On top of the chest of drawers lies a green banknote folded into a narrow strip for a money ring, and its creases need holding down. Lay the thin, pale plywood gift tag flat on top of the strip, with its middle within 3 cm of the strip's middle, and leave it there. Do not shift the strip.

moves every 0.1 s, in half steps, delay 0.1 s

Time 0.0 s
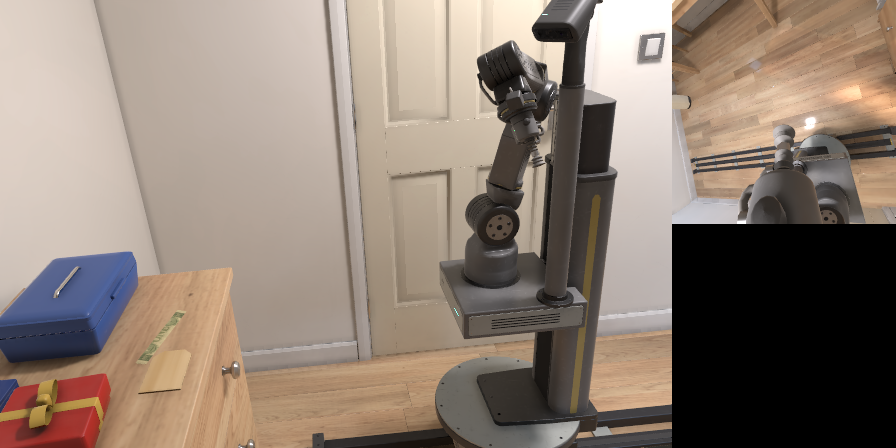C524 R585585485522583449403526500040e613575583

hold
R500496500
R500488500e500488500
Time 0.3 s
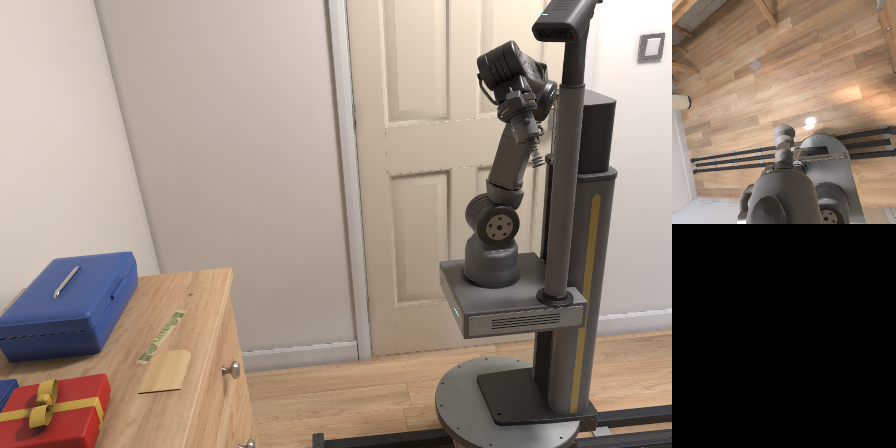C524 R585585485522583449403526500040e613575583

R500478500e501474502
R500466500e501464502
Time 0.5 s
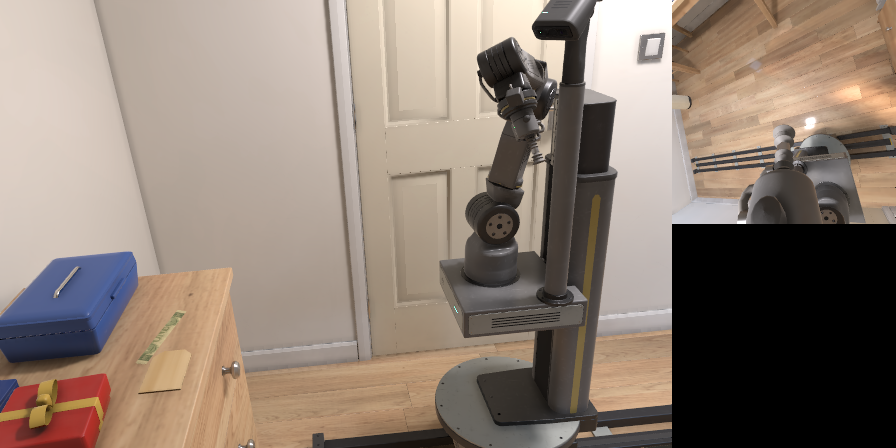C524 R585583485522583449403526500040e612574583

R500456500e499460498
R500448500e496458498
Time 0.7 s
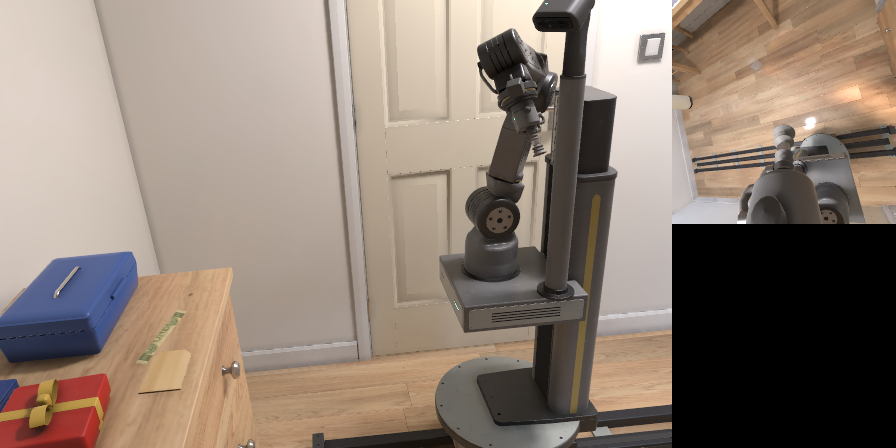C524 R585578485522583449403526500040e612570583

R500452500e496458498
R500458500e497460500
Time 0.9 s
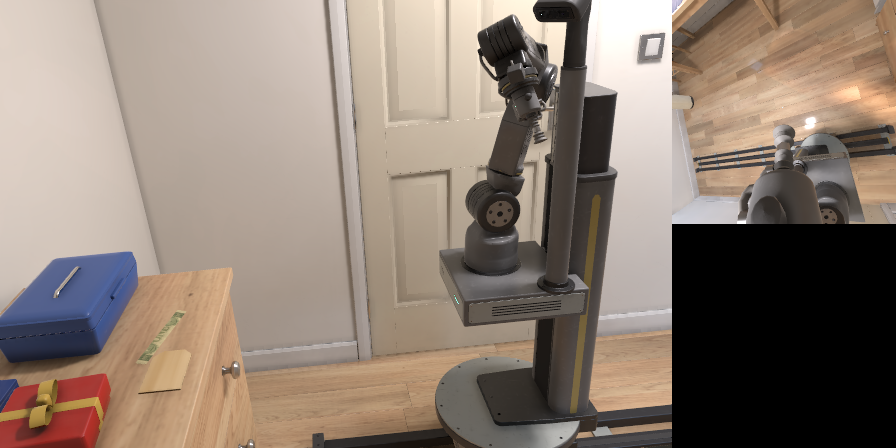C524 R585572485522583449403526500040e612565582

R500464500e500462500
R500464500e500462500
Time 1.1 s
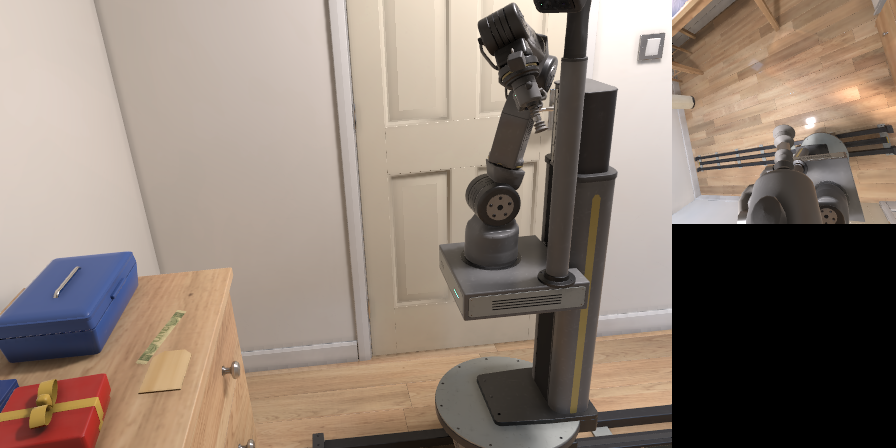C524 R585568485522583449403526500040e612561582

R500460500e500460500
R500458500e500460500
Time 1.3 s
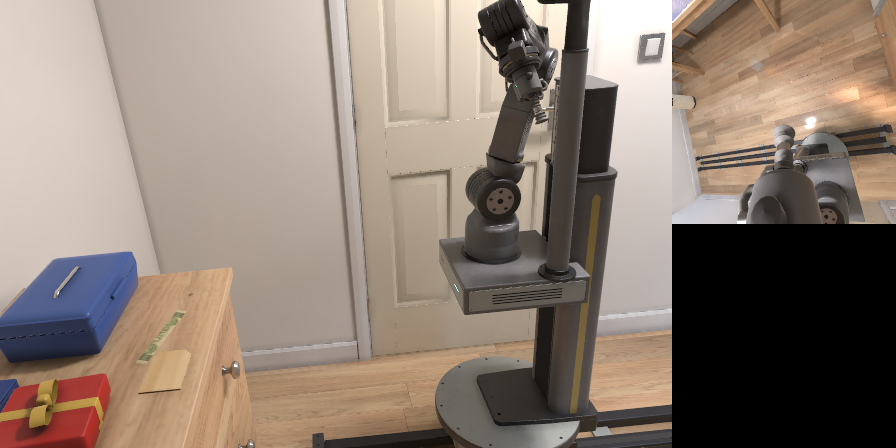C524 R586564485522583449403526500040e612556582

R500462500e500460500
R500462500e500460500
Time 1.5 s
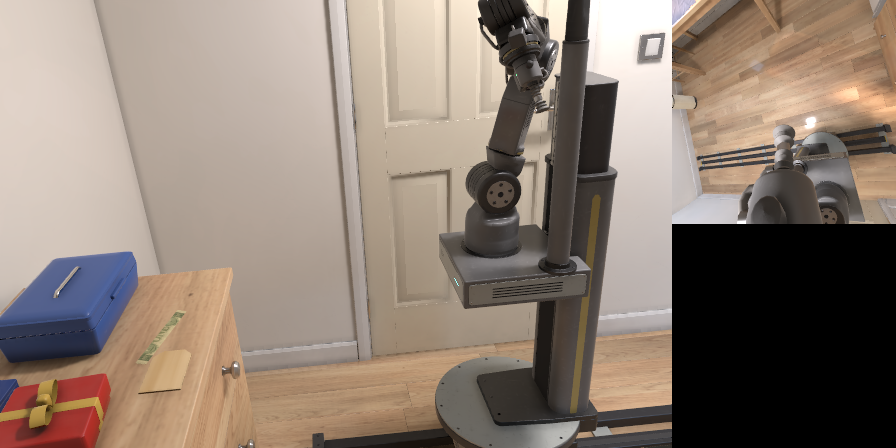C524 R586559485522583449403526500040e612552582

R500462500e502460499
R500460500e500460500
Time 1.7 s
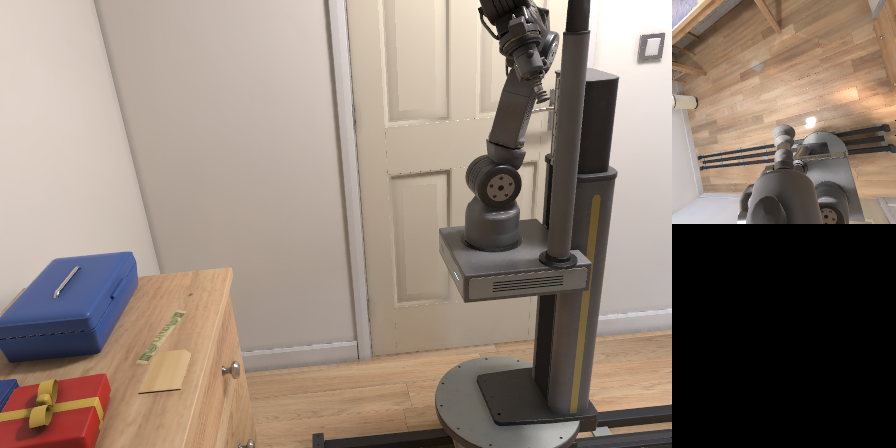C524 R585555485522583449403526500040e612547582

R500460500e500460500
R500460500e500460500
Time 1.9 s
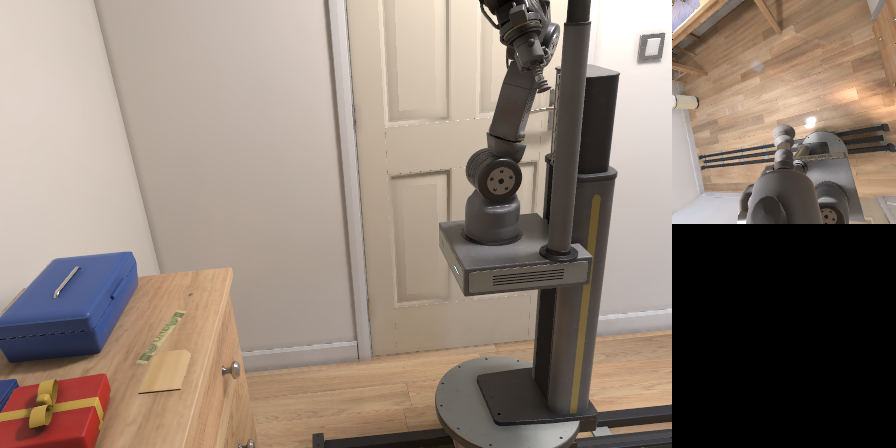C524 R585550485522583449403526500040e612543582

R500462500e500460500
R500464500e500460500
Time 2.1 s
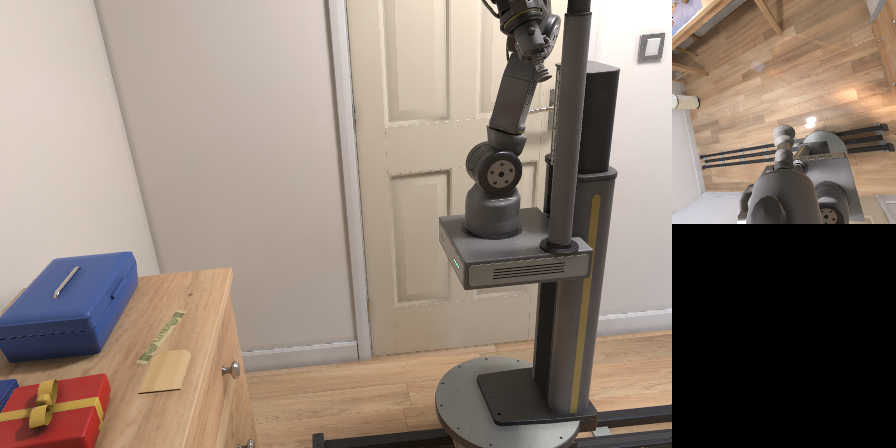C524 R586546485522583449403526500040e612538582

R500468500e506462501
R500478500e506468501
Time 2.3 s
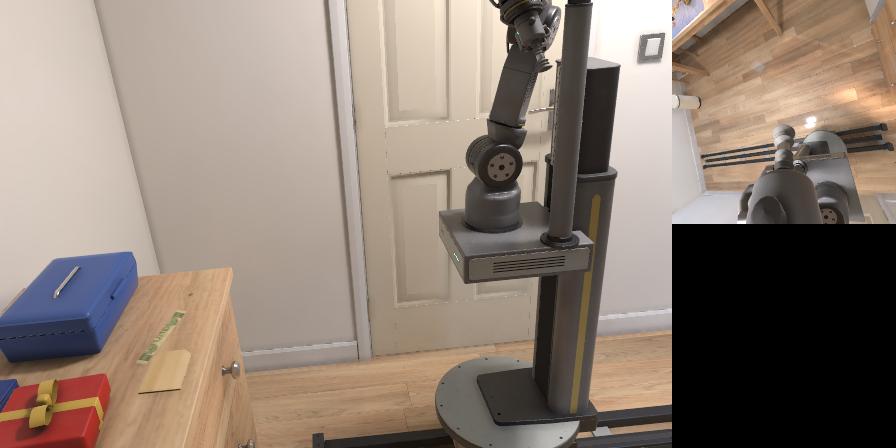C524 R585542485522583449403526500040e612534582

hold
hold
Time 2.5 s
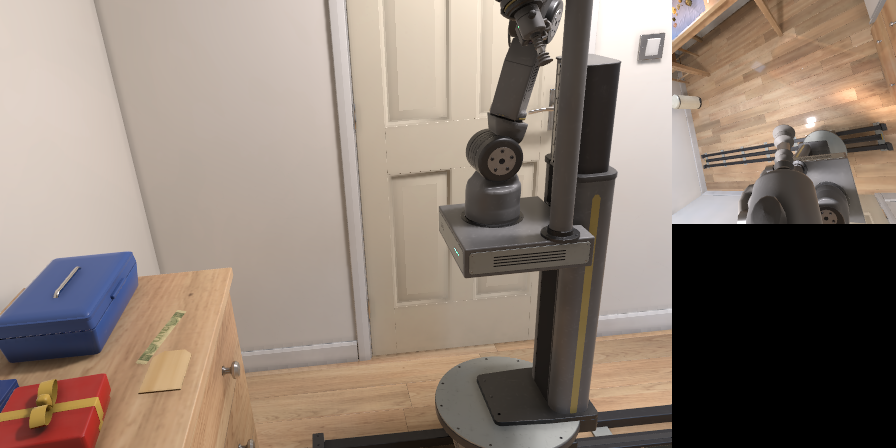C524 R585540485522583449403526500040e613530583

hold
hold
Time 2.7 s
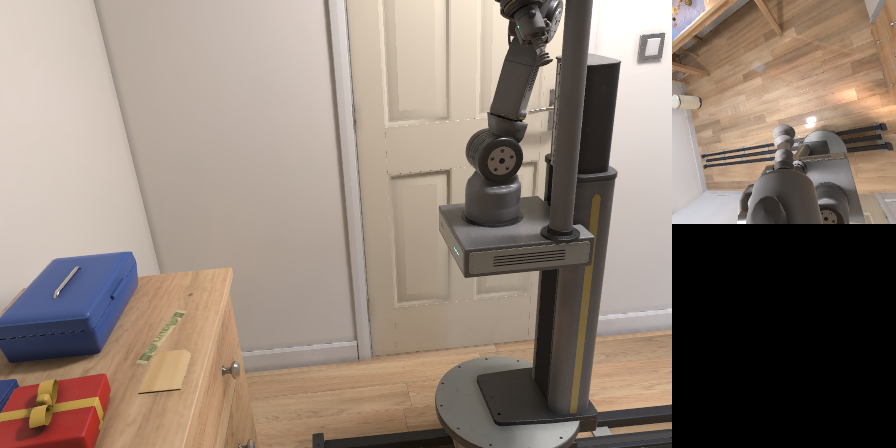C524 R585540485522583449403526500040e613530583

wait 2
B504500502
B512500507
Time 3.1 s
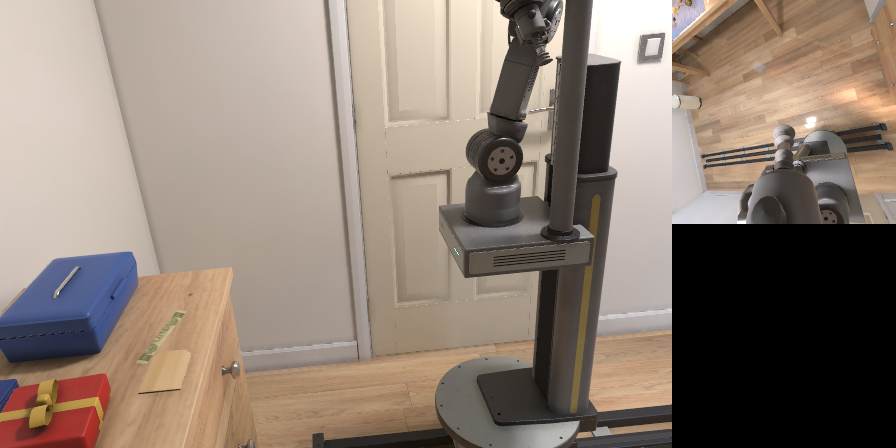C524 R585540485522583449403526500040e613530583

B522500512
B531500516
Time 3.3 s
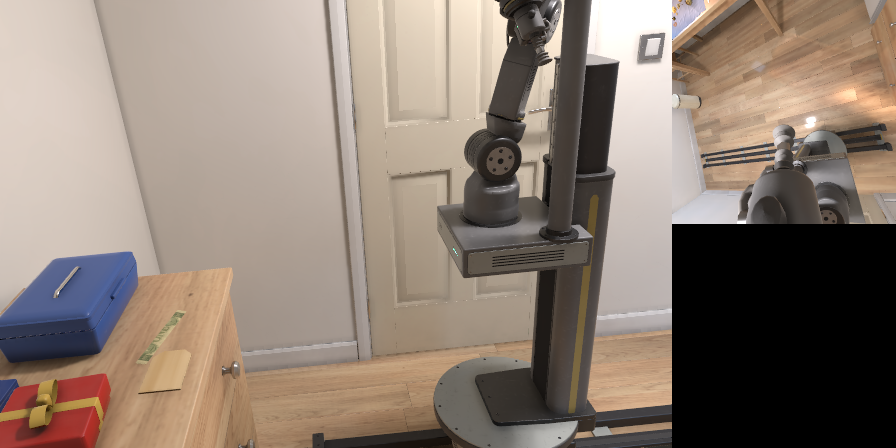C524 R585540485523583449403526499040e610530583

B539499521
B546498525
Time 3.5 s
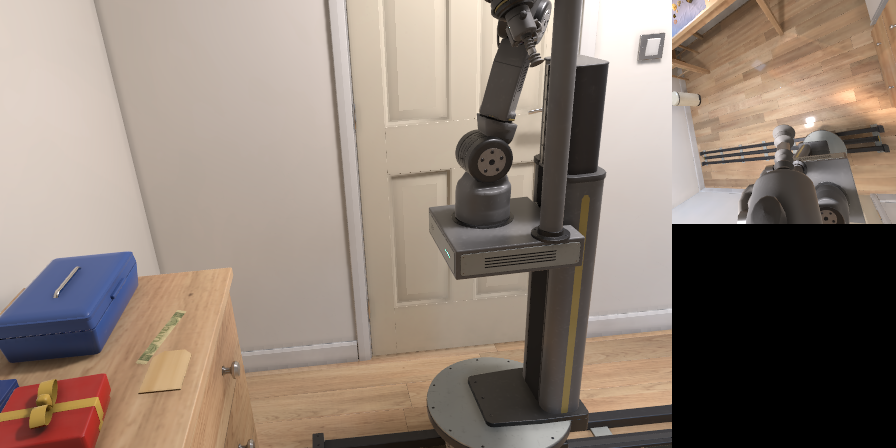C524 R580540484524583450403526497040e604530582

B553498528
B558496531
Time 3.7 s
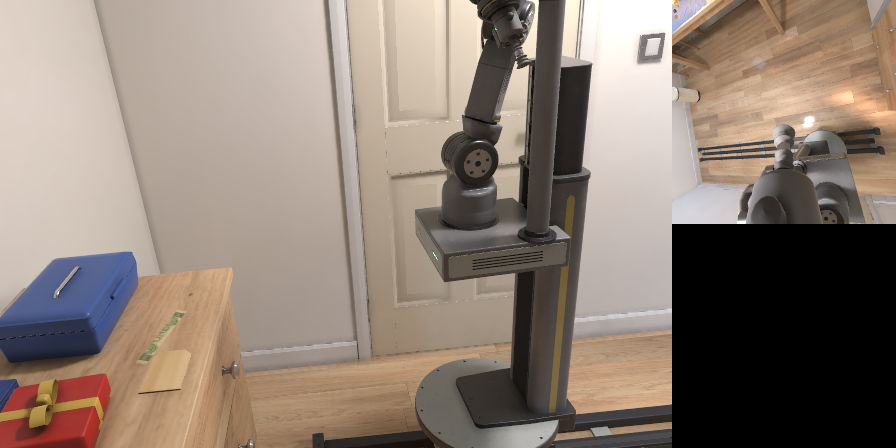C524 R574540483526583451404526493040e594530582

B562494533
B565493535
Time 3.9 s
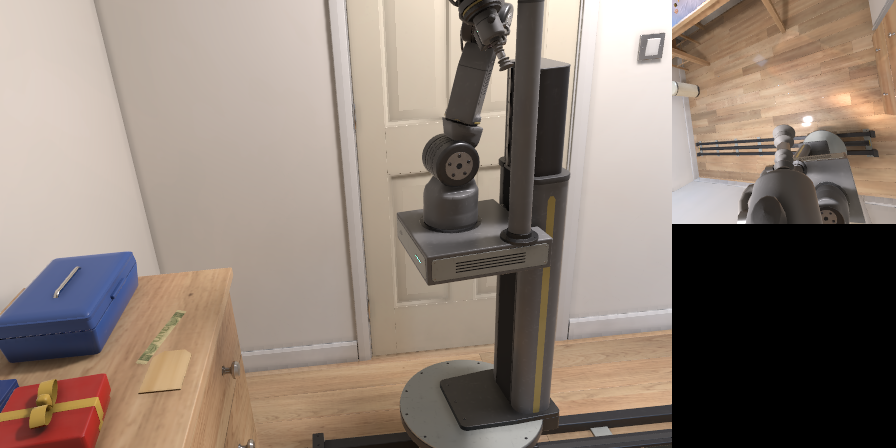C524 R566540482528583452404526488040e581530582

B566490535
B566488535
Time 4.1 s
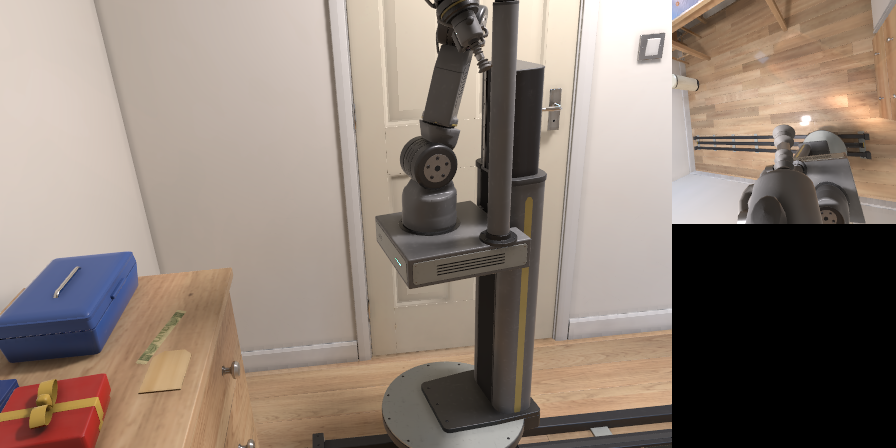C524 R557540481531583454405526483040e567530581

B564487535
B560486534
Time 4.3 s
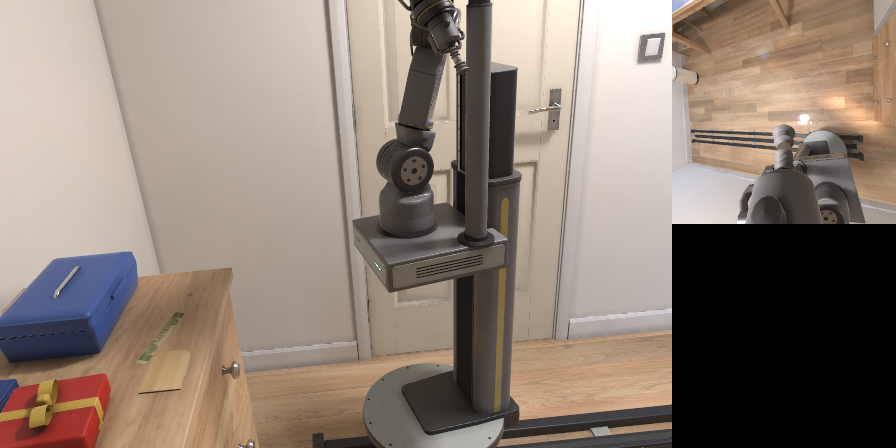C524 R548540480533583455406526478040e552530581

B556486532
B551485529
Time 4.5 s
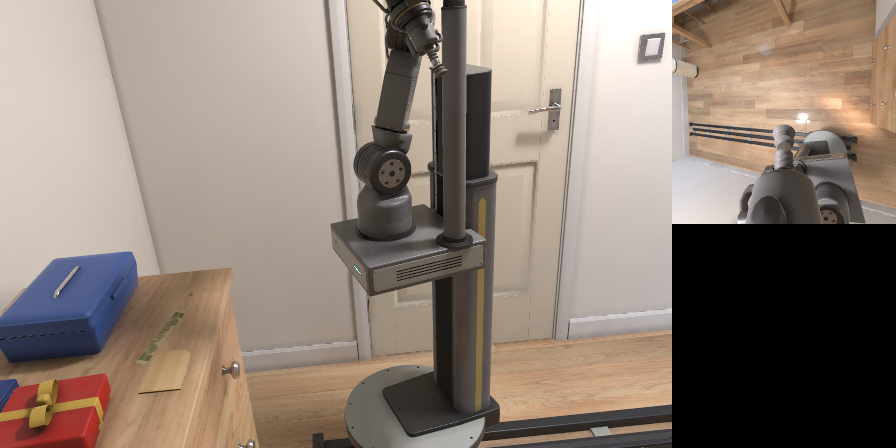C524 R539540480536583457407526473040e538530581

B545485525
B538487521
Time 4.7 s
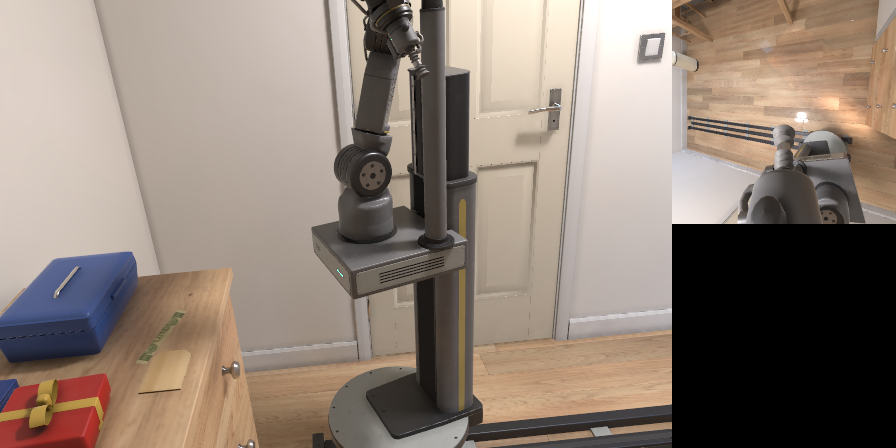C524 R532540479538583459409526468040e526530580

B530490517
B522492513
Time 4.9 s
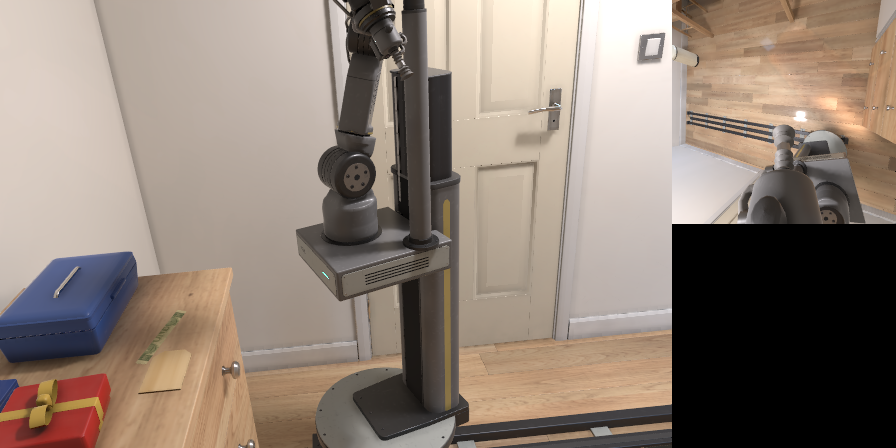C524 R526540480539583460410526465040e517530580

B511495508
hold
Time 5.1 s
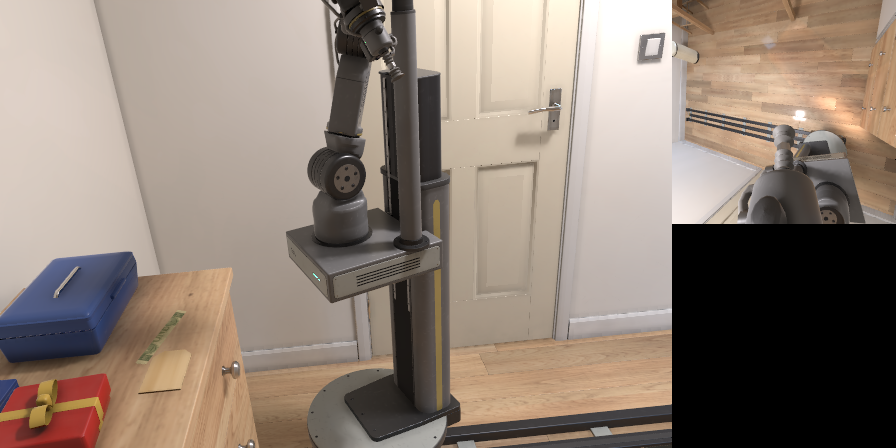C524 R523540479540583461411526463040e511530580

hold
hold
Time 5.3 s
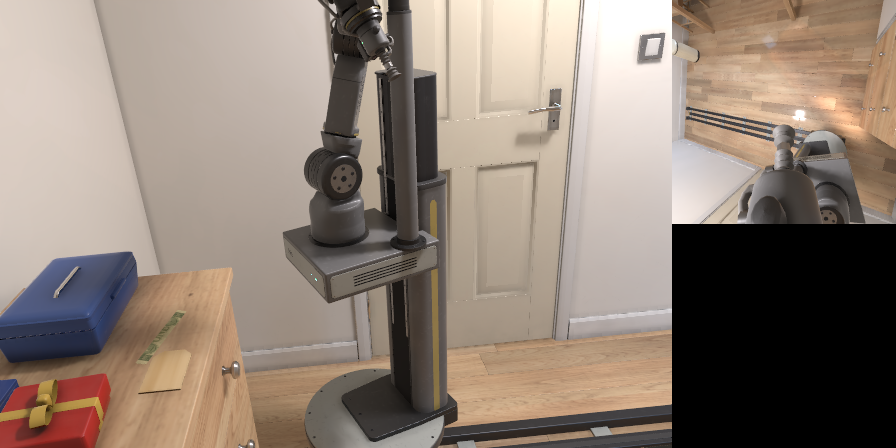C524 R522540480540583461411526463040e510530580

hold
hold
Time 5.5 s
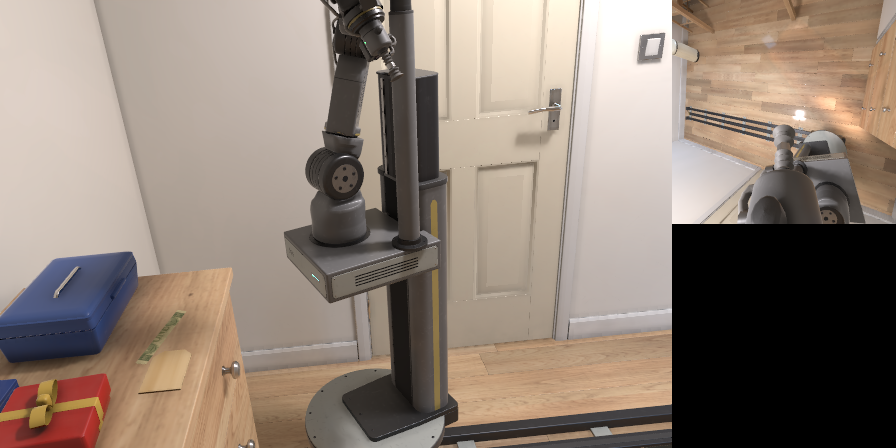C524 R523540480540583461411526463040e511530580

hold
hold
R485510494498502507500
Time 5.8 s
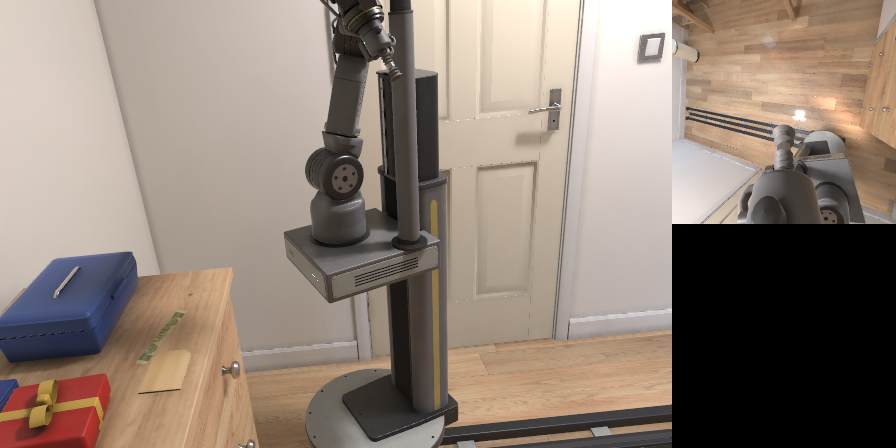C524 R523540480540583461411526463040e511530580

R466522487494506512500
R447532476492510519500
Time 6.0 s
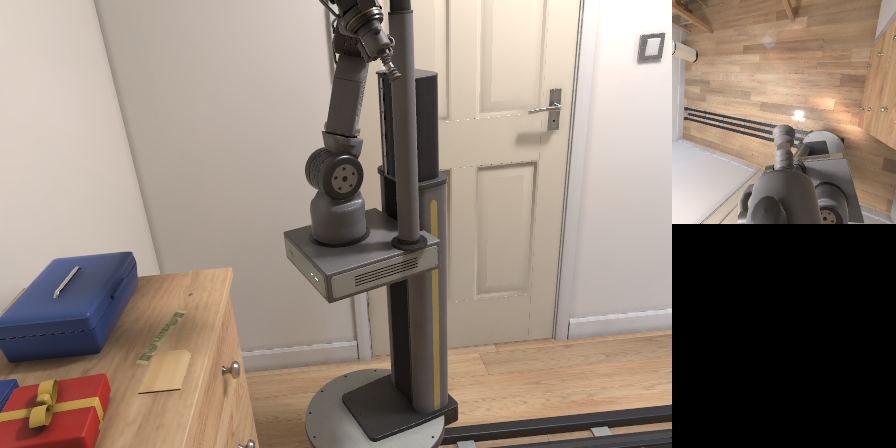C524 R521541479538584461410524463040e511530580

R432542470490512526500
R422548468489512527500
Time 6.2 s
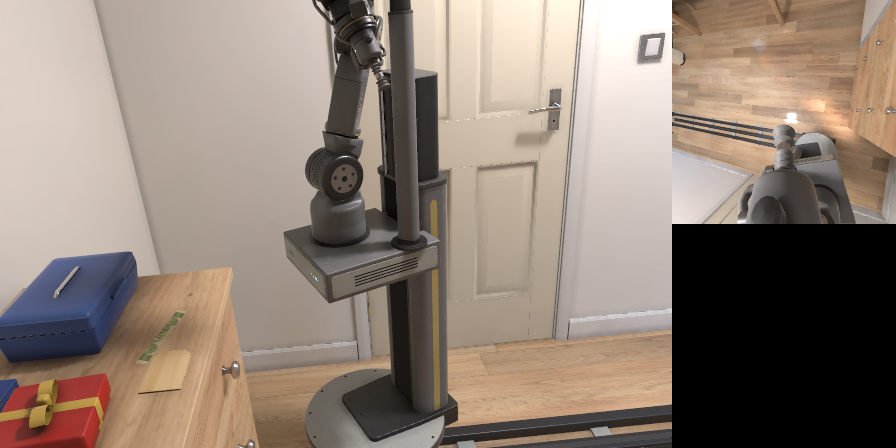C524 R516544477531585457407516466040e512530580

R415552466490512526500
R414552464492508522500
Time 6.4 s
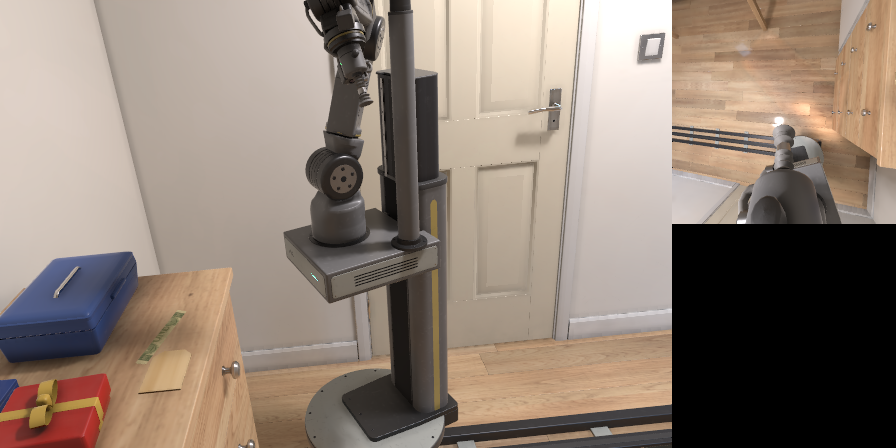C524 R507550473520586452405505470040e513531579

R414552464494506515500
R414552464496504508500
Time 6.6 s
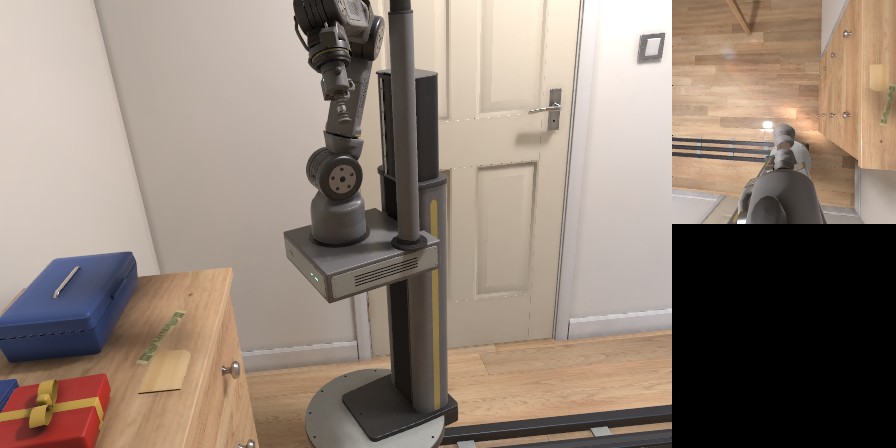C524 R497556469511585449404496473040e511530578

R414554464
R414554464
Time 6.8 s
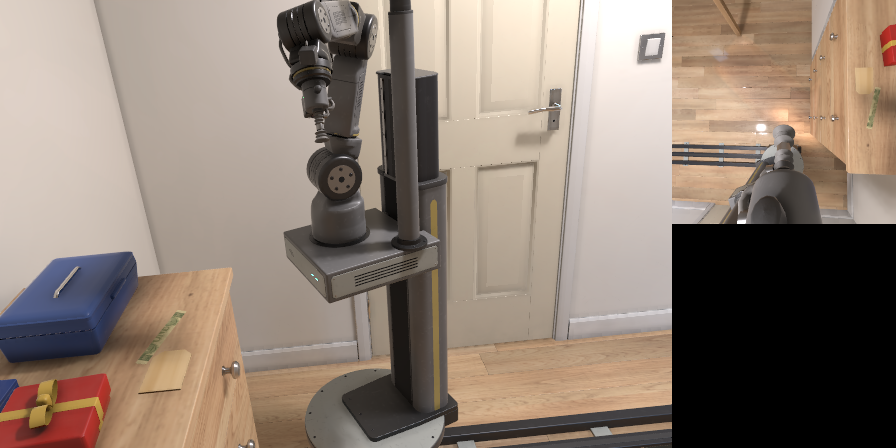C524 R488561465508585448404493474040e506529575

R415552466
R417552464
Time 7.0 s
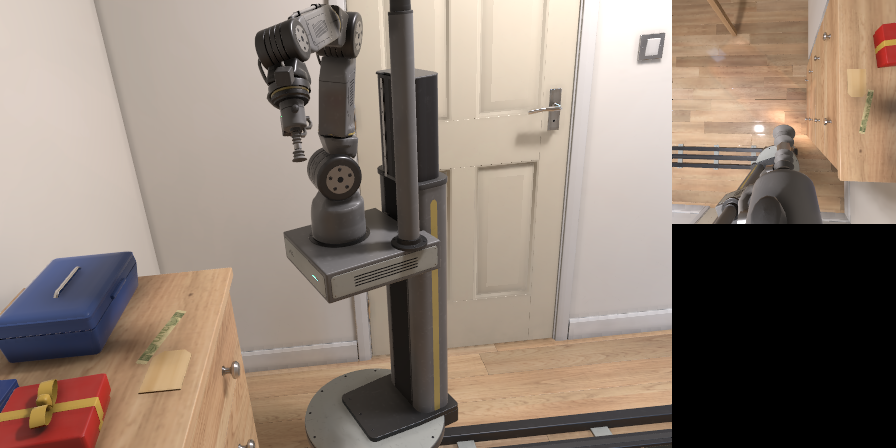C524 R478568461508585448404493474040e497528571

R417552464
R414552464
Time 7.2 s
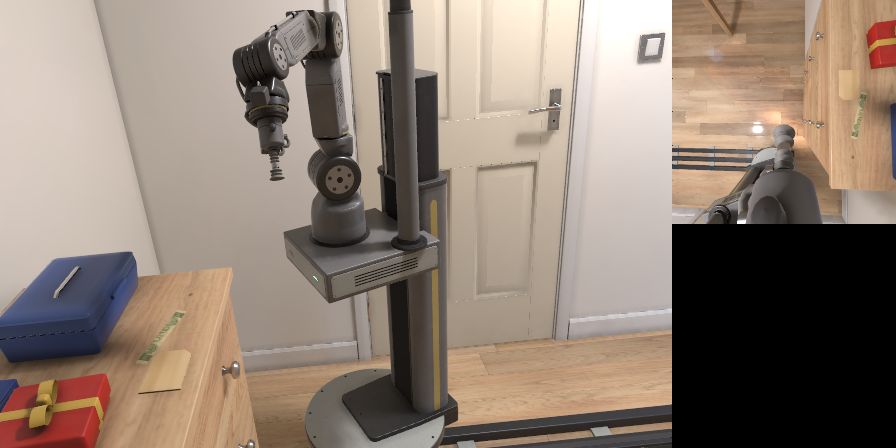C524 R469573457508585448404493474040e486528568

R414552464
R417552464
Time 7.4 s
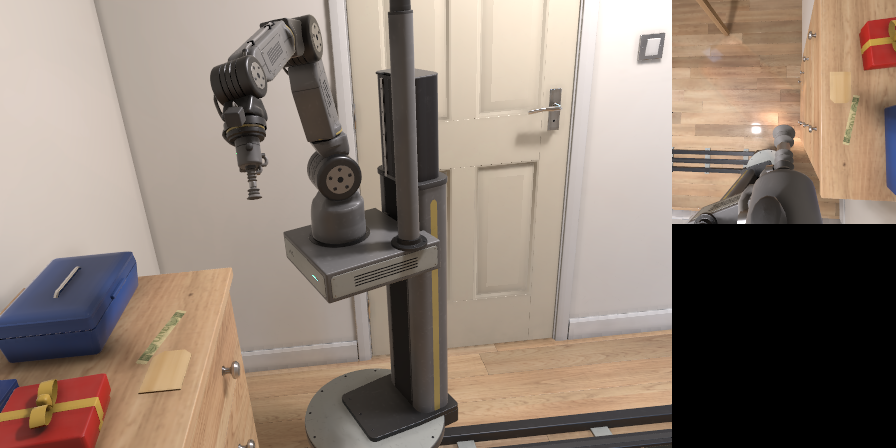C524 R459579453508585448404493474040e474530564

R417552464
R420552465
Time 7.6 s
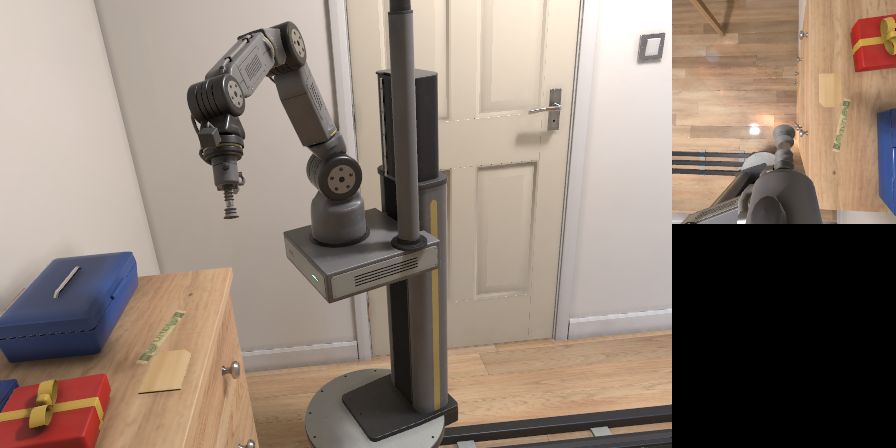C524 R450585449508585448404493474040e465533559

R424552467503500500500
R438554468510500502500
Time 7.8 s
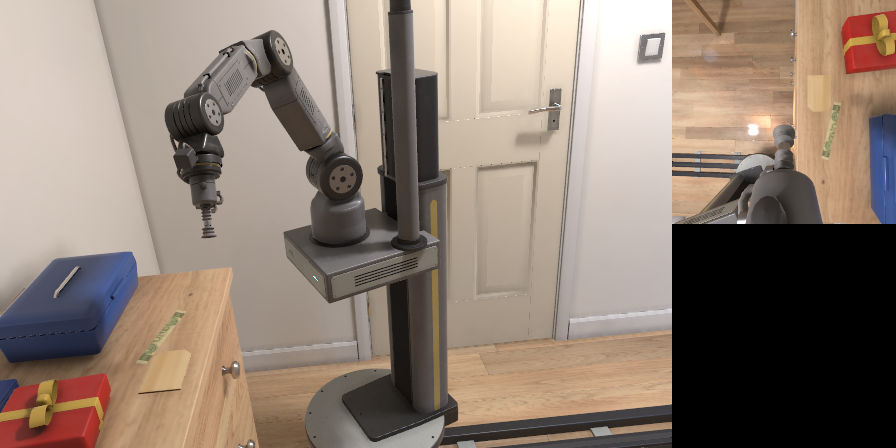C524 R440591445508585448404493474040e457537555

R455554470518502503500e462546443
R470554470527502504500
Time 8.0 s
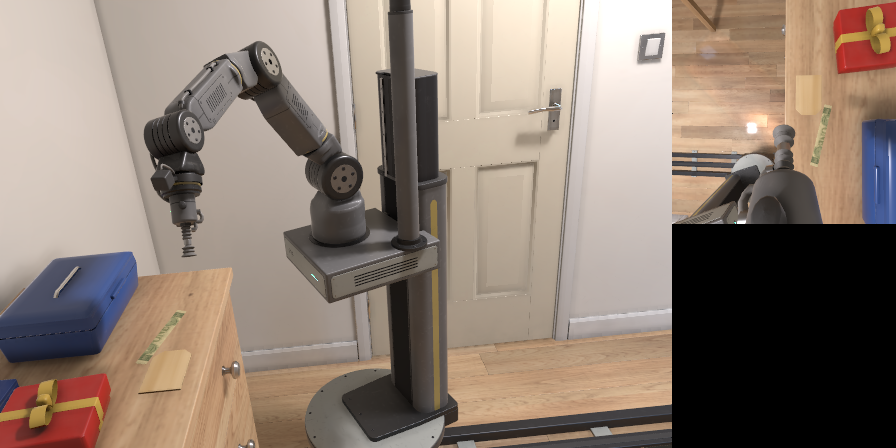C524 R433597441507587451404494474040e452542549

R480556472532500505500
R489556473533500506500
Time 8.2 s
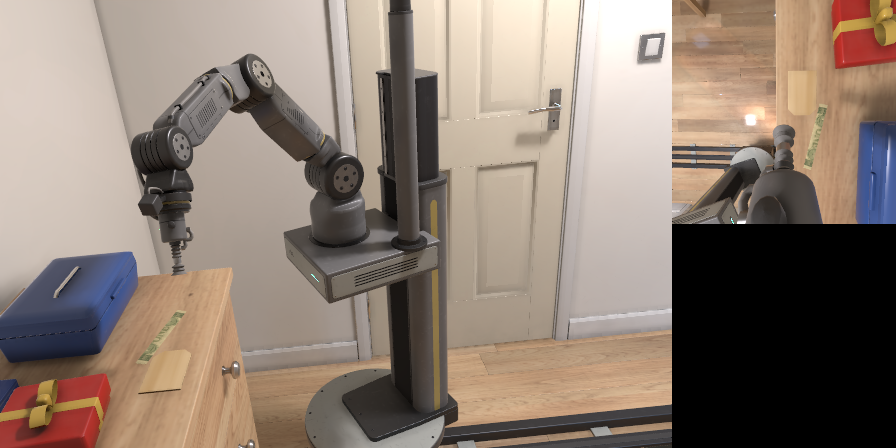C524 R429603438506592460404495474040e448548542

R490556475535500508500
R488552476533500506500
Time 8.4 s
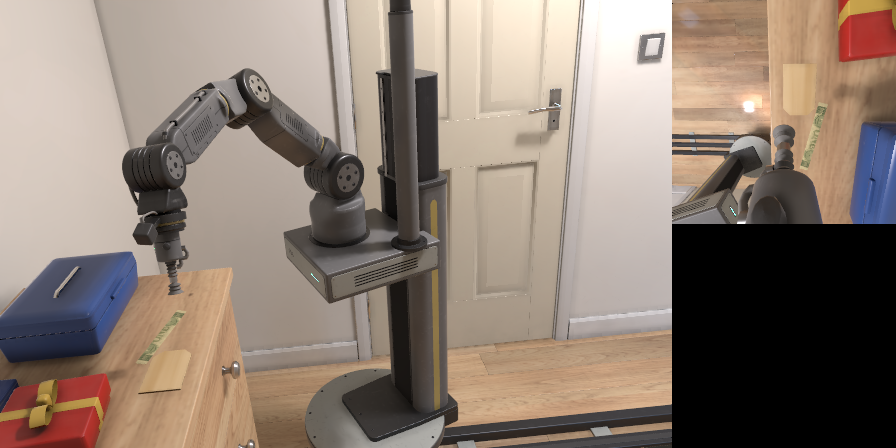C524 R428610435504596473404497473040e448554533

R489548478532500505500
R495536484524500504500
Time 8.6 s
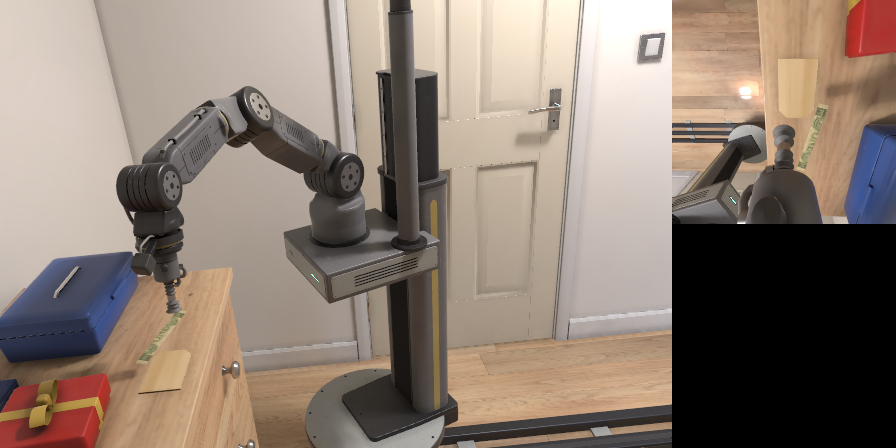C524 R426616432502599486404498473040e449562523

R498526488515500503500
R498514494
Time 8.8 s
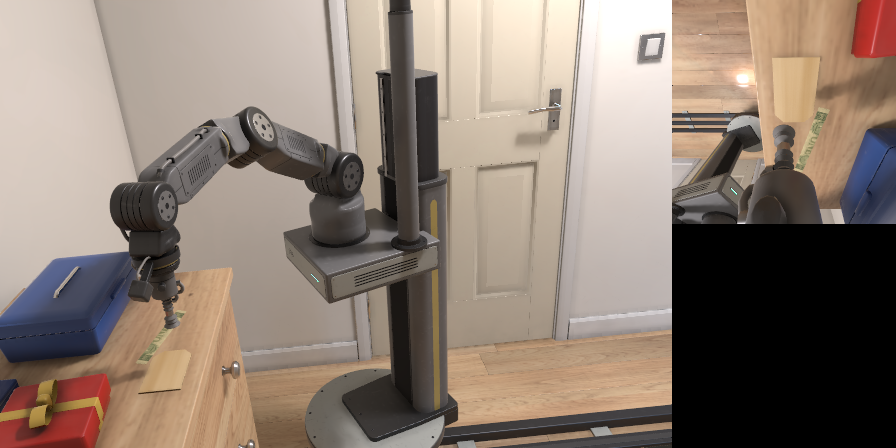C524 R426620430501600496404500472040e450570516

R499506496504500502500
hold
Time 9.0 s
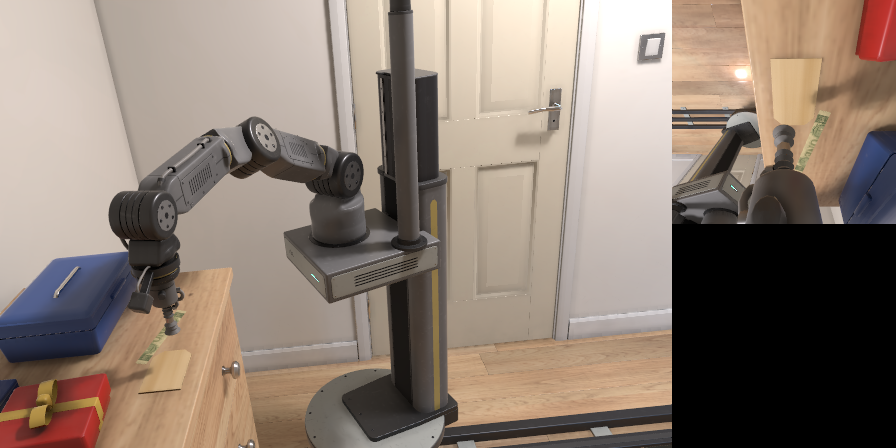C524 R426622429500600499404500472040e451573514

R500502500
hold
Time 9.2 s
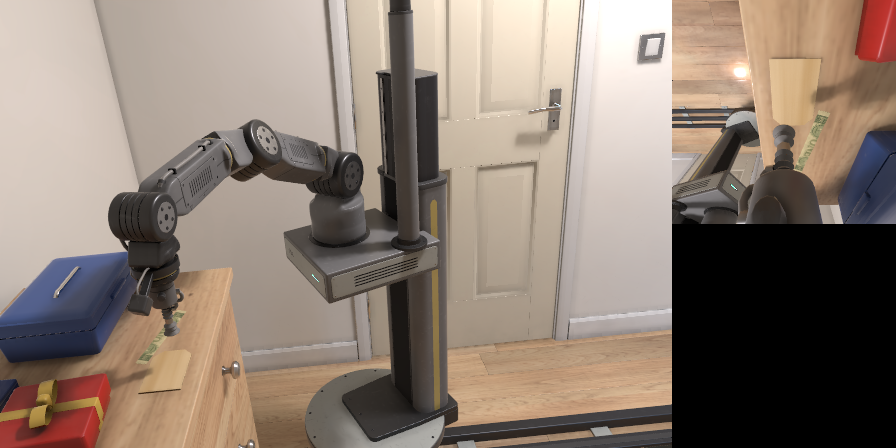C524 R425622429500600500404500473040e452574513

hold
R500512500
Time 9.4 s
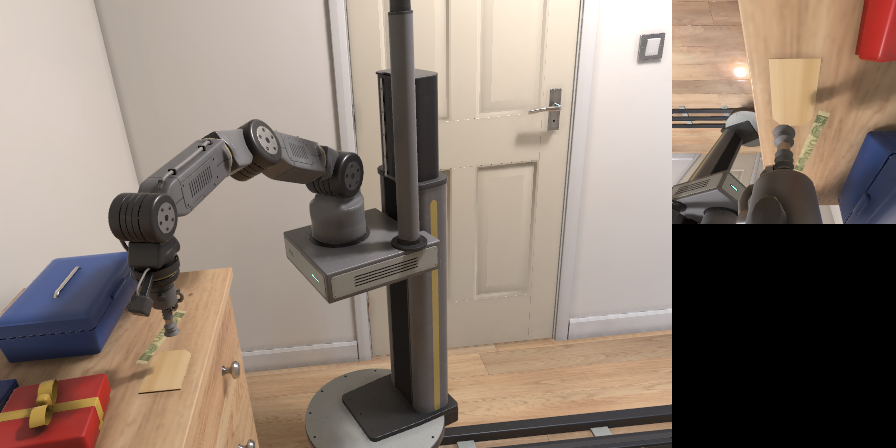C524 R425622429500600500404500473040e451574513

R500526500
R500538500
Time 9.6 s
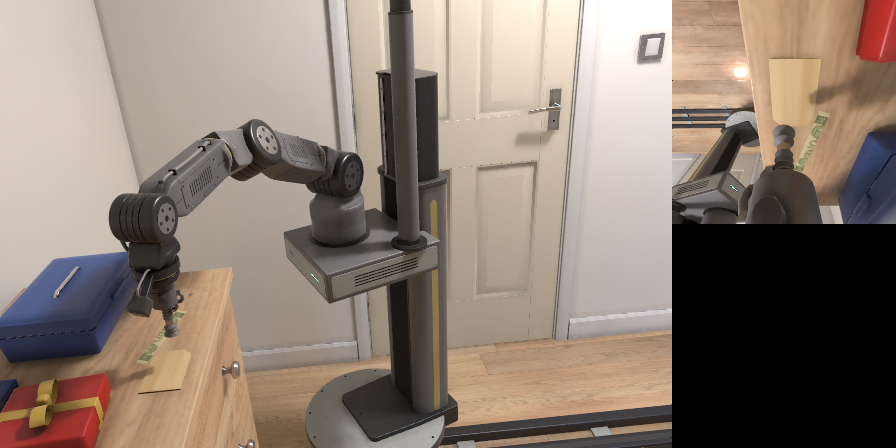C524 R425623429500600500404500473040e451574513

R500544500
R500540500
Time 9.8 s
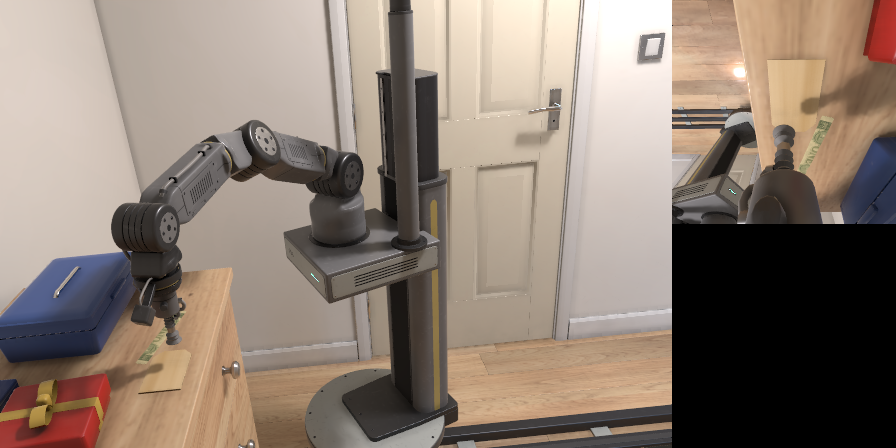C524 R425627429500600500404500473040e451575513

R500532500
R498524501
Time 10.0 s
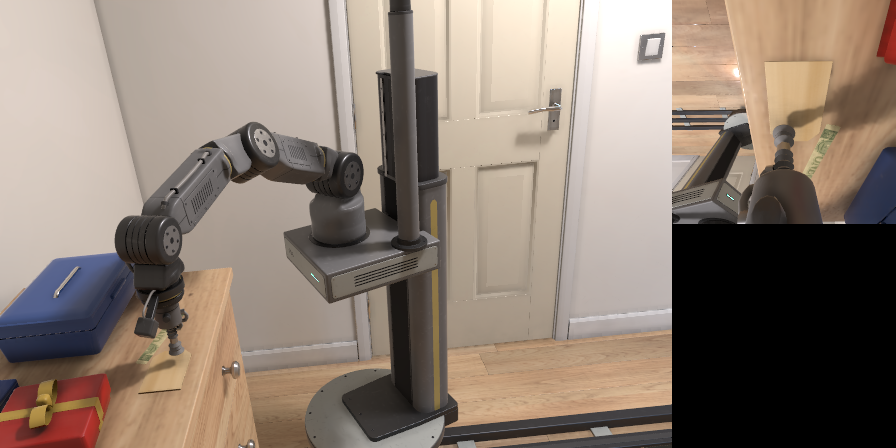C524 R425632429500600500404500472040e450576513

R498518501499500498460
R500514500
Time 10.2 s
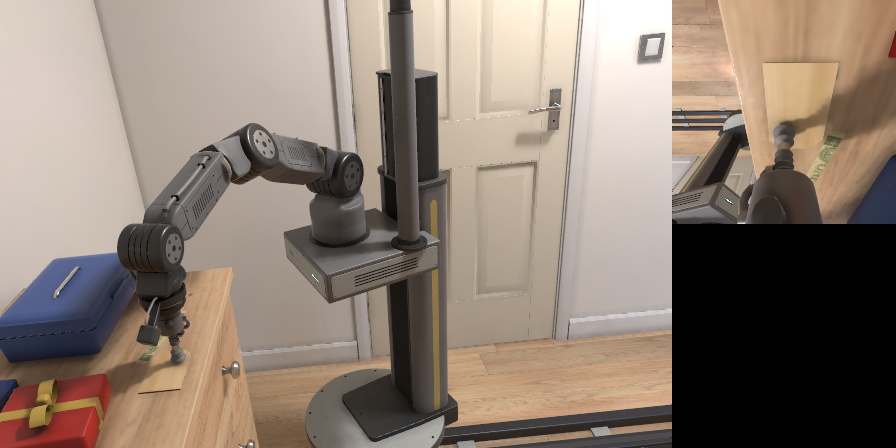C524 R425635429500600500404500473040e450576513

R500510500
hold
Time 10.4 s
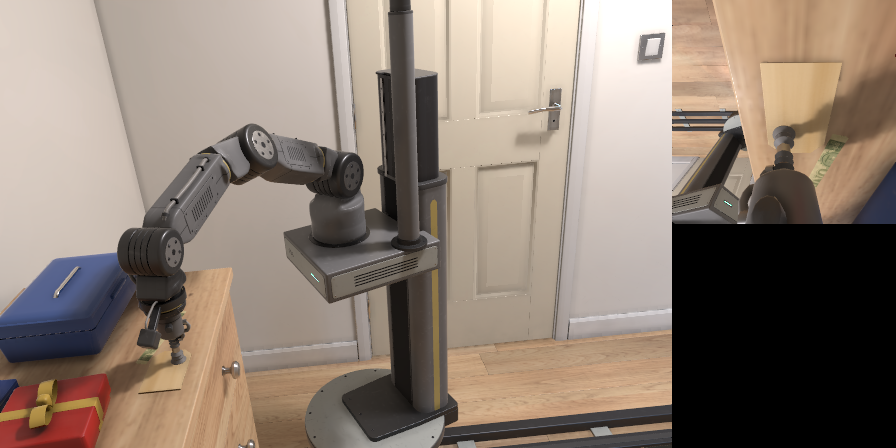C524 R425636430500600500404500472040e449576513

hold
hold
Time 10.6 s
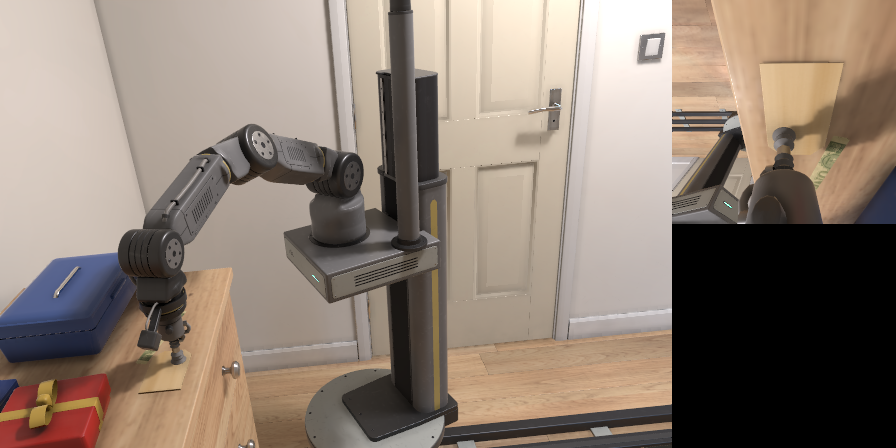C524 R425637430500600499404500472000e449576513

hold
hold
R500494500
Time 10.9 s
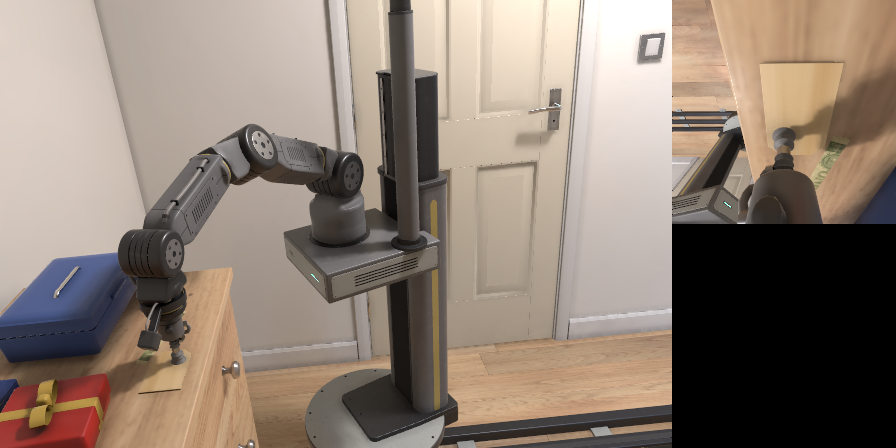C524 R425637430500600499404500472000e449576513

R500484500
R496476508500502500500
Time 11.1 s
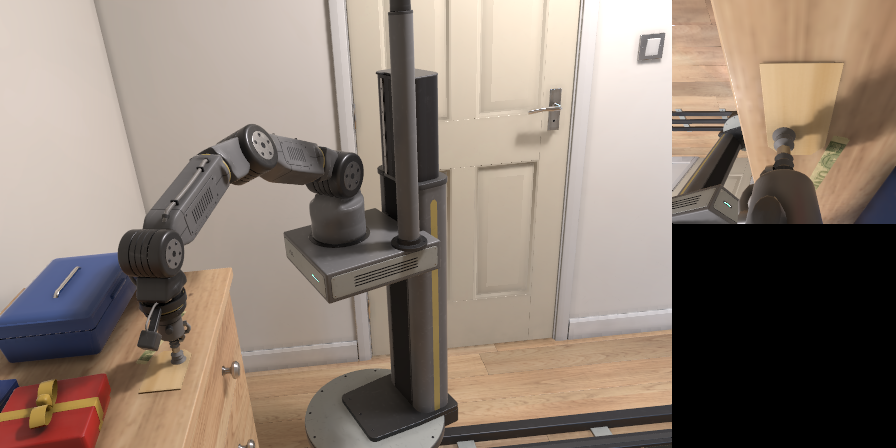C524 R425637430501600500404500472000e449576513

R492472522500506500500e488472523
R484472547500514500500e480450545
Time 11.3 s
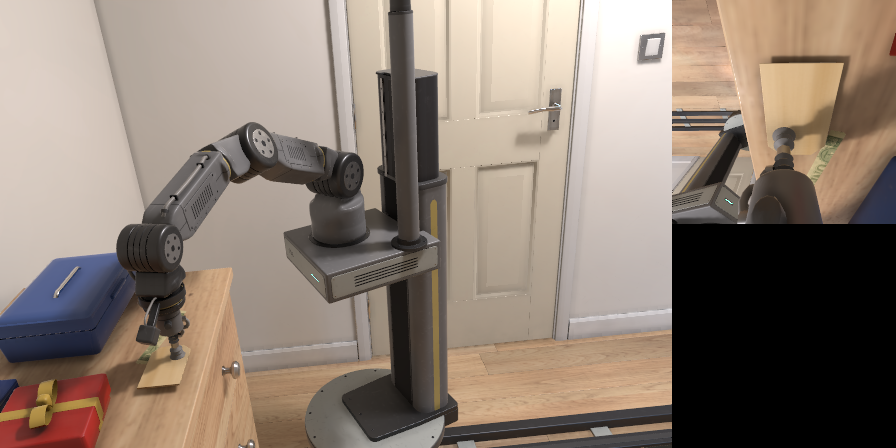C524 R425634430500600500404500473000e449575514

R479478569500520500500e482436561
R476490579500524500500e486438563
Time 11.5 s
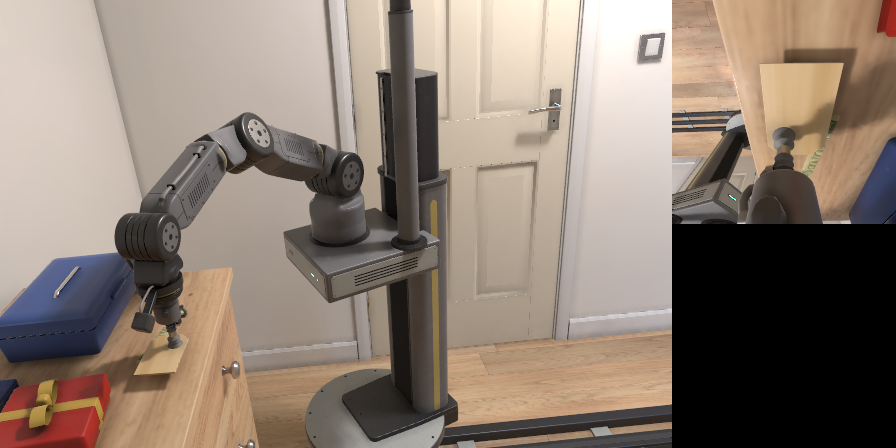C524 R423631435500600500402500478000e447569519

R477502576502524499500e490448557
R481508559502516499500e493464542
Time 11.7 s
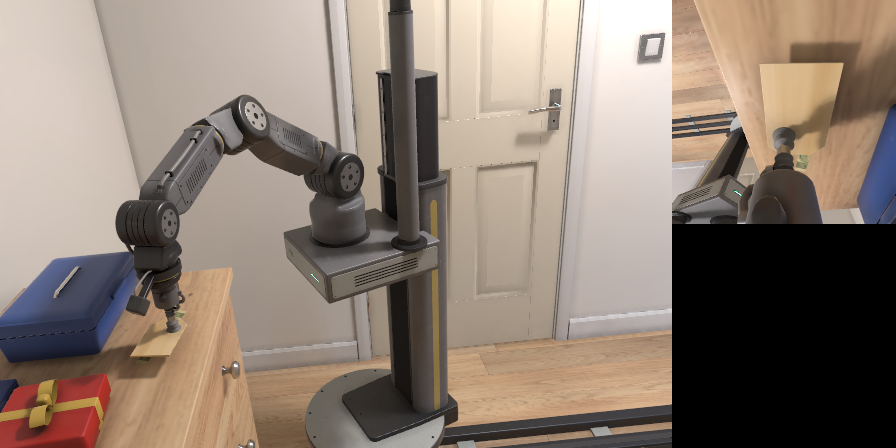C524 R421630444500600499401500487000e446562526

R486508540500508500500e496480527
R492506522500504500500
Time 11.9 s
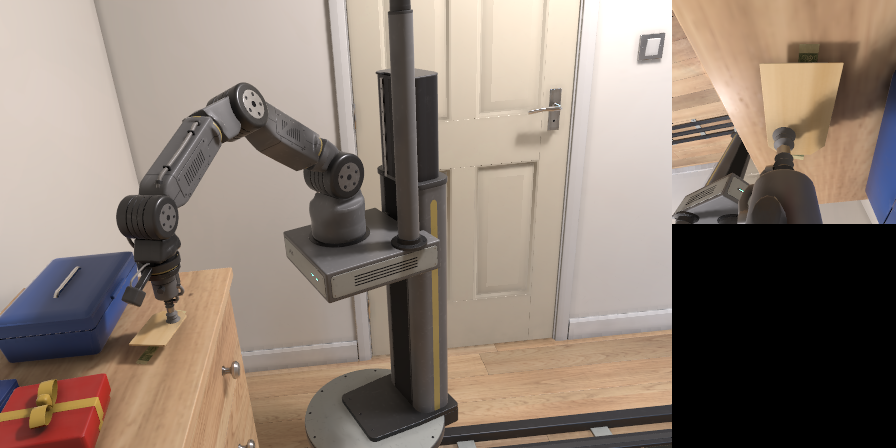C524 R419630451500600500400500494000e445558531

R496502511
R498500504
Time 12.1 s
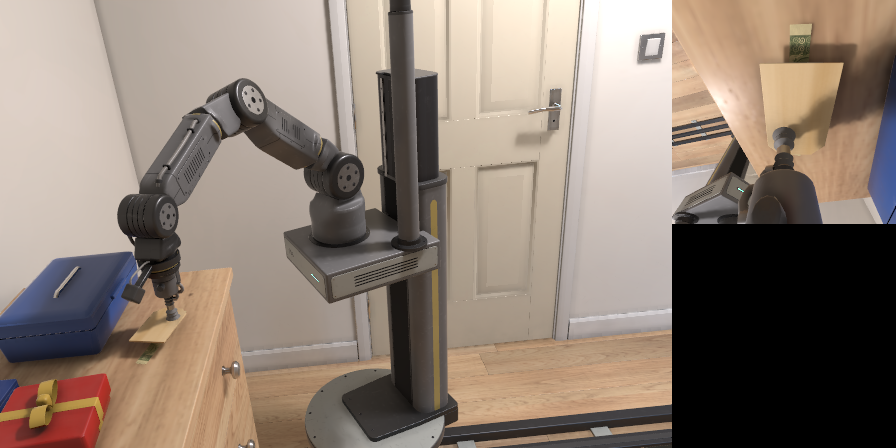C524 R418631454500600500400500495000e445557533

hold
hold
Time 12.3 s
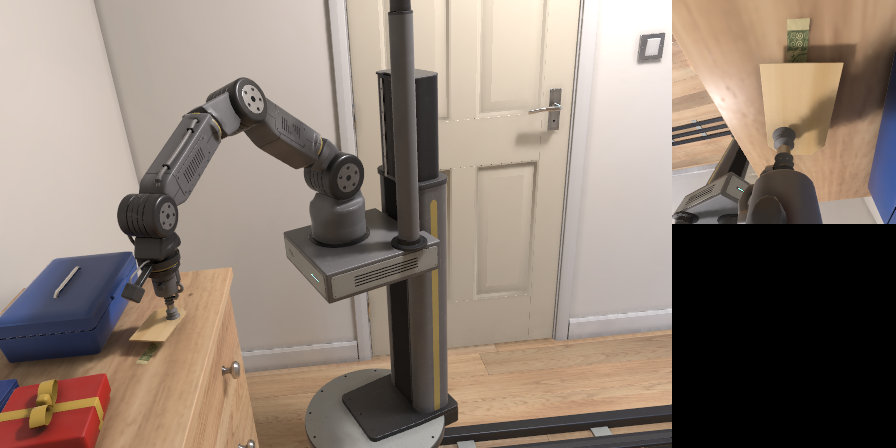C524 R417631454500600500400500496000e444556533

R500508500
R502516499
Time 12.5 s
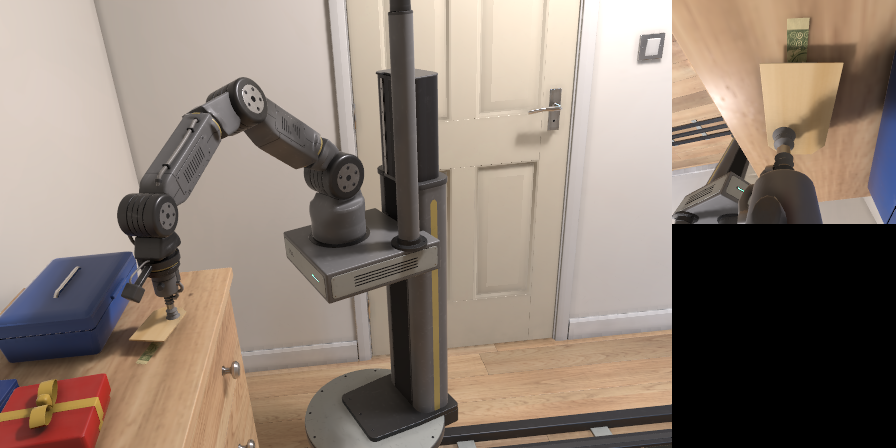C524 R417631454500600500400500496000e444556533

R502520499
R500520500501502502500
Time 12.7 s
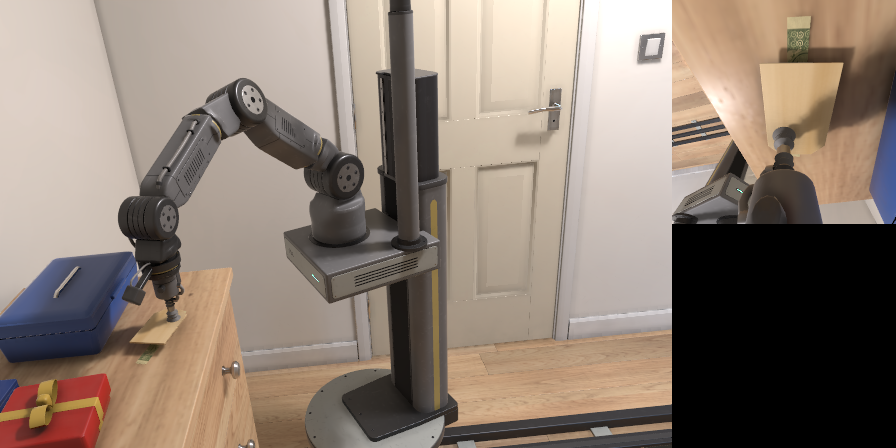C524 R417633454500600500400500495000e444557533

R500514500
R500510500500500500500
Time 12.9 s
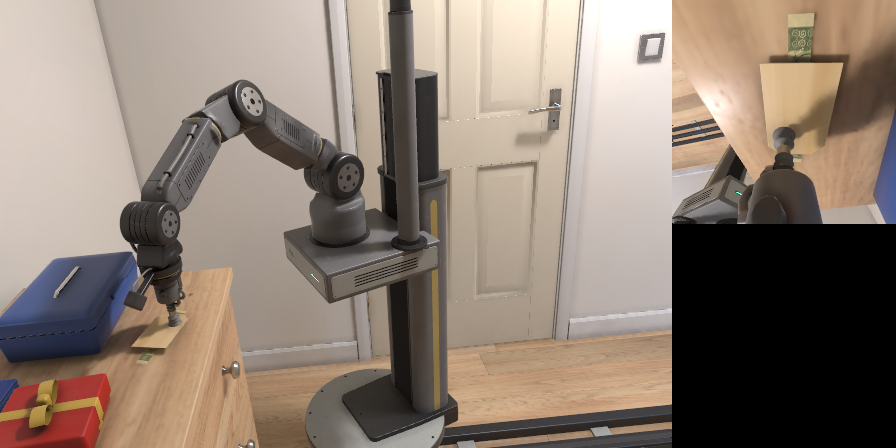C524 R417635454500600500400500496000e444557532

R500506500
R500502500500500500530
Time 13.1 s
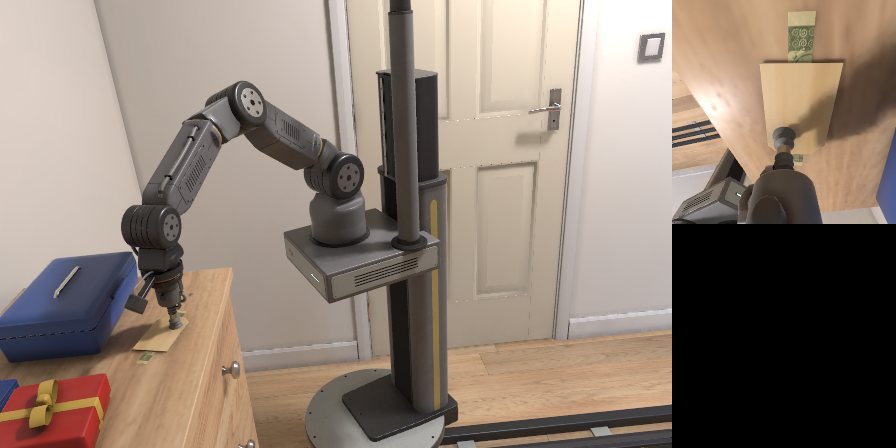C524 R418636454500600500400500496000e444558532

R500502500
hold
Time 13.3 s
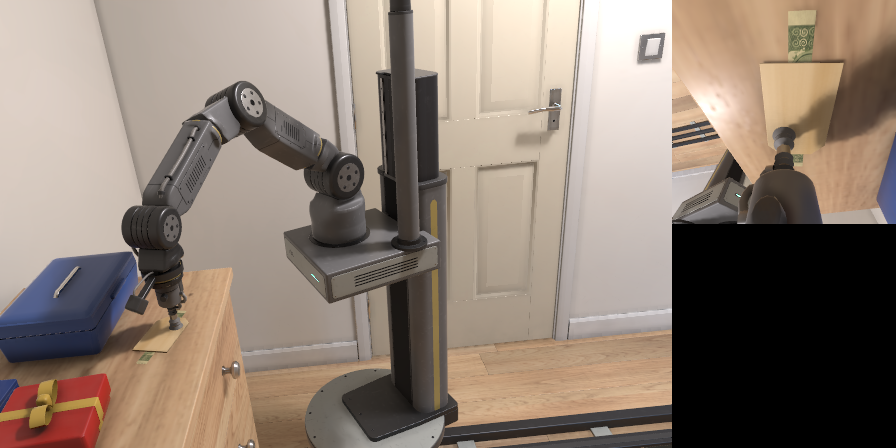C524 R418636454500600500400500496000e444558532

hold
hold
hold
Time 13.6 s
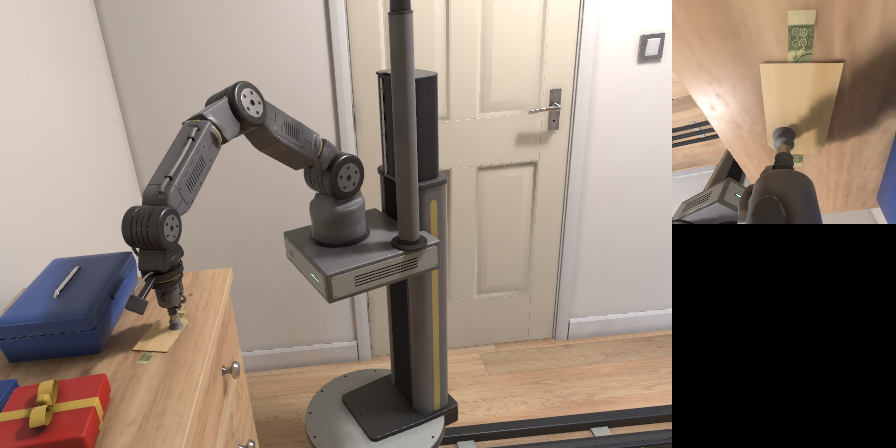C524 R418637454500600500400500496000e444558532

hold
hold
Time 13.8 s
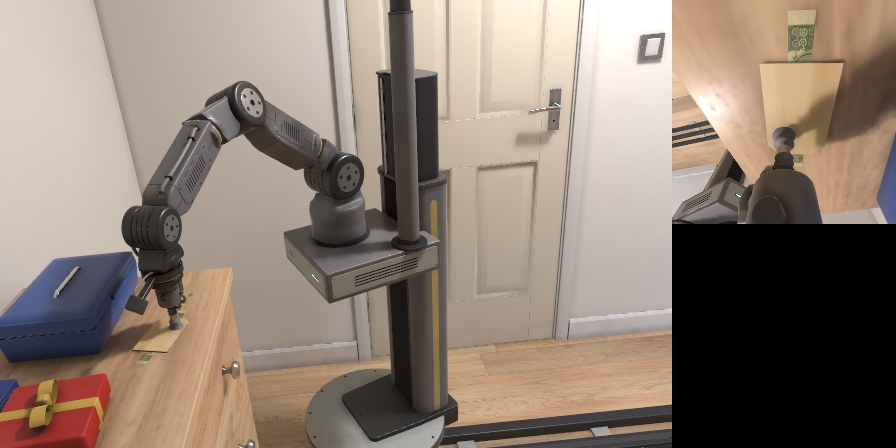C524 R418637454500600500400500496040e444558532

hold
hold
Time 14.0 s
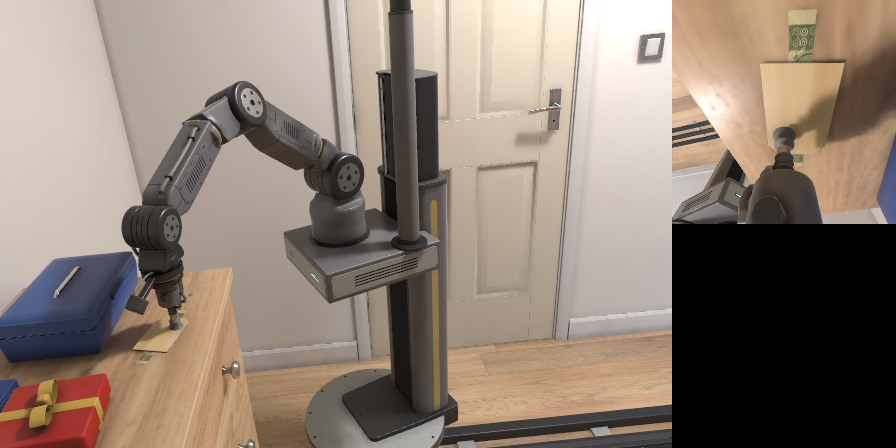C524 R418636454500600500400500496040e444558532

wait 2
R500492500
R500478503498500501500
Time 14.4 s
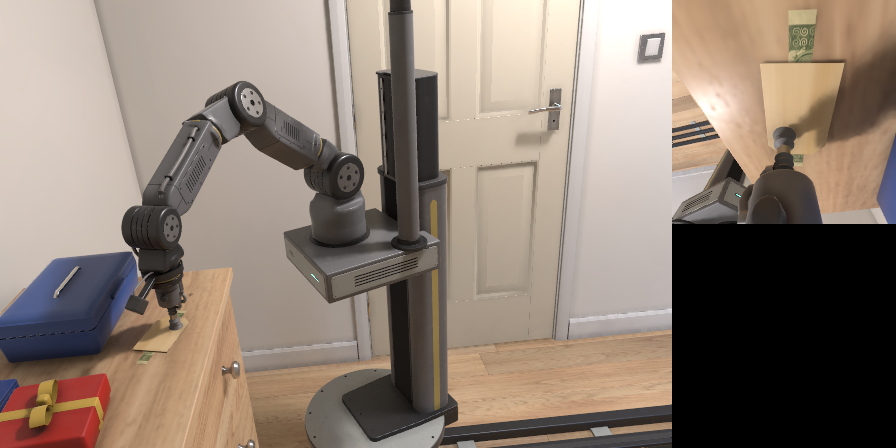C524 R418636454500600500400500496040e444558532

R505462509491500505500
R510450515485500507500
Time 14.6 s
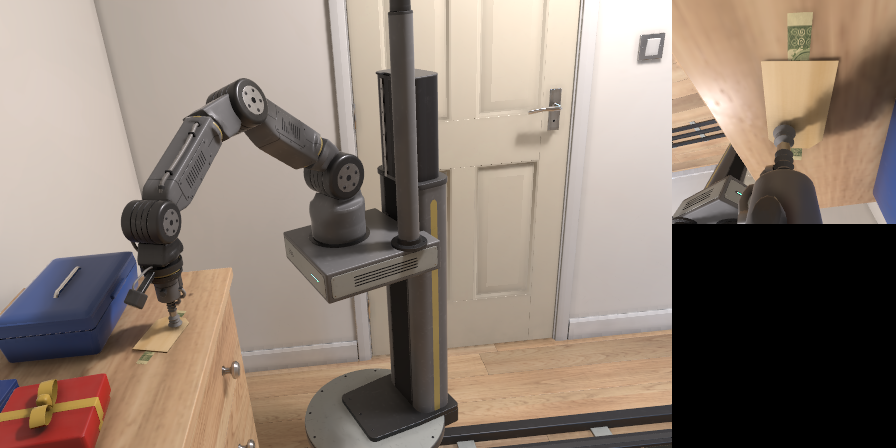C524 R418633455499600499400499496040e445557533

R515442524479500512500
R518440532474500516500
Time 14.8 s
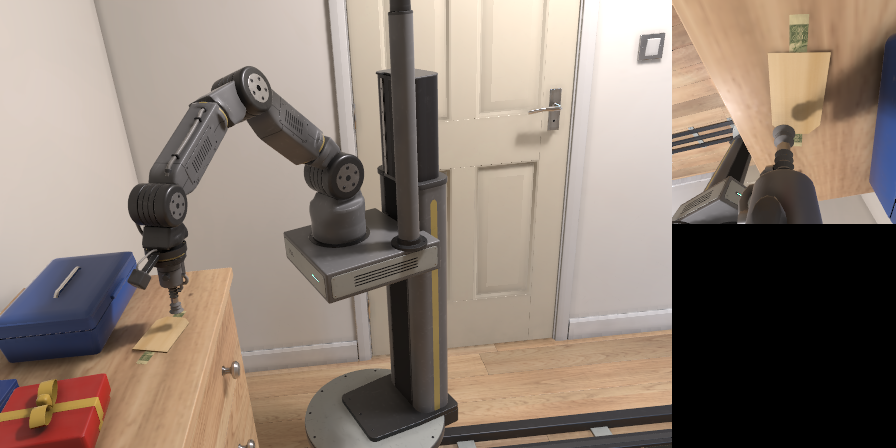C524 R419627457495600492400495496040e447551537

R521440535473500517500e552436574
R521440532473500517500
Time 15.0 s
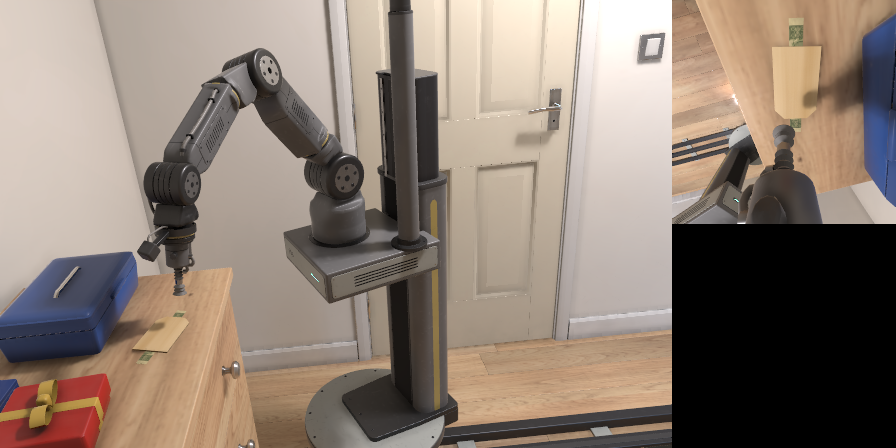C524 R421620461489598481401488497040e453543545

R518440532473500517500
R520444530474500516500
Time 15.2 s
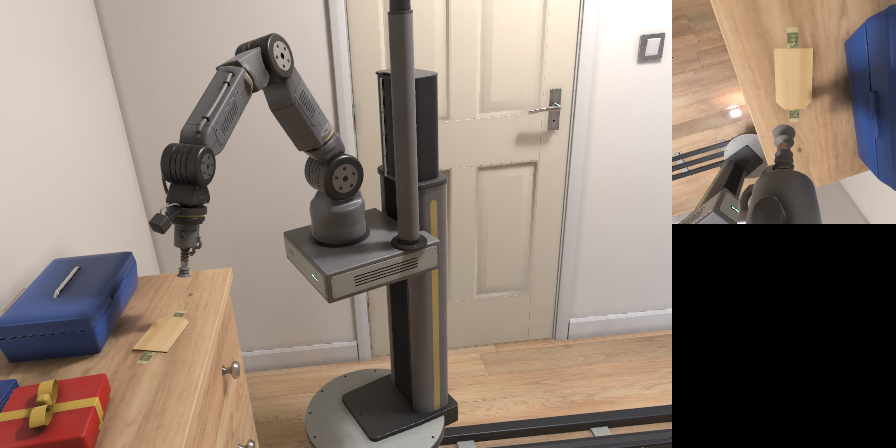C524 R423614464482594471402481499040e459537553

R515458524479500512500
R508472516485498507500
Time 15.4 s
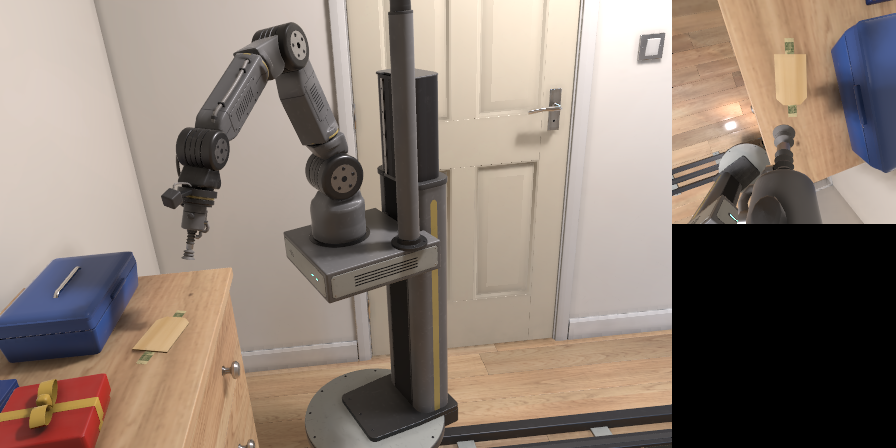C524 R426608468476589462403475501040e468532560

R505484509493500504500
R503492503497500503500
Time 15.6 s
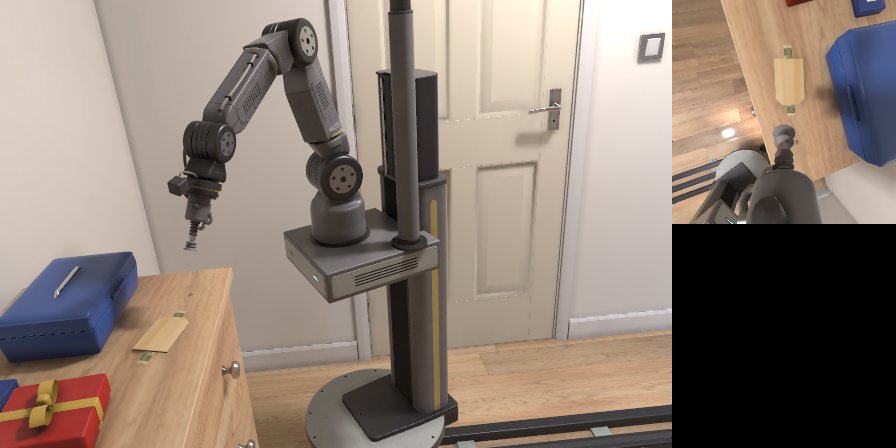C524 R426605469475587458404473502040e473530563

R500496500
hold
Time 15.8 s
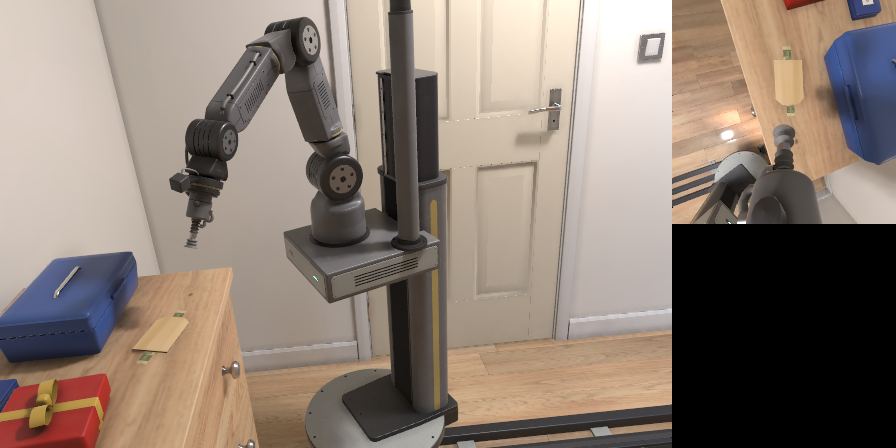C524 R427604469474586457404472502040e474530564

hold
hold
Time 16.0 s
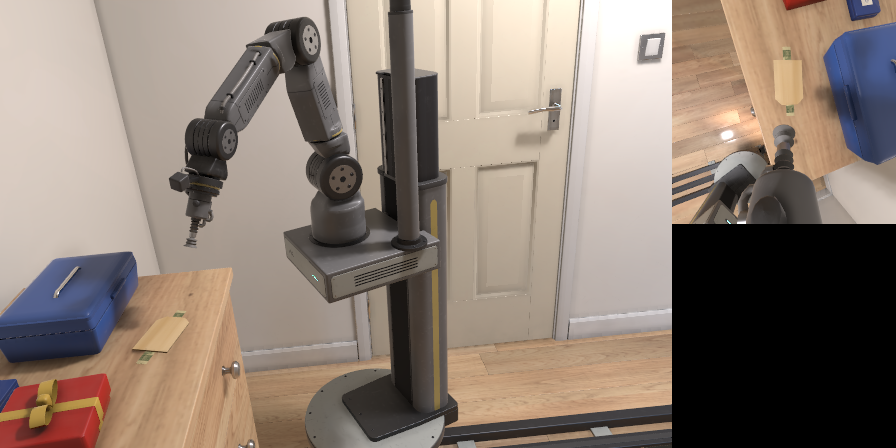C524 R426604469474586457404472502040e474530564

hold
hold
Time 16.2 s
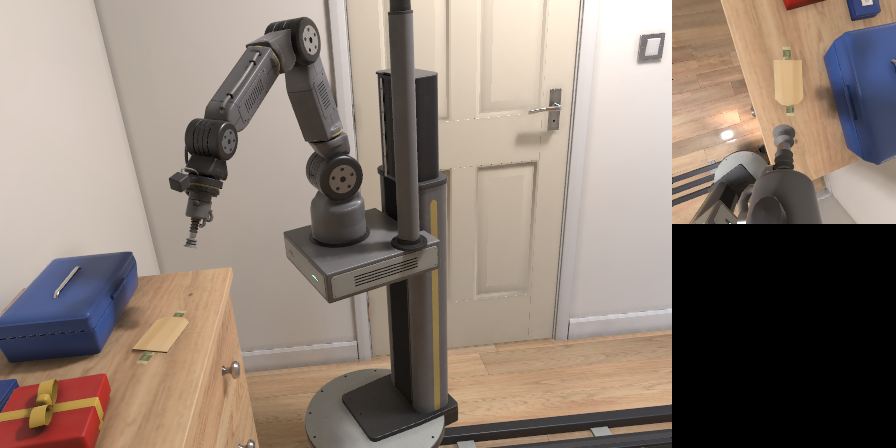C524 R426604469474586457404472502040e474530564

hold
hold
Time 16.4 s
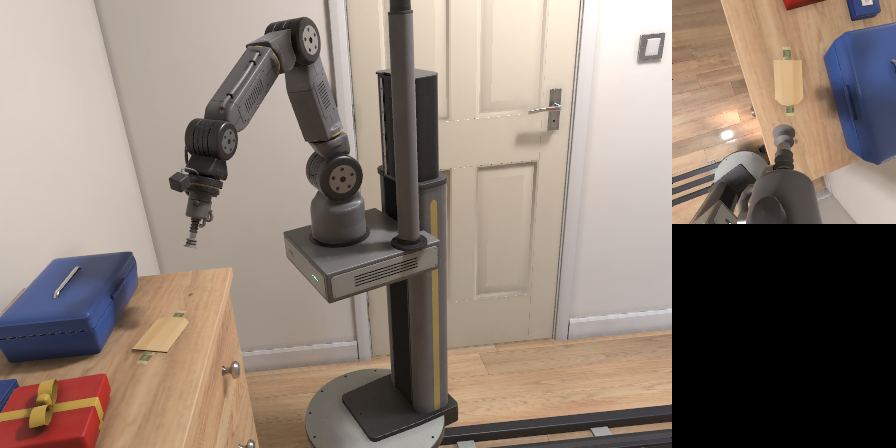C524 R426604469474586457404472502040e474530564

hold
hold
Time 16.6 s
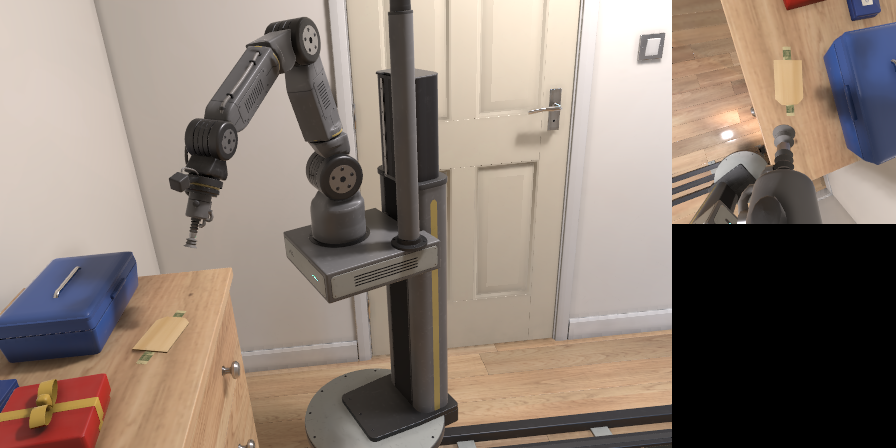C524 R426604469474586457404472502040e474530564

done
